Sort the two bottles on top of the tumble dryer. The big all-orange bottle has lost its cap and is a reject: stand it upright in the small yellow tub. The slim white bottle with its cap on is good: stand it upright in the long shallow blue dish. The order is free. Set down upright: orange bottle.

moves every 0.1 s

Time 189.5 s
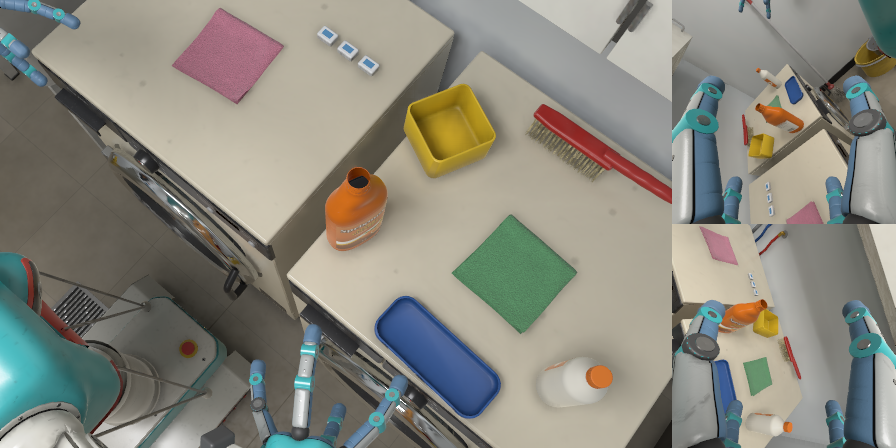C573 R501667266521541589596475488126t500427623i572500623m500572623r428500623e487711189 L411674358575538446440506420126t500573623i573500623m500427623r427500623e338715405

R500499499t500501500i499500500m500499500r501500500 L500499500
R503503500499501500500t500509500i491500500m500491500r509500500
R509508500498502501500t500512500i488500500m500488500r512500500 L499499499
R519518500495505502500t500511500i489500500m500489500r511500500
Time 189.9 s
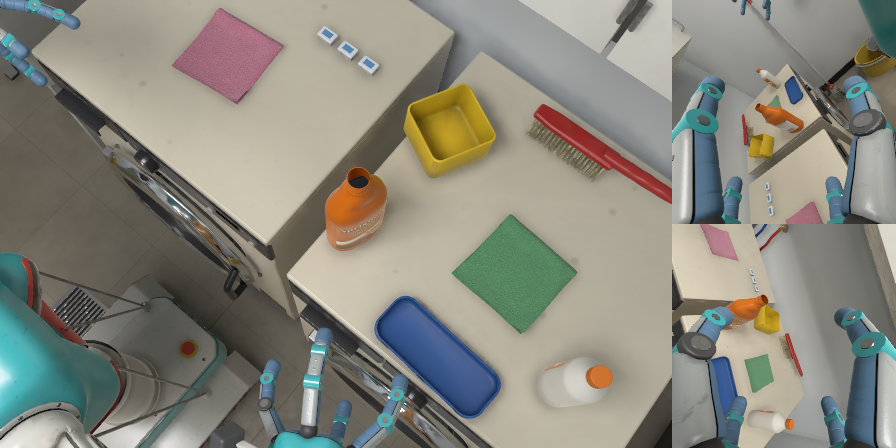C573 R504670266523543587596476486113t500437624i563500624m500563624r437500624e487712188 L411674358575538446440506420126t500573623i573500623m500427623r427500623e338715405

R529528501492507503500t500504500i499500500m500499500r501500500
R535533501491508503500t500508502i486500502m500486502r514500502
R538535501490509503500t500498500i497500500m500497500r503500500
R539536502490510503500t500500499i498500499m500498499r502500499
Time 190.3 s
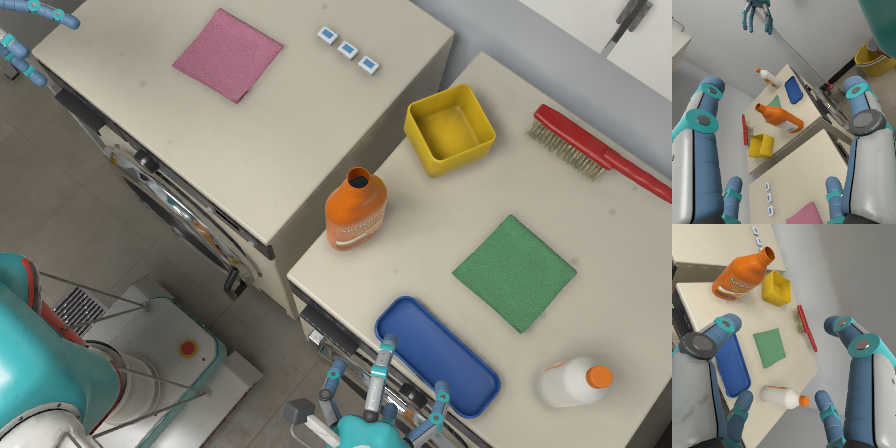C573 R520686266531556576595478477100t500441624i555500625m500555625r445500625e485714187 L411674358575538446440506420126t500573623i573500623m500427623r427500623e338715405

R540535502490510503500t500499499
R542532501489510503500t500514500i481500499m500481499r519500499
R543530502489510503500t500501500i501500500m500501500r499500500
R544528502489511504500
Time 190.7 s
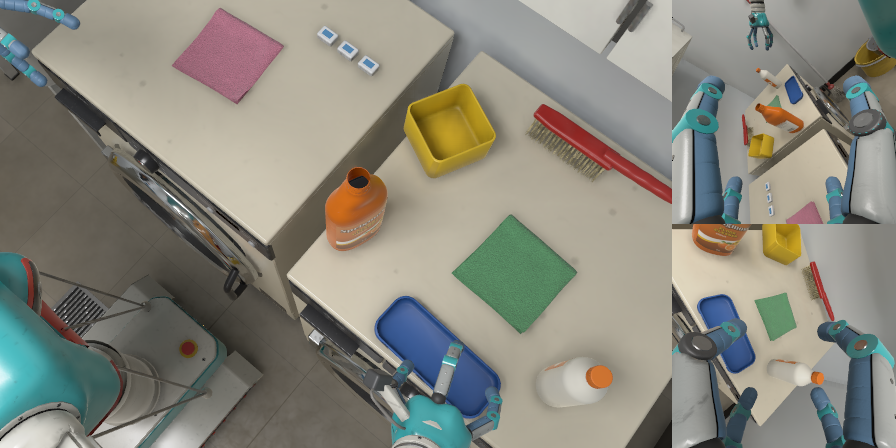C573 R539701267538570561592479467090t500447624i550500624m500550624r450500624e486709187 L411674358575538446440506420126t500573623i573500623m500427623r427500623e338715405

R546525503488511504500t500494499i510500499m500510499r490500499
R546522503488511504500
R544518503489511503500
R541515502490510503500
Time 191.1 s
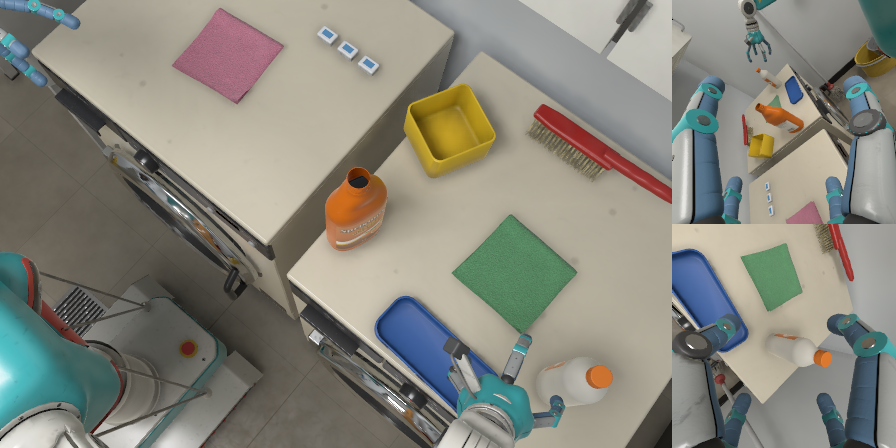C573 R559711268542581540587477456102t500442623i558500623m500558623r442500623e493695192 L411674358575538446440506420126t500573623i573500623m500427623r427500623e338715405

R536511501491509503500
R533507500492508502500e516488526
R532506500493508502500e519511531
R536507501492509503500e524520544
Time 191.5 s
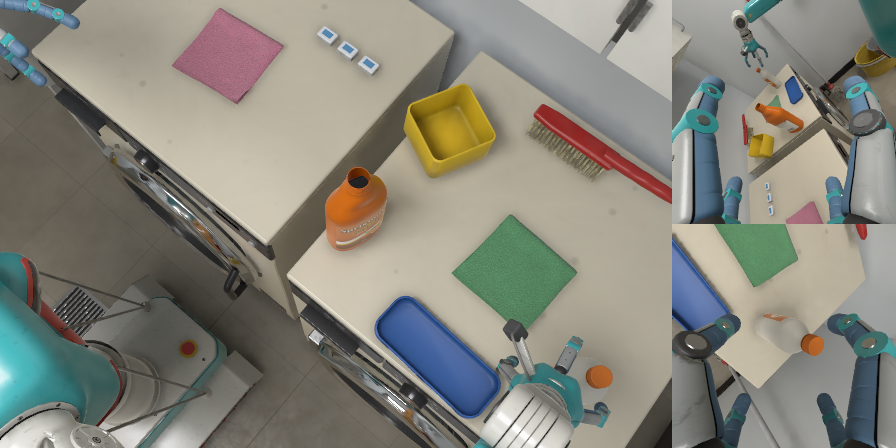C573 R572715268542587527582475449102t500442623i558500623m500558623r442500623e501690204 L411674358575538446440506420126t500573623i573500623m500427623r427500623e337715405

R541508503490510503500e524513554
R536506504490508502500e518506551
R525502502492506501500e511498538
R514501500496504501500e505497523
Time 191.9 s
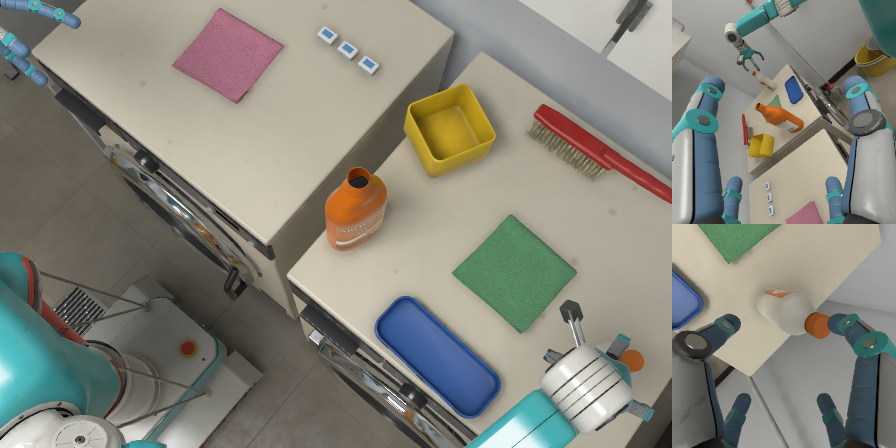C573 R588718269540591508577471443102t500442623i558500623m500558623r442500623e509693225 L411674358575538446440506420126t500573623i573500623m500427623r427500623e337715405

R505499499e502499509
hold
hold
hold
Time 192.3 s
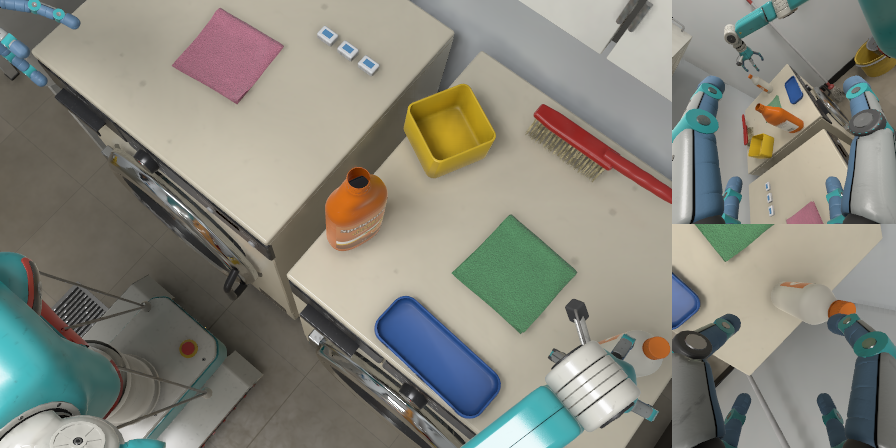C573 R589718269540591508577471442102t500442623i558500623m500558623r442500623e509692228 L411674358575538446440506420126t500573623i573500623m500427623r427500623e338715405

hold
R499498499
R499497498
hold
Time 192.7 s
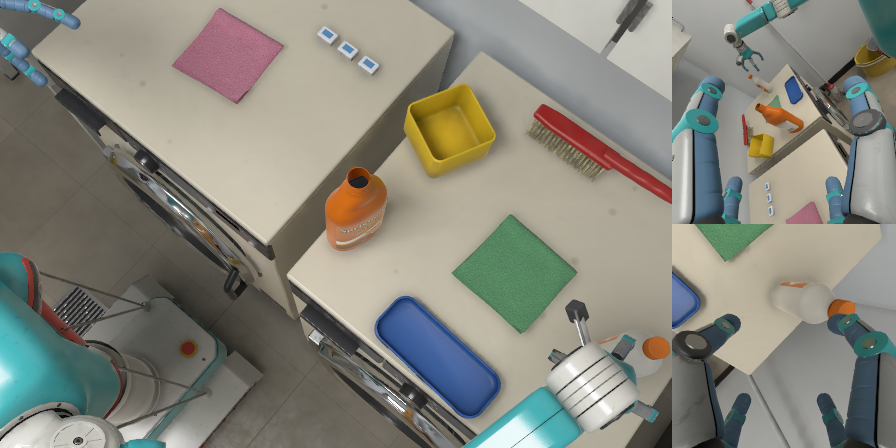C573 R589718268540591508576471442102t500442623i558500623m500558623r442500623e509692227 L411674358575538446440506420126t500573623i573500623m500427623r427500623e338715405

R499498499
hold
hold
R504504502500500497500t500496500i504500500m500504500r496500500
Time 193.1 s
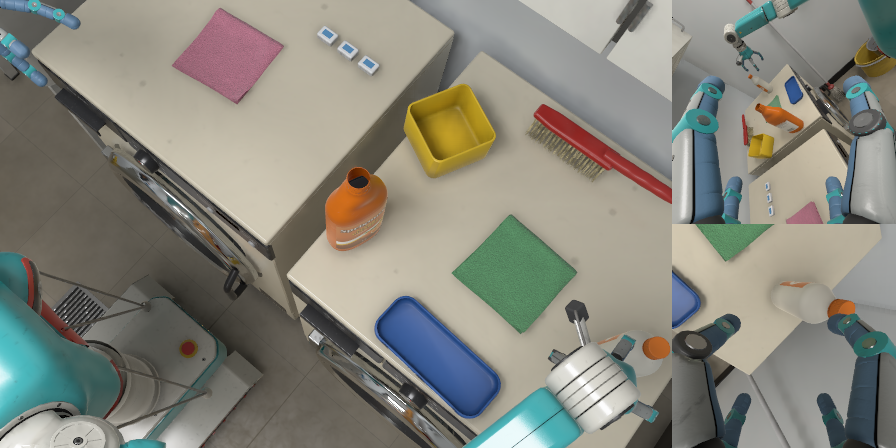C573 R589718269541591508576471442102t500442623i558500623m500558623r442500623e509692227 L411674358575538446440506420126t500573623i573500623m500427623r427500623e338715405

R509510504501500495500t500494500i505500500m500505500r495500500
R514517507502499492500t500495500i505500500m500505500r495500500
R519521510502499489500
R520523511502499488500
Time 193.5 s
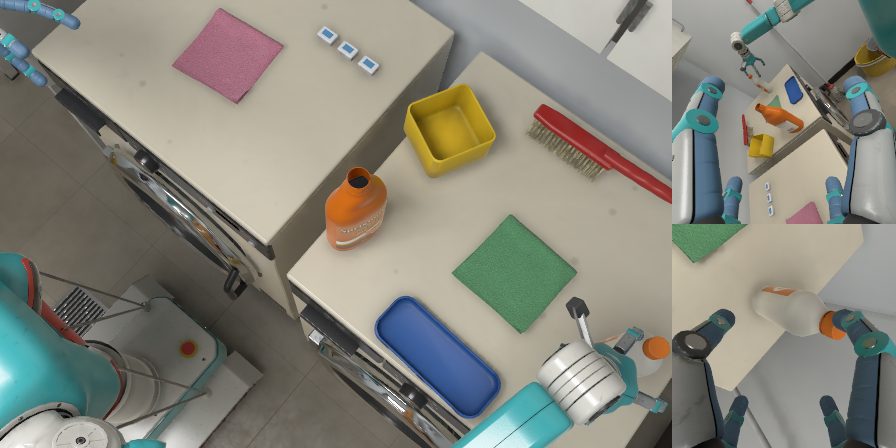C573 R596727272552585510572462442112t500437623i563500623m500563623r437500623e509697228 L411674358575538446440506420126t500573623i573500623m500427623r427500623e338715405

R521523510502500488500
R521524509502500488500
R521524510502499488500t500506500i496500500m500496500r504500500
R521524510502499488500t500507500i495500500m500495500r505500500
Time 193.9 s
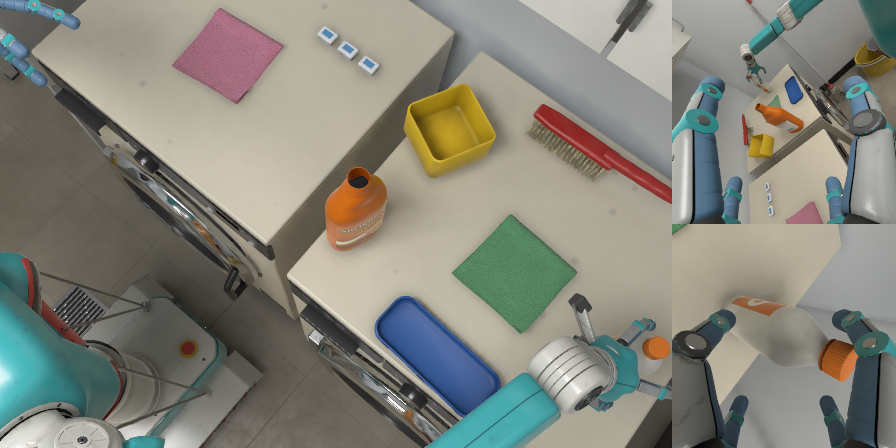C573 R607738277566574513565452441109t500439623i561500623m500561623r439500623e509704232 L411674358575538446440506420126t500573623i573500623m500427623r427500623e338715405

R519523510502499489500i495500500m500495500r505500500
R515518508502499491500i495500500m500495500r505500500
R511512505502500493500i496500500m500496500r504500500
R506505502501500496500
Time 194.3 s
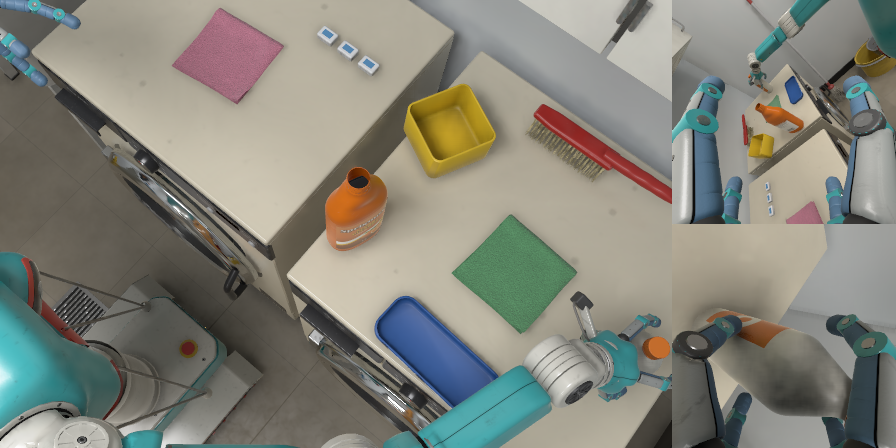C573 R613745280575565515559446440099t500444623i556500623m500556623r444500623e508709239 L411674358575538446440506420126t500573623i573500623m500427623r427500623e338715405

Rt500502500
Rt500503501i492500501m500492501r508500501
Rt500501500i497500500m500497500r503500500
Rt500508500i489500500m500489500r511500500
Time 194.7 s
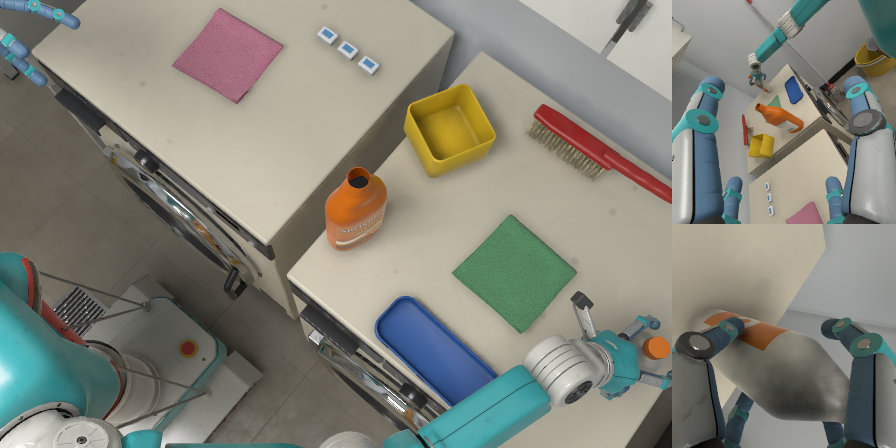C573 R613745281575564515559446440092t500446624i551500624m500551624r449500624e508709239 L411674358575538446440506420126t500573623i573500623m500427623r427500623e338715405

Rt500510500i489500500m500489500r511500500
Rt500510500i489500500m500489500r511500500
Rt500498500i499500500m500499500r501500500
Rt500504500i491500499m500492499r511500499
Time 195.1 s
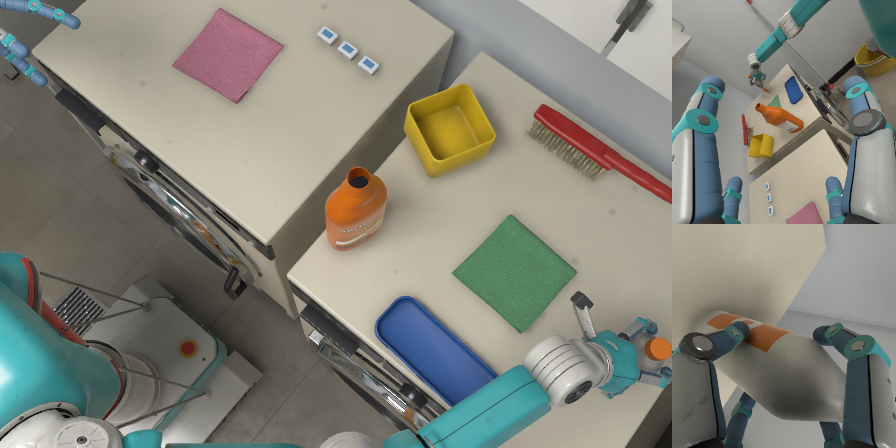C573 R613745281575564515559446440079t500450624i544500624m500542623r455500624e508709239 L411674358575538446440506420126t500573623i573500623m500427623r427500623e338715405

Rt500512499i481500496m500482496r521500496
Rt500519497i474500493m500475493r528500493
Rm500479494
Ri477500494
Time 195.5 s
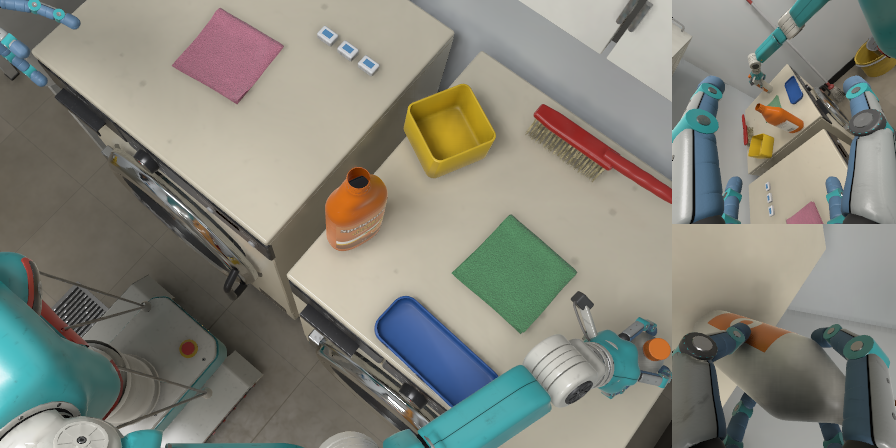C573 R613745280575564515559446440072t500453623i541500623m500538622r457500623e508709239 L411674358575538446440506420126t500573623i573500623m500427623r427500623e338715405

R499497499t500516498
R499491500
R499483500
R500477500
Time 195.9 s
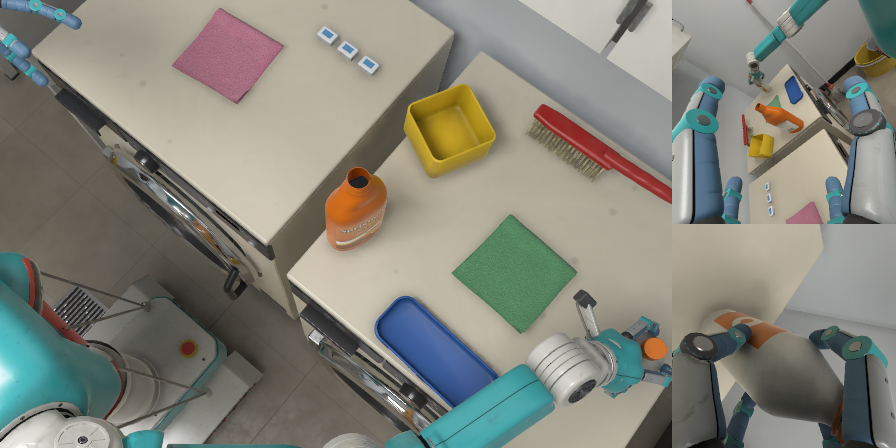C573 R613742281575565515559446440069t500453623i538500623m500536622r458500623e509708239 L411674358575538446440506420126t500573623i573500623m500427623r427500623e338715405

R499478499i480499495m500484496
R498484499
hold
hold
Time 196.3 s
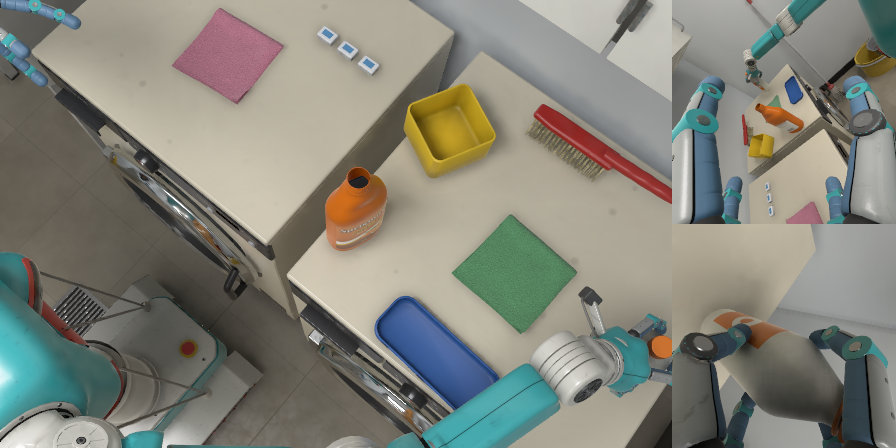C573 R613738280575565515559446440069t500453623i539500623m500536622r458500623e509706238 L411674358575538446440506420126t500573623i573500623m500427623r427500623e338715405

Ri480499495m499484496r525499494
Ri480498495m499484496r525498493
Ri480498495m499484496r525498493
Ri480498495m499484496r525498493
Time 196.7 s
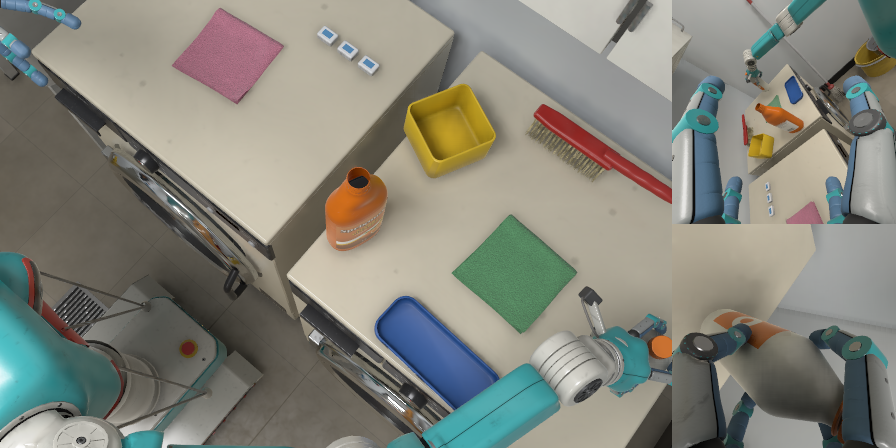C573 R613738280575565515559446440069t500453623i539500623m500536622r458500623e509706238 L411674358575538446440506420126t500573623i573500623m500427623r427500623e338715405

Ri480498495m499484496r525498493
Ri480498495m499484496r525498493
Ri480498495m499484496r525498493
Ri480497495m499484496r525497493
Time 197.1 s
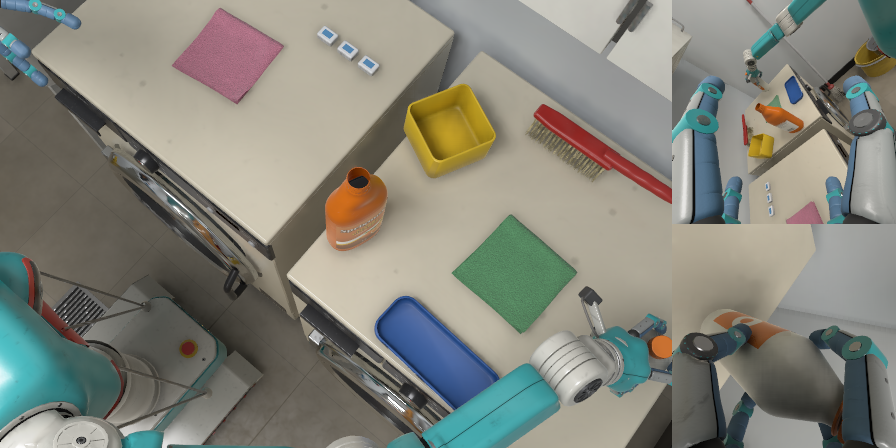C573 R613738281575565515559446440069t500453623i539500623m500536622r458500623e509706238 L411674358575538446440506420126t500573623i573500623m500427623r427500623e338715405

Ri480497495m498484496r525497493
R494495500i480497495m498484496r525497493
R486492500500501500500i480497495m498484496r525497493
R474489500500503500500i480497495m498484496r525497493e495506473
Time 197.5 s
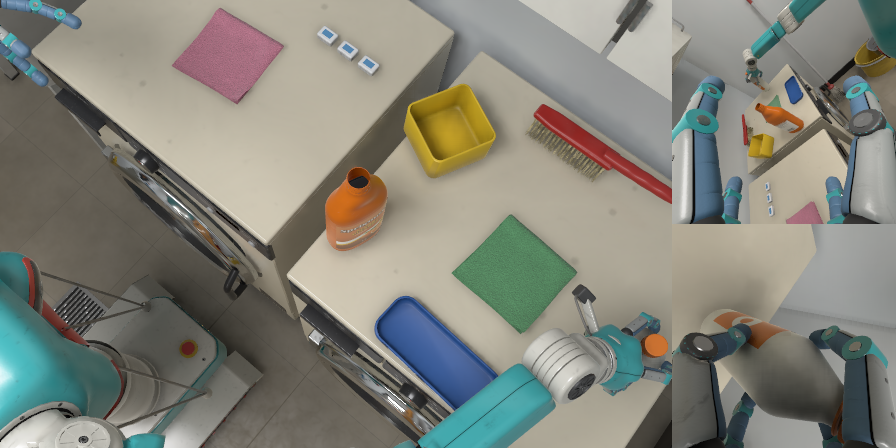C573 R609736281575565514558446440069t500453623i539500623m500536622r458500623e509706235 L411674358575538446440506420126t500573623i573500623m500427623r427500623e338715405

R460487501500504500500i480497495m498484496r525497493e492506464
R450487501501504500500i480496495m498484496r525496493e493499462
R446488501501504500500i480496495m498484496r525496493
R444492501500504501500i480496495m498484496r525496493
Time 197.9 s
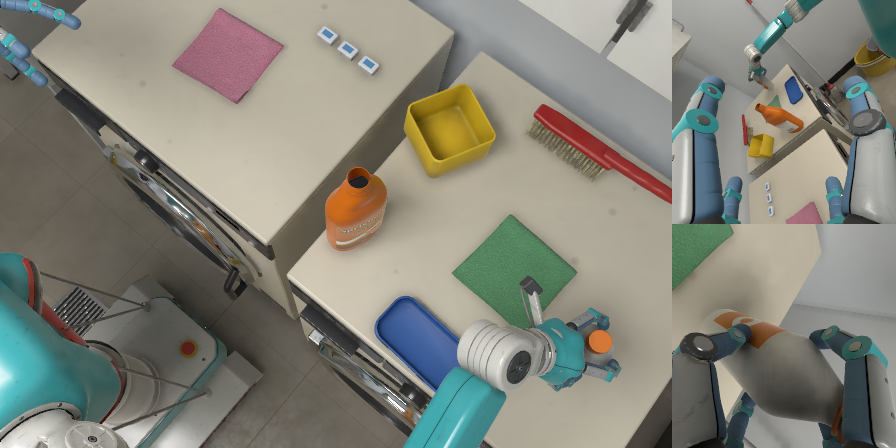C573 R588732281576564510554446436069t500453623i539500623m500536622r458500623e505706219 L411674358575538446440506420126t500573623i573500623m500427623r427500623e338715406

R443495502499505502500i480496495m498484496r525496493
R444498502499505502500i480496495m497484496r525496493
R444501502500505501500i480496495m497484496r525496493
R444504502500505502500i481496495m497484496r525496493
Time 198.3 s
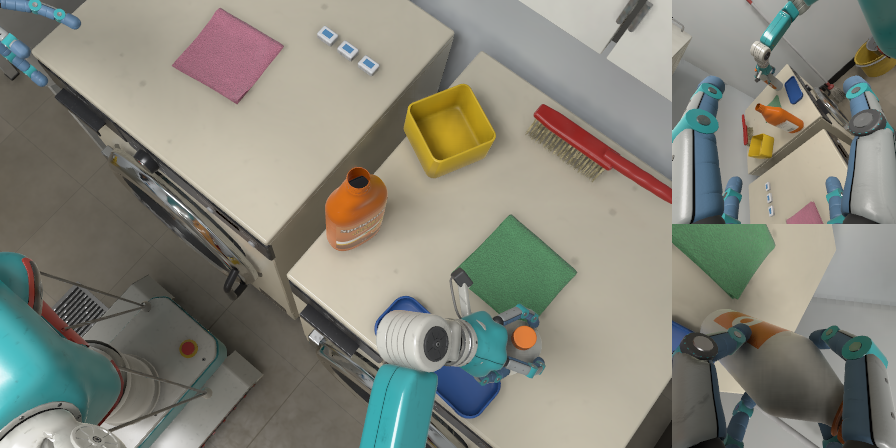C573 R564733282575566503550446433069t500453623i539500623m500536622r458500623e503704211 L411674358575538446440506420126t500573623i573500623m500427623r427500623e338715405

R447506502499505502500t500516498i481496495m497484496r525496493e498509499
R454506501499505502500i481496495m497485496r525496493
R467504501i481495495m497485496r525496493
R480502500500502501500i481495495m497485496r525495492
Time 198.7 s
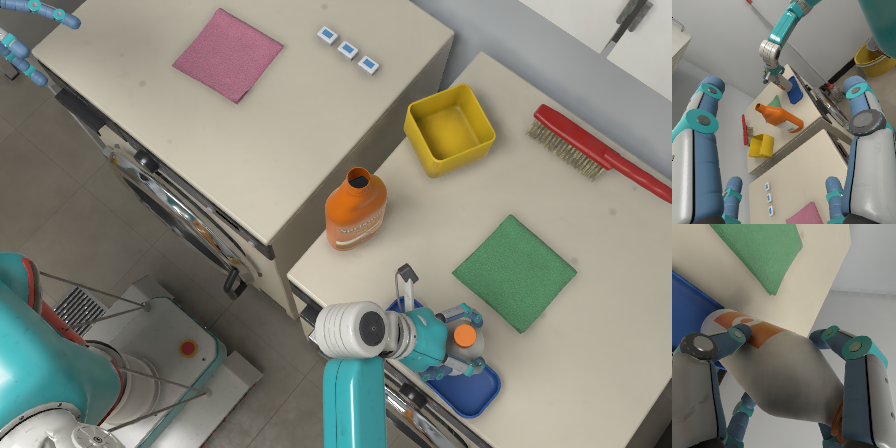C573 R546736283574567499548446430069t500453623i539500623m500536622r458500623e502708211 L411674358575538446440506420126t500573623i573500623m500427623r427500623e338715405

R491500499i481495495m497485496r525495492
Ri481495495m497485496r526495492
R499497500i481495495m497485496r526495493
Rt500516497i481495495m497485496r526495493
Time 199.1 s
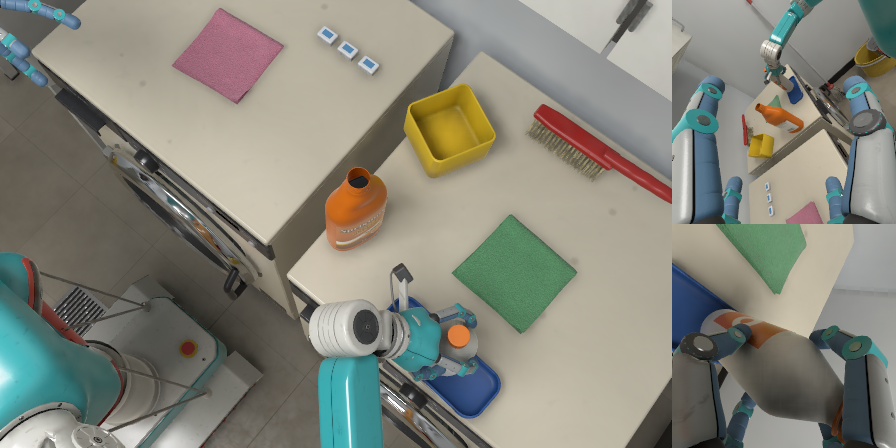C573 R545737283573568498548447430069t500453623i539500623m500536622r458500623e502708211 L411674358575538446440506420126t500573623i573500623m500427623r427500623e338715406

R499499499500500501500i481495495m497485497r526495493
R499502498500500502500i481495496m497485497r526495493
R499507498500500503500i481495496m497485497r526495493
R498510498i481495496m497485497r526495493
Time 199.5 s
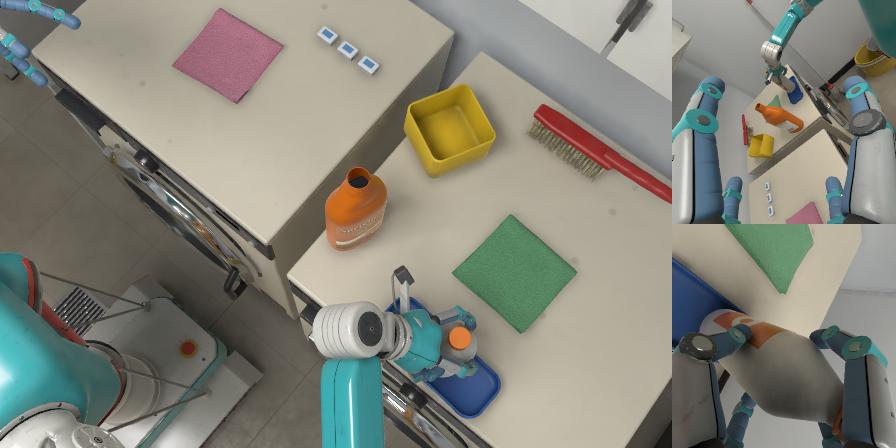C573 R545739282571570498549448430069t500453623i539500623m500536623r458500623e502709211 L411674358575538446440506420126t500573623i573500623m500427623r427500623e338715405

R498511499t500517498i481495495m497485496r526495493
R499509500i481495495m497485496r526495493
R499506499i481495495m497485496r526495493
Ri481494495m497485496r526495493
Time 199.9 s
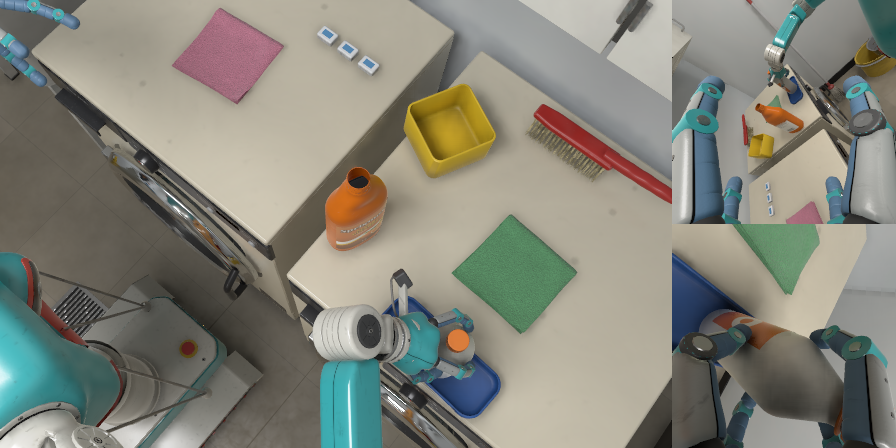C573 R545743282572570498549448430069t500454623i539500623m500536623r458500623e502711211 L411674358575538446440506420126t500573623i573500623m500427623r427500623e338715405

R498502499500500501500i481494495m497485496r526495493
Ri481494495m496485496r526495492
Ri481494495m496485496r526495492
R499503499t500509499i489497498m498492498r515497497
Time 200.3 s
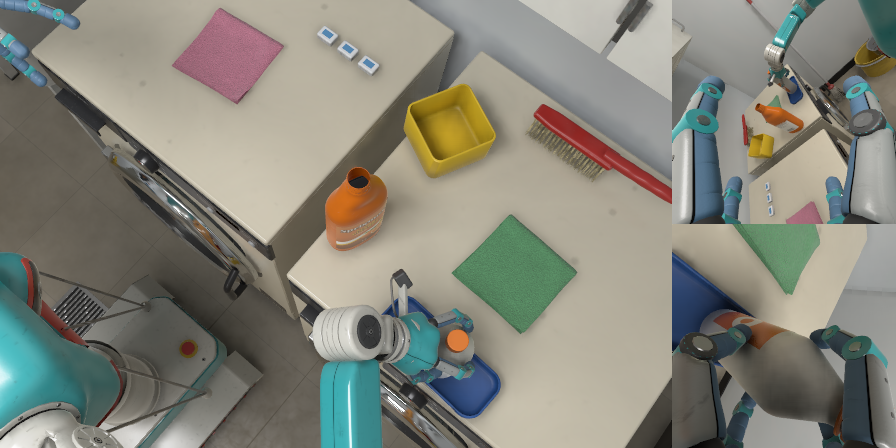C573 R545743282571570498549449430069t500454623i539500623m500536623r458500623e502711211 L411674358575538446440506420126t500573623i573500623m500427623r427500623e338715405

Rt500501500i499500500m500499500r501500500
R499503500t500499500i501500500m500501500r499500500
Rt500497500i502500500m500502500r497500500
Rt500496500i503500500m500503500r497500500
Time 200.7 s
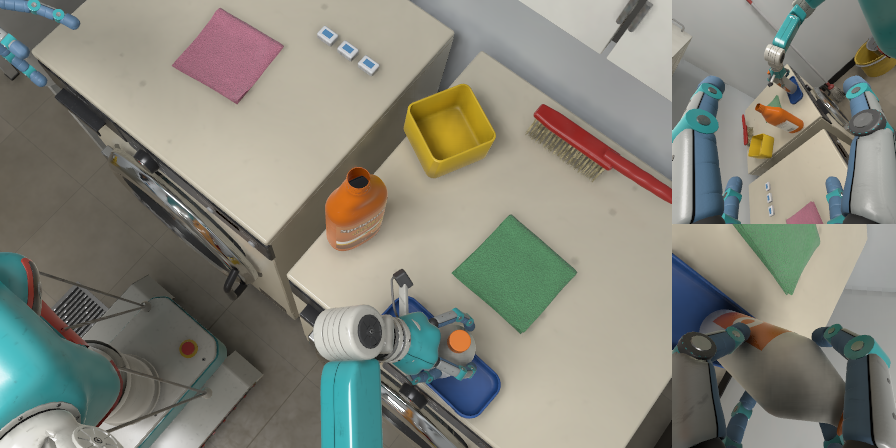C573 R545743282571570498549448430075t500452623i542500623m500540623r456500623e502711211 L411674358575538446440506420126t500573623i573500623m500427623r427500623e338715405

Rt500493500i510500500m500510500r493500500
Rt500496500i511500500m500513500r492500500
R499500499t500499500i508500500m500512500r495500500
Rt500502500i503500500m500506500
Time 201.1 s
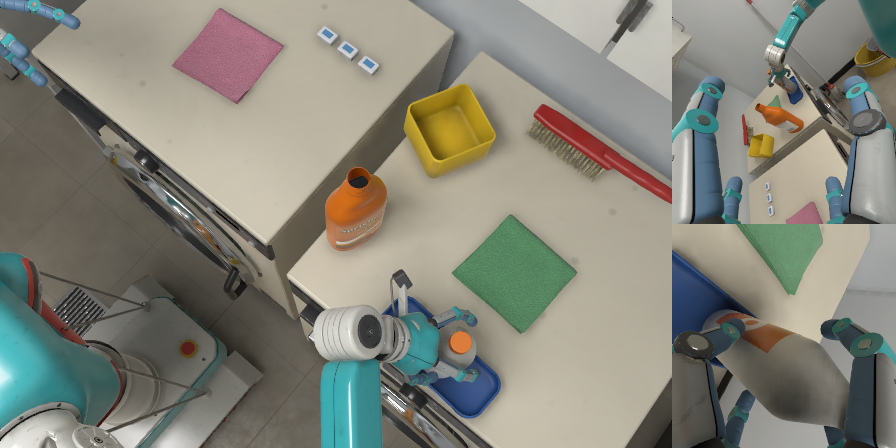C573 R545744282571570498549449430090t500447623i551500623m500551623r449500623e501711211 L411674358575538446440506420126t500573623i573500623m500427623r427500623e338715406

Rm500501500
hold
hold
Rm500499500
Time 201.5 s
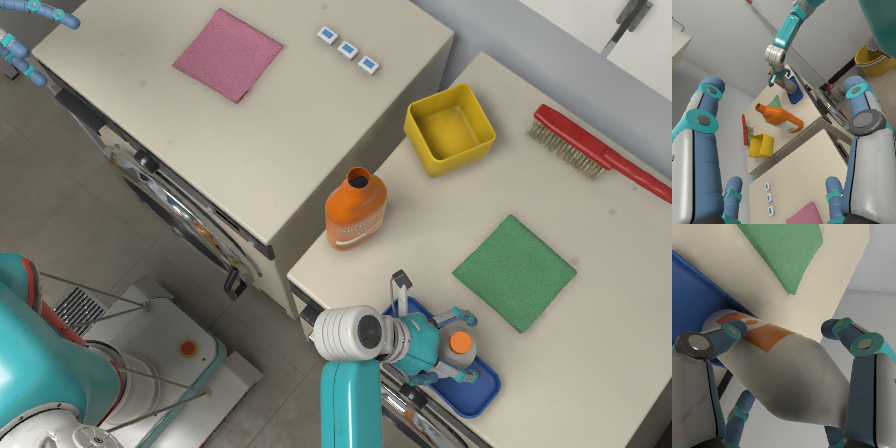C573 R545744282571571498549449430090t500449623i551500623m500552623r449500623e501711211 L411674358575538446440506420126t500573623i573500623m500427623r427500623e338715406

hold
R500499500
hold
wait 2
R495492499t500492500i508500500m500507500r492500500
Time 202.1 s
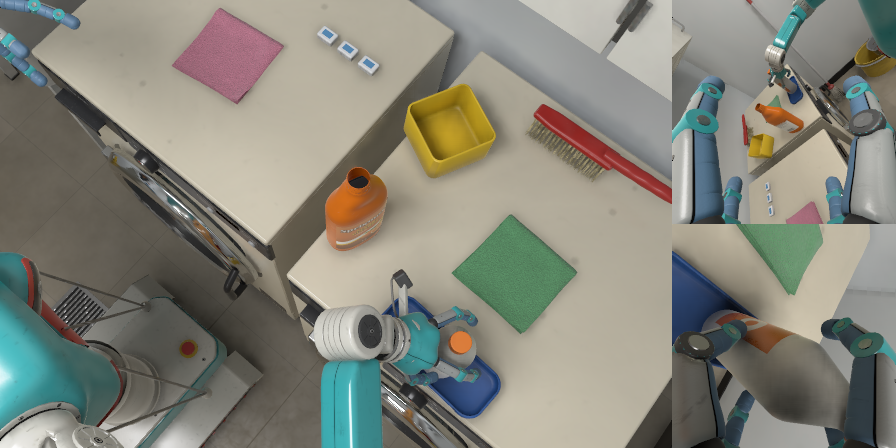C573 R545744282571571498549449430089t500449623i551500623m500552623r449500623e501711211 L411674358575538446440506420126t500573623i573500623m500427623r427500623e338715406

R488483500t500487500i513500500m500513500r487500500
R479471500m500512500e505478501
R472461502501501500500t500499500i501500500m500501500r499500500e508462502
R469457506505502500500t500497500i503500500m500503500r496500500e507462507
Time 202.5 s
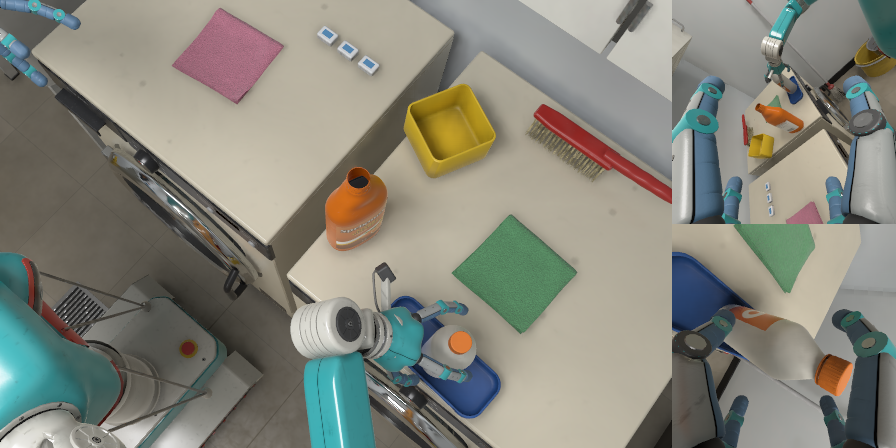C573 R537733283571570499549449429112t500437623i562500623m500562623r438500623e504701211 L411674358575538446440506420126t500573623i573500623m500427623r427500623e338715406

R469459510509503500500e505472511
R473466515513505500500r496500500e506480514
R479475519516506500500e506485515 L500499499
R483479521518506500500e505489516
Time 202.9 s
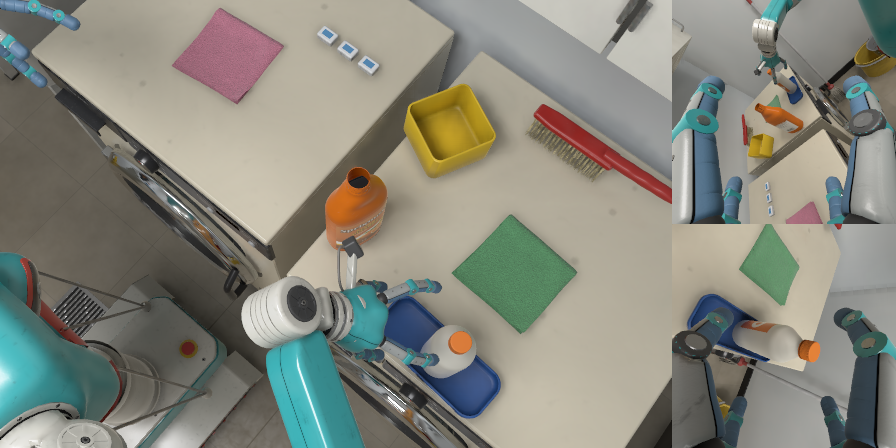C573 R525718290572569507544463418116t500435623i564500624m500564623r435500623e506692217 L411674358575538446440506420126t500573623i573500623m500427623r427500623e337715405

R484480521518507499500e505489516 Le502499500
R483482521518507500500e505493518
R484482521518506500500e504494519
R484486521518506499500e504494520
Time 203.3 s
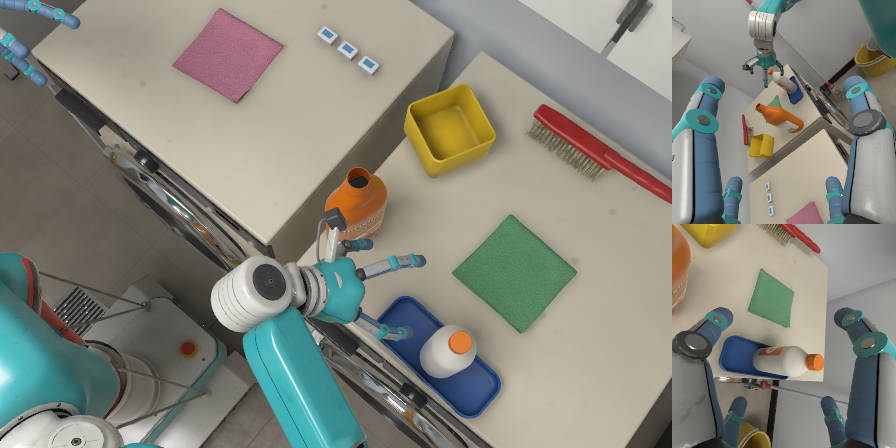C573 R518710300574565518534487407116t500435623i564500624m500564623r435500623e508688224 L411674358575538446440506420126t500573623i573500623m500427623r427500623e338715405

R484488521518506499500e504494520
R484490521518506500500e503494522
R484493521518507500500e503494524
R484496521518507499500e502492526
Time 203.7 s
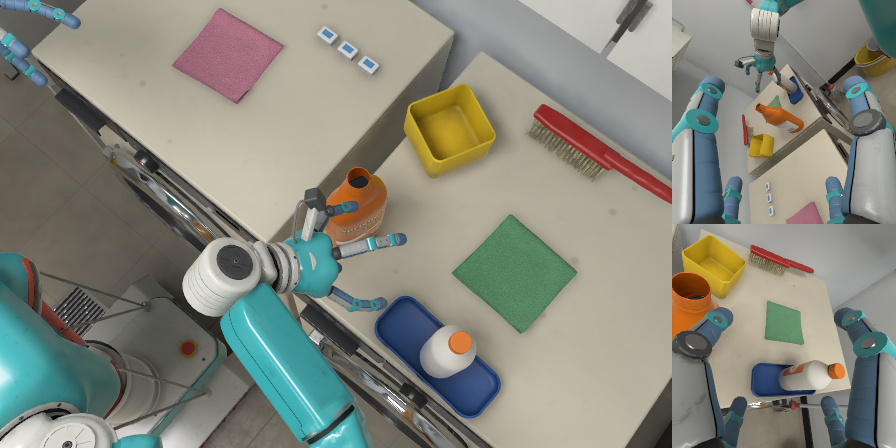C573 R512706309577558527525513404116t500435623i564500624m500564623r435500623e510685234 L411674358575538446440506420126t500573623i573500623m500427623r427500623e338715405

R484498521518506499500e501493526
R484501521518506500500e500497528
R484504520518506500500e499500530
R483507521518506499500e498499533
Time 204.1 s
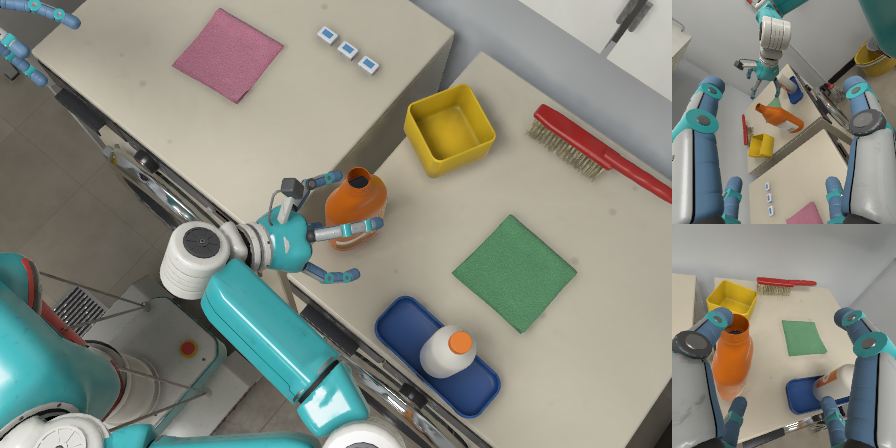C573 R506707318580549534517535408116t500435623i564500624m500564623r435500623e510683247 L411674358575538446440506420126t500573623i573500623m500427623r427500623e338715405

R483509521517507499500e497500536
R484512521517507500500e494497537
R485512519517506500500e491485535
R489510514512504500500e491483527
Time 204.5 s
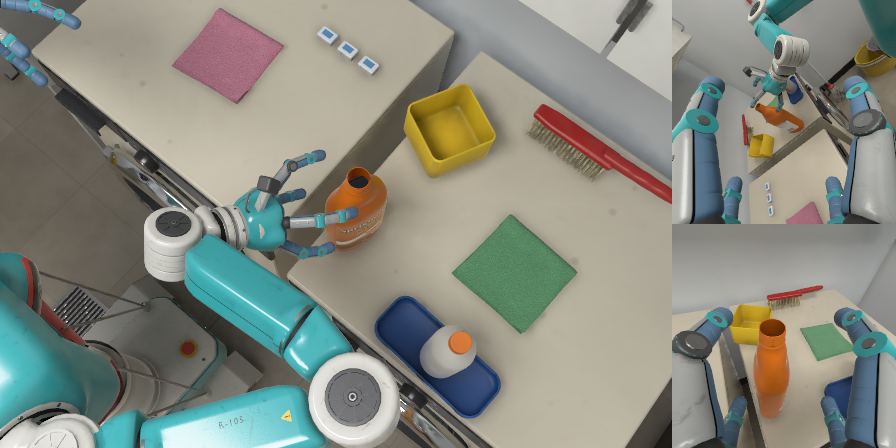C573 R498712329585537538509561421116t500435623i564500624m500564623r435500623e508680263 L411674358575538446440506420126t500573623i573500623m500427623r427500623e338715405

R493505509508503500500e493488519
R496502503e496493510
hold
hold
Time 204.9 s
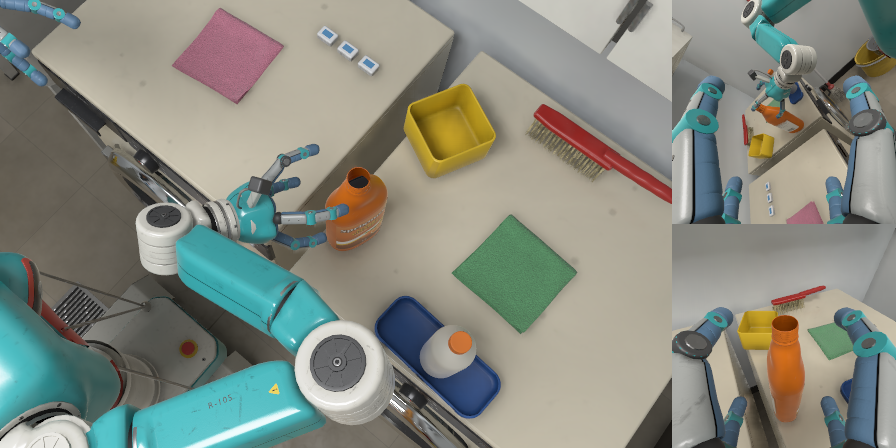C573 R496714331586534538507566426116t500435623i564500624m500564623r435500623e506677268 L411674358575538446440506420126t500573623i573500623m500427623r427500623e338715405

hold
R503506501e500497500
R506514502e499496502
R510521504e498497504
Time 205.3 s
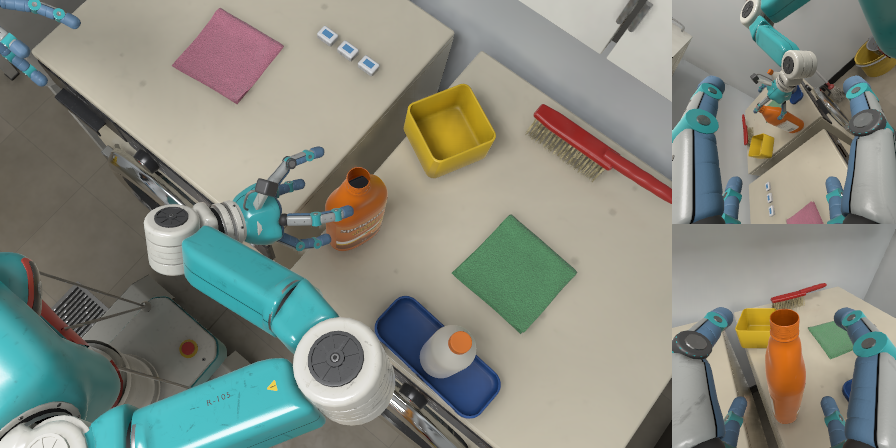C573 R498718332586534538507566426116t500435623i564500624m500564623r435500623e505676268 L411674358575538446440506420126t500573623i573500623m500427623r427500623e338715405

R513528505e497497507
R514531505500500501500e496497509
R514530505t500506500i497500500m500497500r504500500e495498511
R514531505i496500500m500496500r505500500e494500514
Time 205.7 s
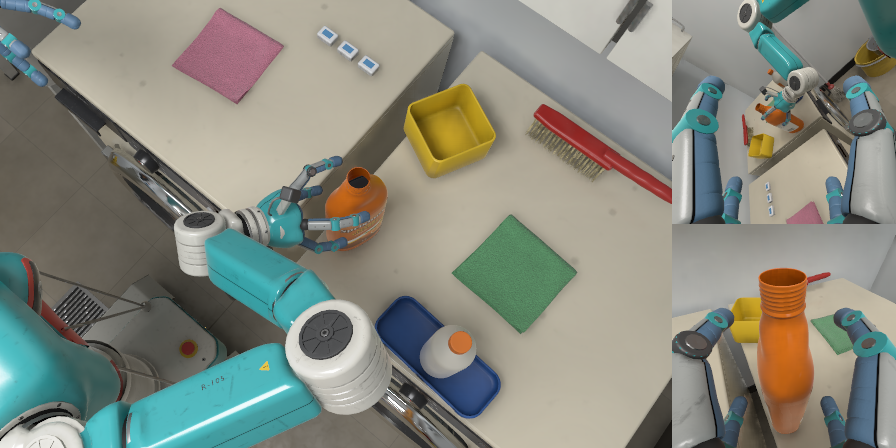C573 R505732335586534538507567426112t500438623i563500624m500563623r437500623e504675272 L411674358575538446440506420126t500573623i573500623m500427623r427500623e338715405

R514529505m500496500r505500500e495505513
R511523504t500503500i496500500m500496500r505500500
R508517502i496500500m500496500
R504508501
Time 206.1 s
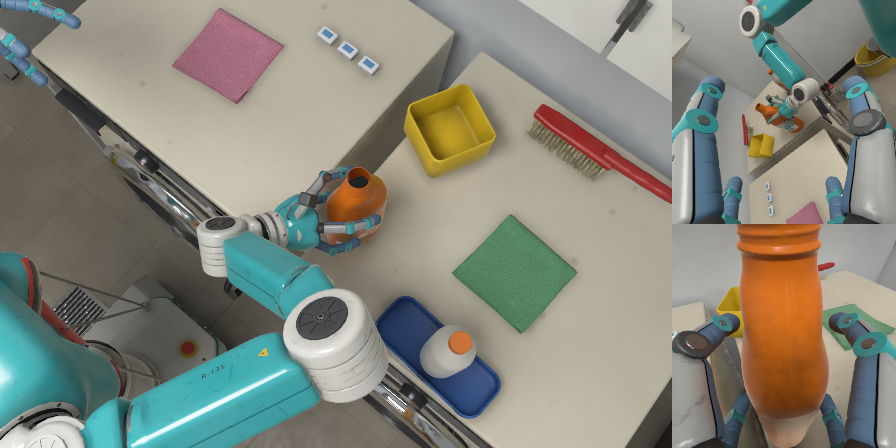C573 R509741337586534538507567426104t500442623i559500623m500559623r442500623e503678275 L411674358575538446440506420126t500573623i573500623m500427623r427500623e338715405

Rt500499500i499500500m500499500
Rt500506501i489500501m500489501r512500501
Rt500501500i498500500m500497500r504500500
Rt500509500i490500500m500490500r510500500
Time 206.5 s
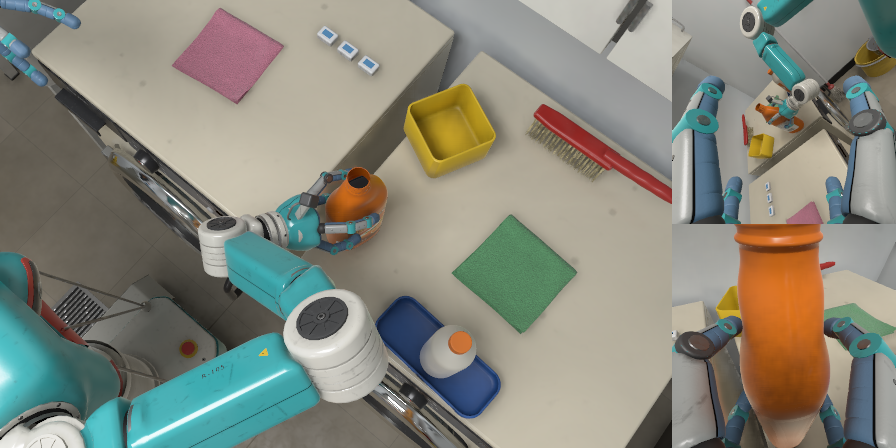C573 R510742337586534538507567426094t500445624i553500624m500553624r449500624e503678275 L411674358575538446440506420126t500573623i573500623m500427623r427500623e338715405

Rt500509499i491500499m500490499r511500499
Ri490500499m500490499
Rt500497500m500500499r501500500
Rt500507500i488500499m500485499r515500499
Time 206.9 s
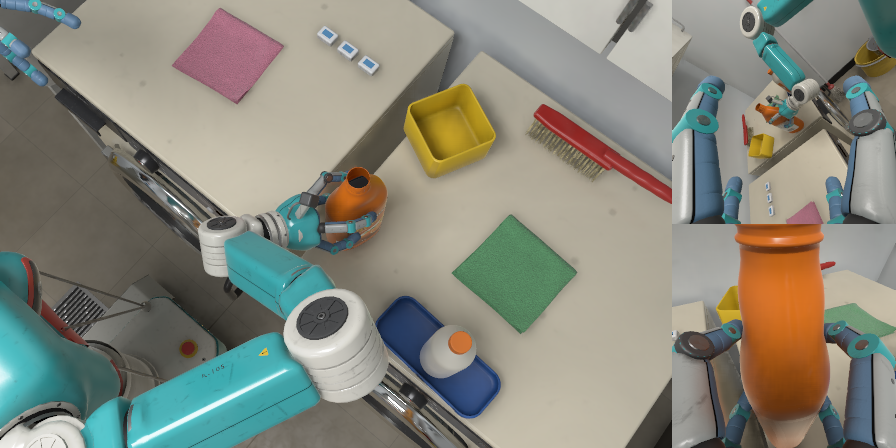C573 R510742337586534538507567426087t500449623i546500623m500550623r452500623e503678275 L411674358575538446440506420126t500573623i573500623m500427623r427500623e338715405

Rt500518499i474500495m500470495r530500494
Rt500527496i465500490m500460490r540500488
hold
hold
R499497499i467500490
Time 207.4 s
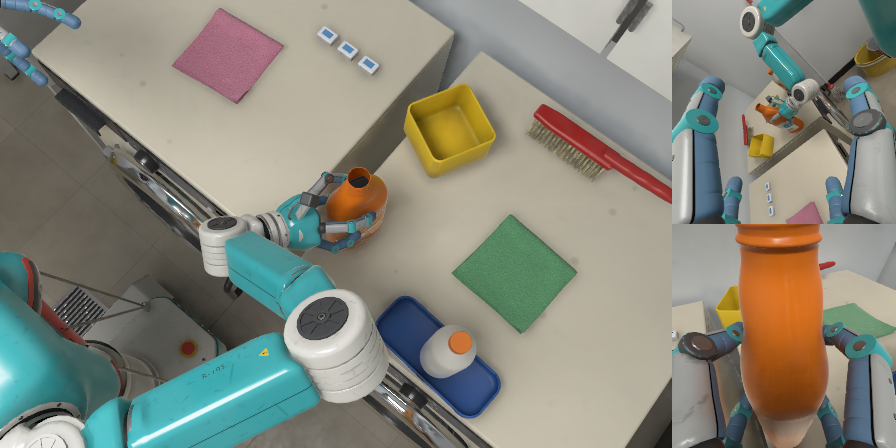C573 R510742337586534538506567426081t500451623i544500623m500546623r455500623e503678275 L411674358575538446440506420126t500573623i573500623m500427623r427500623e338715405

R499493499
R499488499m499464489
R499479500
R498474500
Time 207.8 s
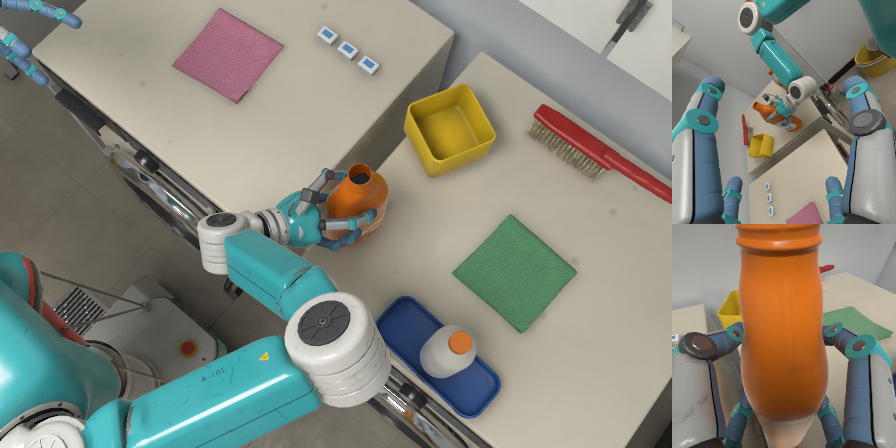C573 R510737337586535538506566425081t500452623i543500623m500546623r454500623e503676274 L411674358575538446440506420126t500573623i573500623m500427623r427500623e338715405

R498476499
R499482499
hold
R498495499m499464489
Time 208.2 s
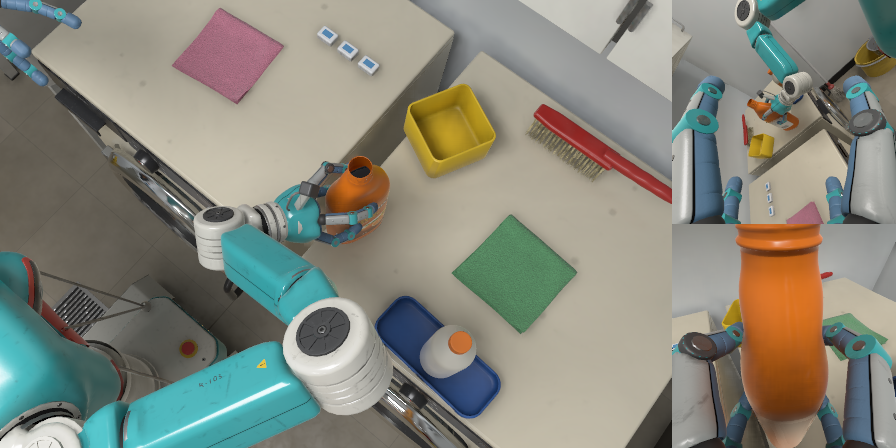C573 R510732337586535538506566426081t500452623i543500623m500546623r454500623e503672272 L411674358575538446440506420126t500573623i573500623m500427623r427500623e338715405

Rm499464489
Rm499464489
Rm498464489
Rm498464489
R501494502m498464489
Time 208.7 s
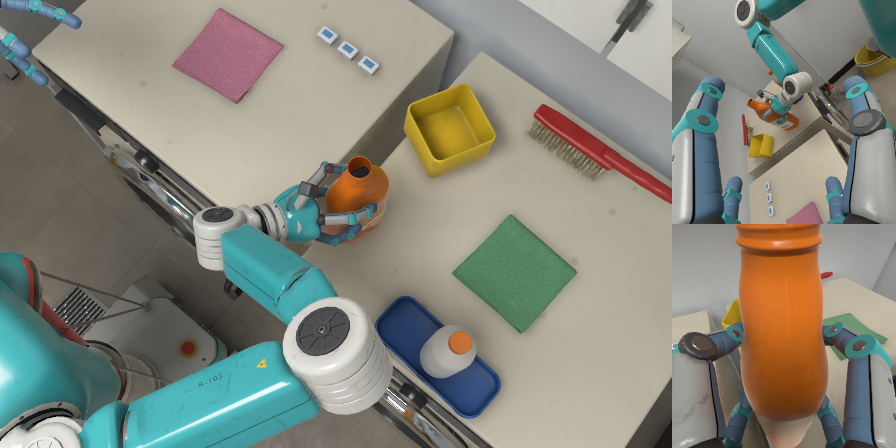C573 R510732337586535538506566425081t500452623i543500623m500546623r454500623e503672272 L411674358575538446440506420126t500573623i573500623m500427623r427500623e338715405

R505489506m498464489
R512481512m498464489
R520473520i467499490m498464489e497486497
R526468527501500499500i467499490m498464489r538499488e495484500
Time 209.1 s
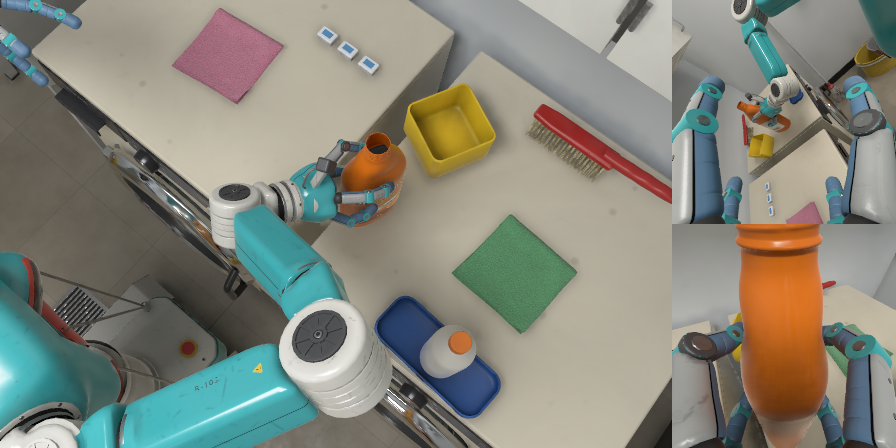C573 R517724344586535538506566425081t500452623i543500623m500546623r454500623e503668271 L411674358575538446440506420126t500573623i573500623m500427623r427500623e338715405

R530469531i467499490m498464489r538499488e495488503
R532475532i467499490m498464489r538499488e496496507
R533480533i467499490m497464489r538499488e495500512
R533486534i467499490m497464489r538499488e494505517
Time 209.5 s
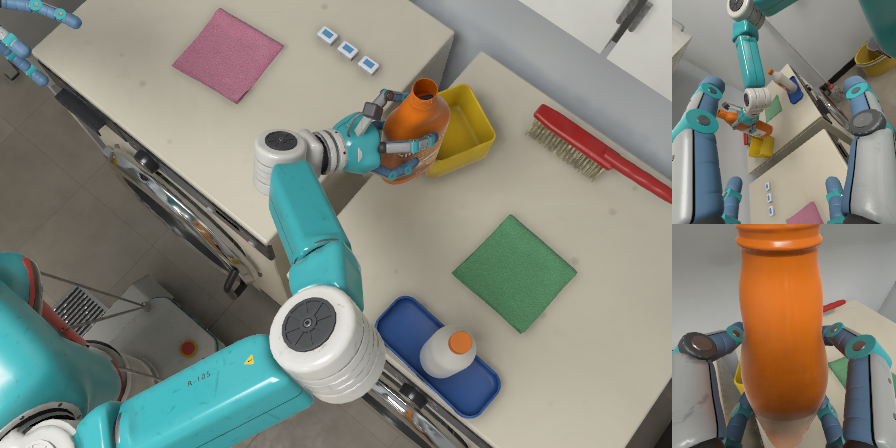C573 R532716359586535538506566426081t500452623i543500623m500546623r454500623e501665274 L411674358575538446440506420126t500573623i573500623m500427623r427500623e338715405

R534491536i467499490m497464489r538499488e493511522
R534497535i467499490m497464489r538499488e492516525
R533502534i467499490m497464489r538499488e490521528
R527504528i467499490m497464489r538499488e489521527
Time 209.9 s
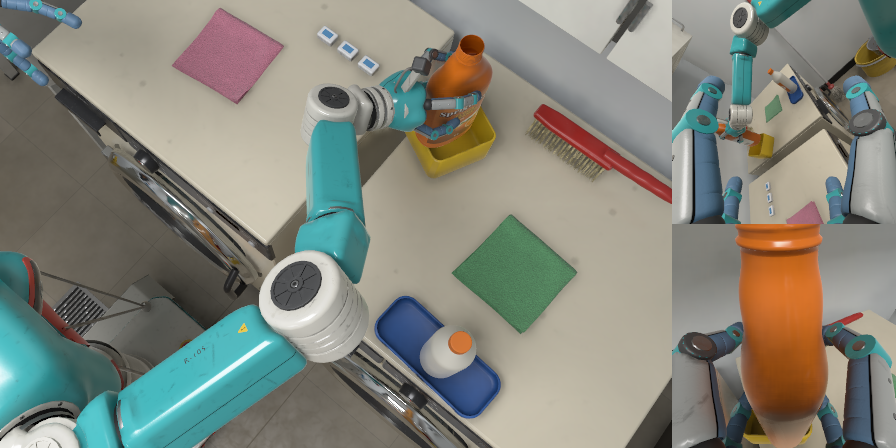C573 R548716375586535538505566425081t500452623i543500623m500546623r454500623e497672285 L412674359575538446440506420126t500573623i573500623m500427623r427500623e338715405

R518503519i467499490m497464489r538499488
R509500510i467499490m497464489r538499488
Ri467499490m496464489r538499488
R499496499i467499490m496464489r538499488
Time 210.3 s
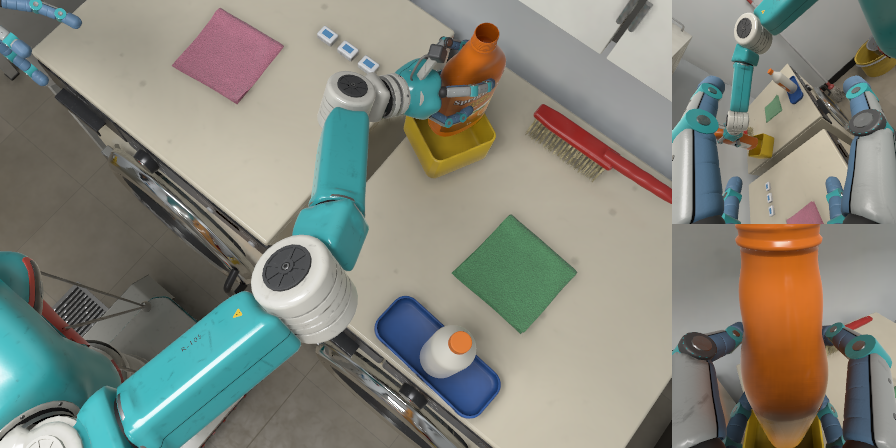C573 R552718379586535538506566426081t500452623i543500623m500546623r454500623e494677290 L411674358575538446440506420126t500573623i573500623m500427623r427500623e338715405

Ri467499490m496464489r538499488
Ri467499491m496464490r538499488
Ri467499491m496464490r538499488
Ri467499491m496464490r538499488
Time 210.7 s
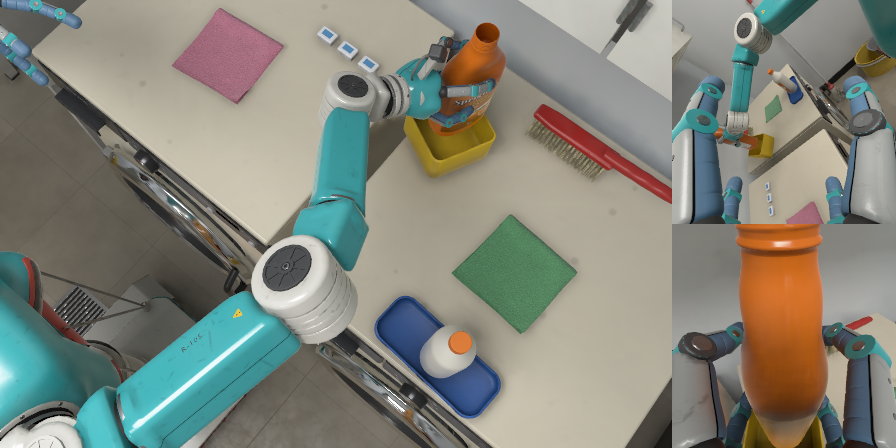C573 R552718379586535538506567426081t500452623i543500623m500546623r454500623e494677290 L411674359575538446440506420126t500573623i573500623m500427623r427500623e338715405

R497495498i468499491m496464490r538499488
Ri468499491m496464490r538499488
Ri468499491m496464490r538499488
Ri468499491m496464490r538499488
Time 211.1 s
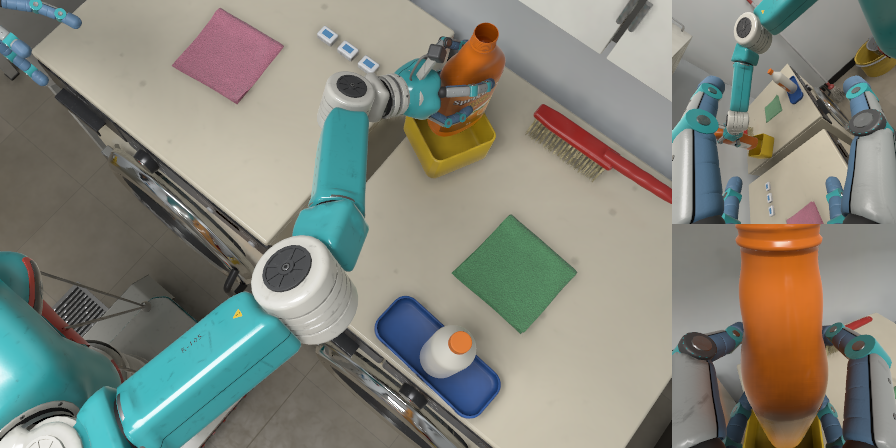C573 R552718379586535538506567426081t500452623i543500623m500546623r454500623e494677290 L411674358575538446440506420126t500573623i573500623m500427623r427500623e338715405

Ri468499491m496464490r538499488
R498497499500500499500i468499491m496464490r538499488
R497502498i468499491m496464490r538499488
R497509497500500499500i468499491m495464490r538499488
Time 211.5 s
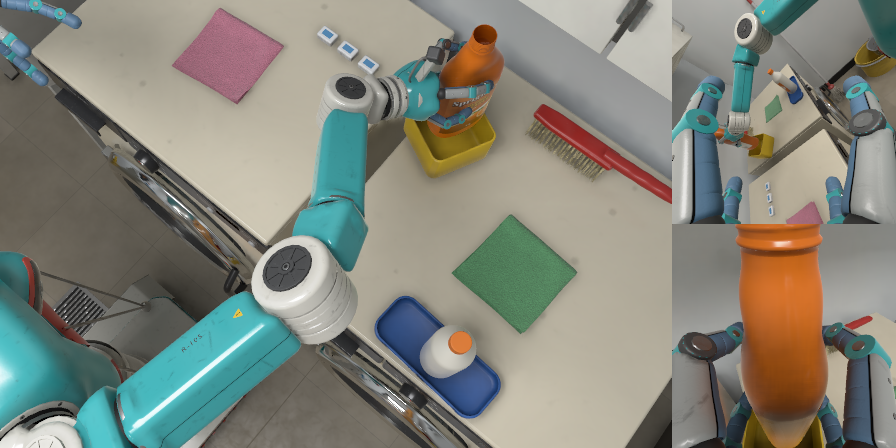C573 R551719379586535538506566425081t500452623i543500623m500546623r454500623e494677290 L411674358575538446440506420126t500573623i573500623m500427623r427500623e338715405

R497518497i468499491m495464490r539499488
R498525498500500499500i468499491m495464490r539499488
R498528499i468499491m495464490r539499488
R499527499i468499491m495464490r539499487
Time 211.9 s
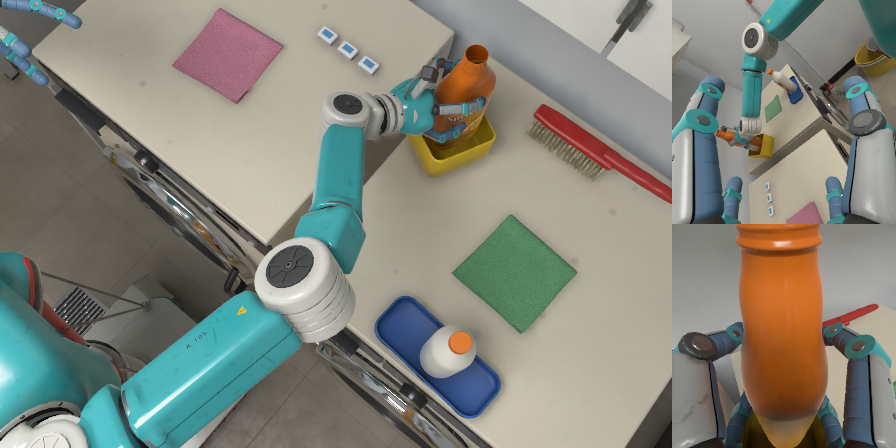C573 R551732379586534538507566425081t500452623i543500623m500546623r454500623e494684292 L411674359575538446440505420126t500573623i573500623m500427623r427500623e338715405

R498522499i468499491m495464490r539499487
R498517498i468499491m495464490r539499487
R498511498i469499491m495464490r539499487
R498507498i469499491m495464490r539499487
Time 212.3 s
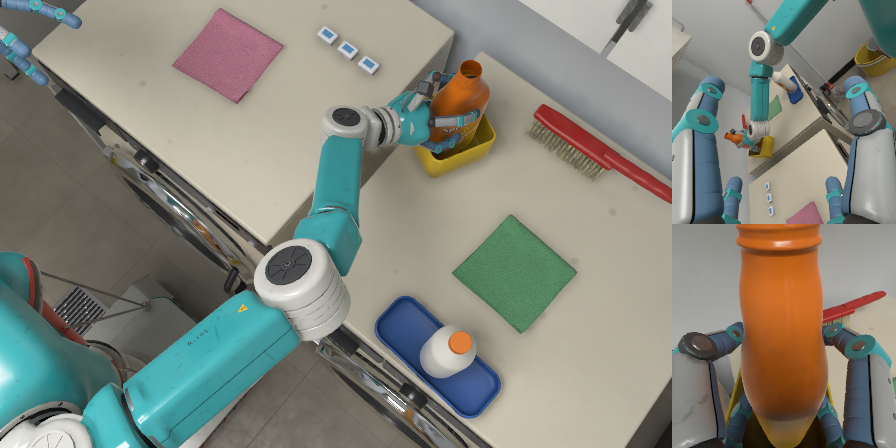C573 R551740378586534538507566425081t500452623i543500623m500546623r454500623e493691293 L411674358575538446440506420126t500573623i573500623m500427623r427500623e338715405

R499501499i469499491m495464490r539499487
Ri469498491m495464490r539499487
Ri469498491m495464490r539499487
Ri469498491m495465490r539499487
R499500499t500518497i476499494m497473494r531499492
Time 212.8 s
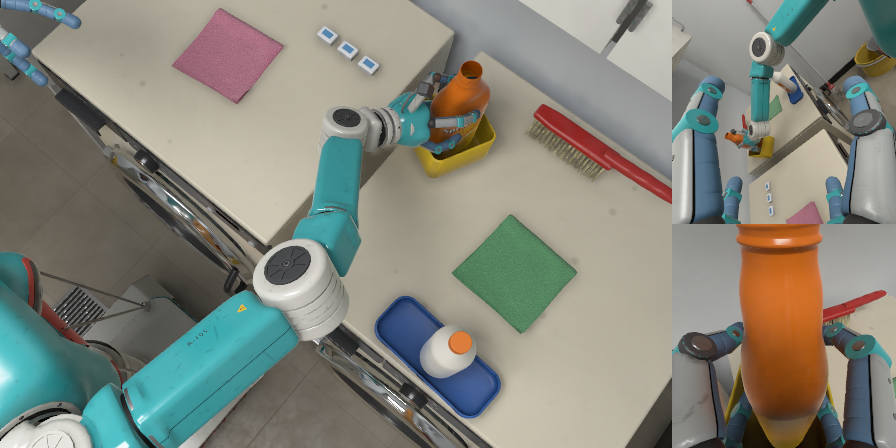C573 R551741378586534538507566425081t500452623i543500623m500546623r455500623e493692293 L411674358575538446440506420126t500573623i573500623m500427623r427500623e338715405

Rt500506500i492500499m499490499r511500499
R498500499499500500500t500499500i501500500m500501500r499500500
Rt500498500i502500500m500502500r498500500
Rt500497500i502500500m500503500r497500500
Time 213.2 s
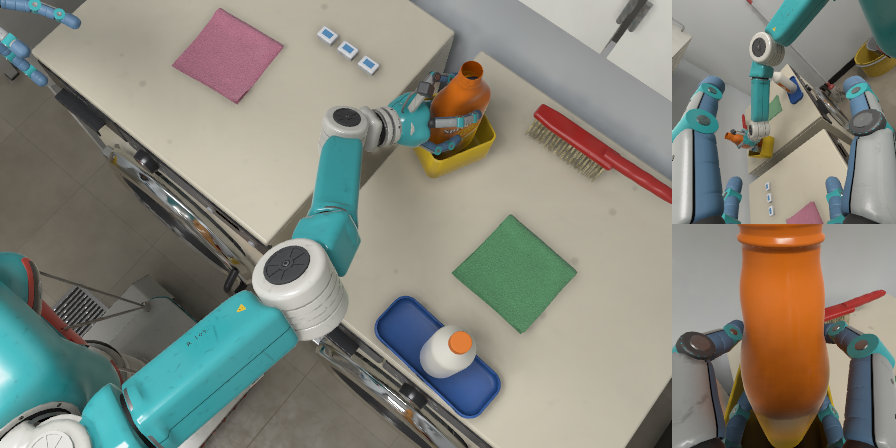C573 R551741378586534538506566425086t500449623i547500623m500549623r452500623e493692294 L411674358575538446440506420126t500573623i573500623m500427623r427500623e338715405

Rt500497500i503500500m500503500r497500500
Rt500494500i509500500m500507500r492500500
Rt500496500i510500500m500507500r492500500
Rt500499500m500505500r495500500
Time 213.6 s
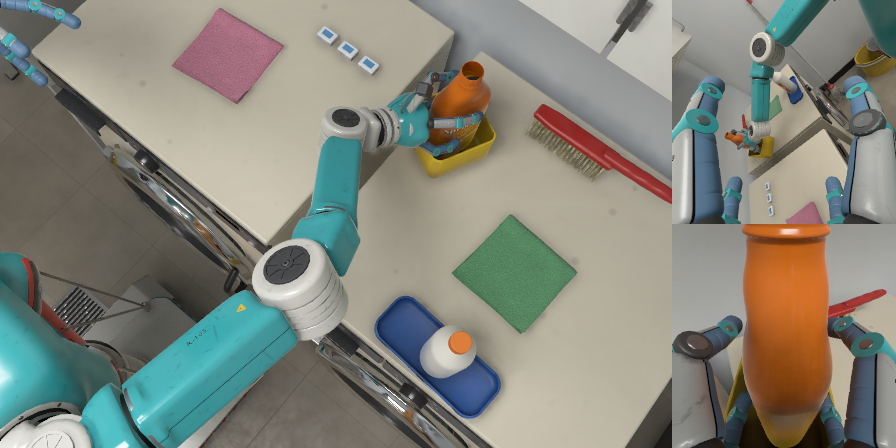C573 R551741378586534538507566425098t500444623i555500623m500555623r445500623e493692294 L411674358575538446440506420126t500573623i573500623m500427623r427500623e338715405

R500498499i502500500m500501500r499500500
R499497499t500498500i502500500m500503500r498500500
R494494496t500489500i510500500m500511500r490500500
R486489493t500485501i516500500m500517500r483500500e505485494
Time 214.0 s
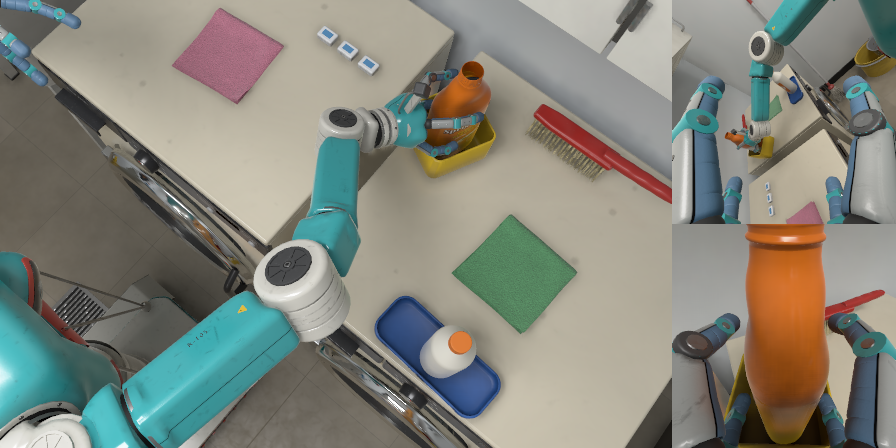C573 R550741378586534538507565425103t500442623i559500624m500558623r442500623e493691293 L411674358575538446440506420126t500573623i573500623m500427623r427500623e338715405

R475482488e507476491 Le499501500
R466477484t500492499e508472487
R461474482e507473487
R460473482t500498499e504474489
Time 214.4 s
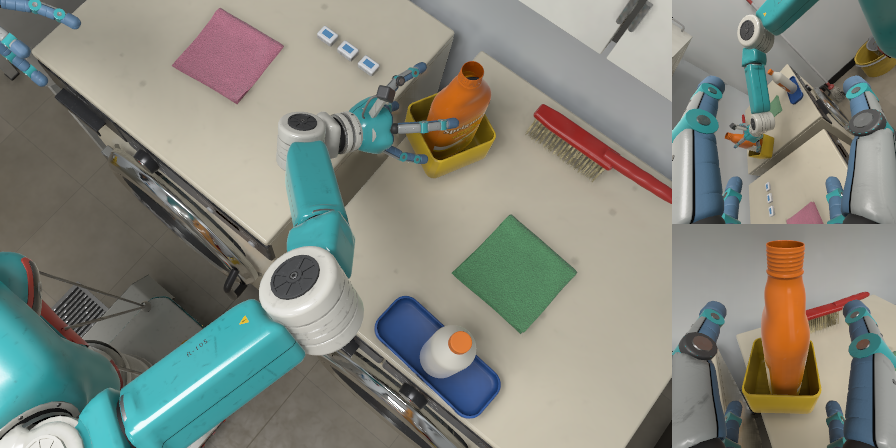C573 R536732372586534538507566425126t500428623i573500623m500573623r427500623e496679288 L411674358575538446440506420126t500573623i573500623m500427623r427500623e338715405

R460474483e501475491
R462475484e499478494
R472480487
R482487491
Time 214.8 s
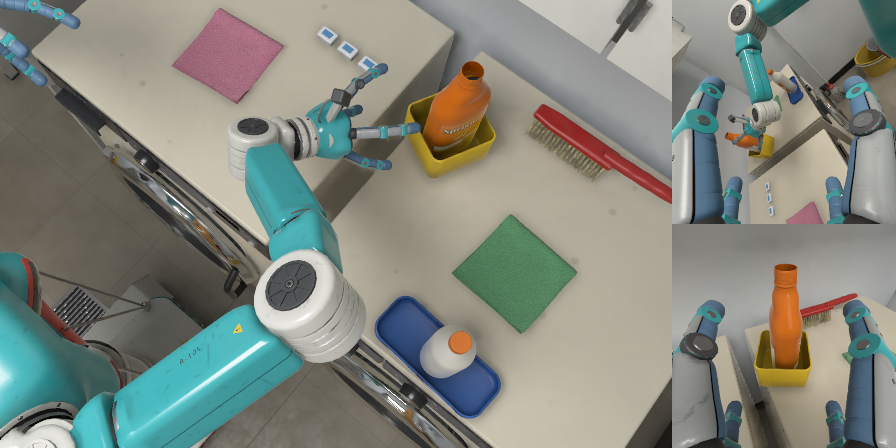C573 R520722365586534538507566425126t500427623i573500623m500573623r427500623e497670284 L411674358575538446440506420126t500573623i573500623m500427623r427500623e338715405

R492494496
R498497499
hold
hold
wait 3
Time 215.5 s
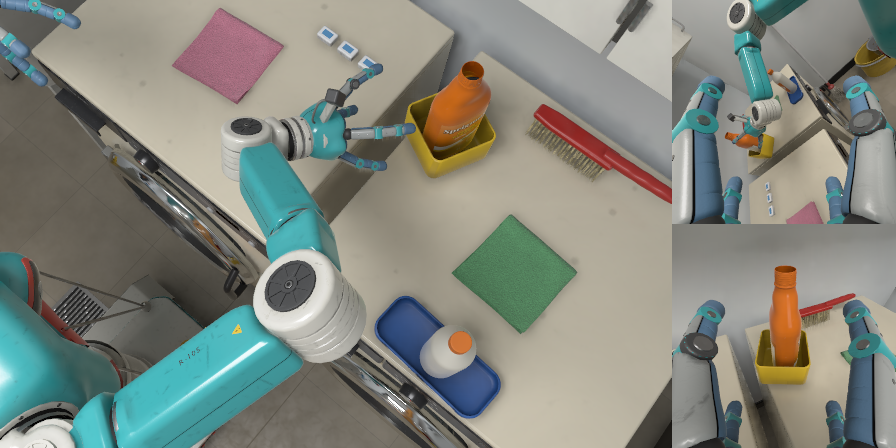C573 R519721364586534538507565425126t500427623i573500623m500573623r427500623e496669284 L411674358575538446440506420126t500573623i573500623m500427623r427500623e338715405

R500500500
hold
hold
hold
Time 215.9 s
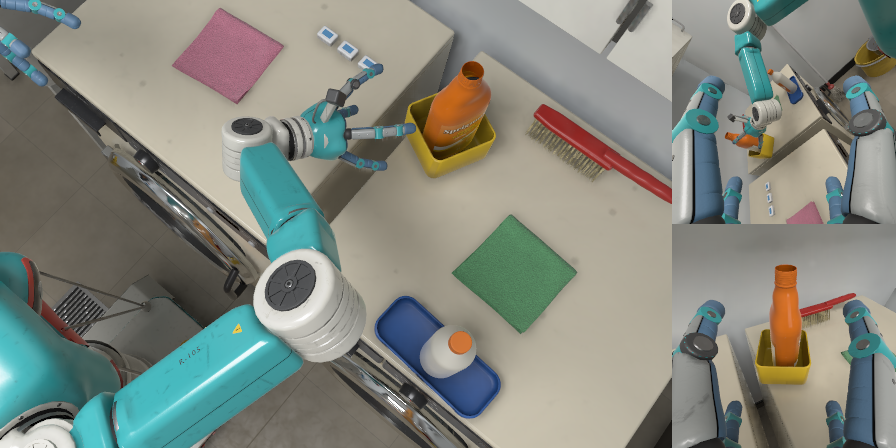C573 R519721364586534538507565425126t500427623i573500623m500573623r427500623e496669284 L411674358575538446440506420126t500573623i573500623m500427623r427500623e338715405

hold
hold
hold
hold
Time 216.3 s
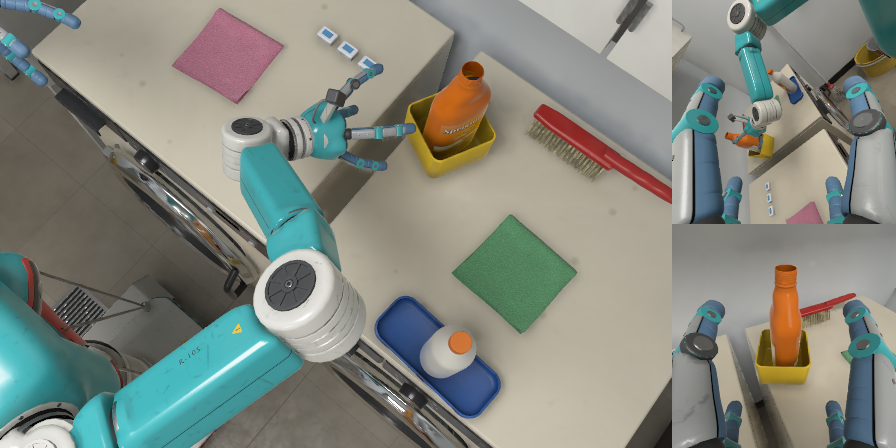C573 R519721364586534538507565425126t500427623i573500623m500573623r427500623e496669284 L411674358575538446440506420126t500573623i573500623m500427623r427500623e338715405

hold
hold
hold
hold
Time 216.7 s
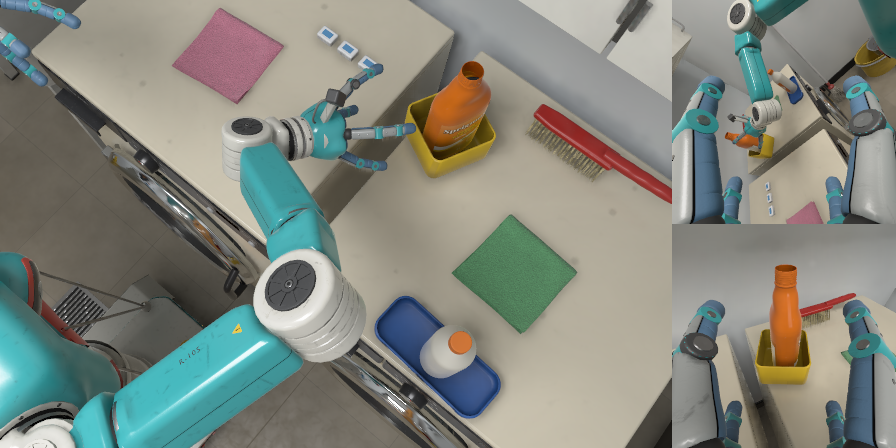C573 R519721364586534538507565425126t500427623i573500623m500573623r427500623e496669284 L411674358575538446440506420126t500573623i573500623m500427623r427500623e338715405

done
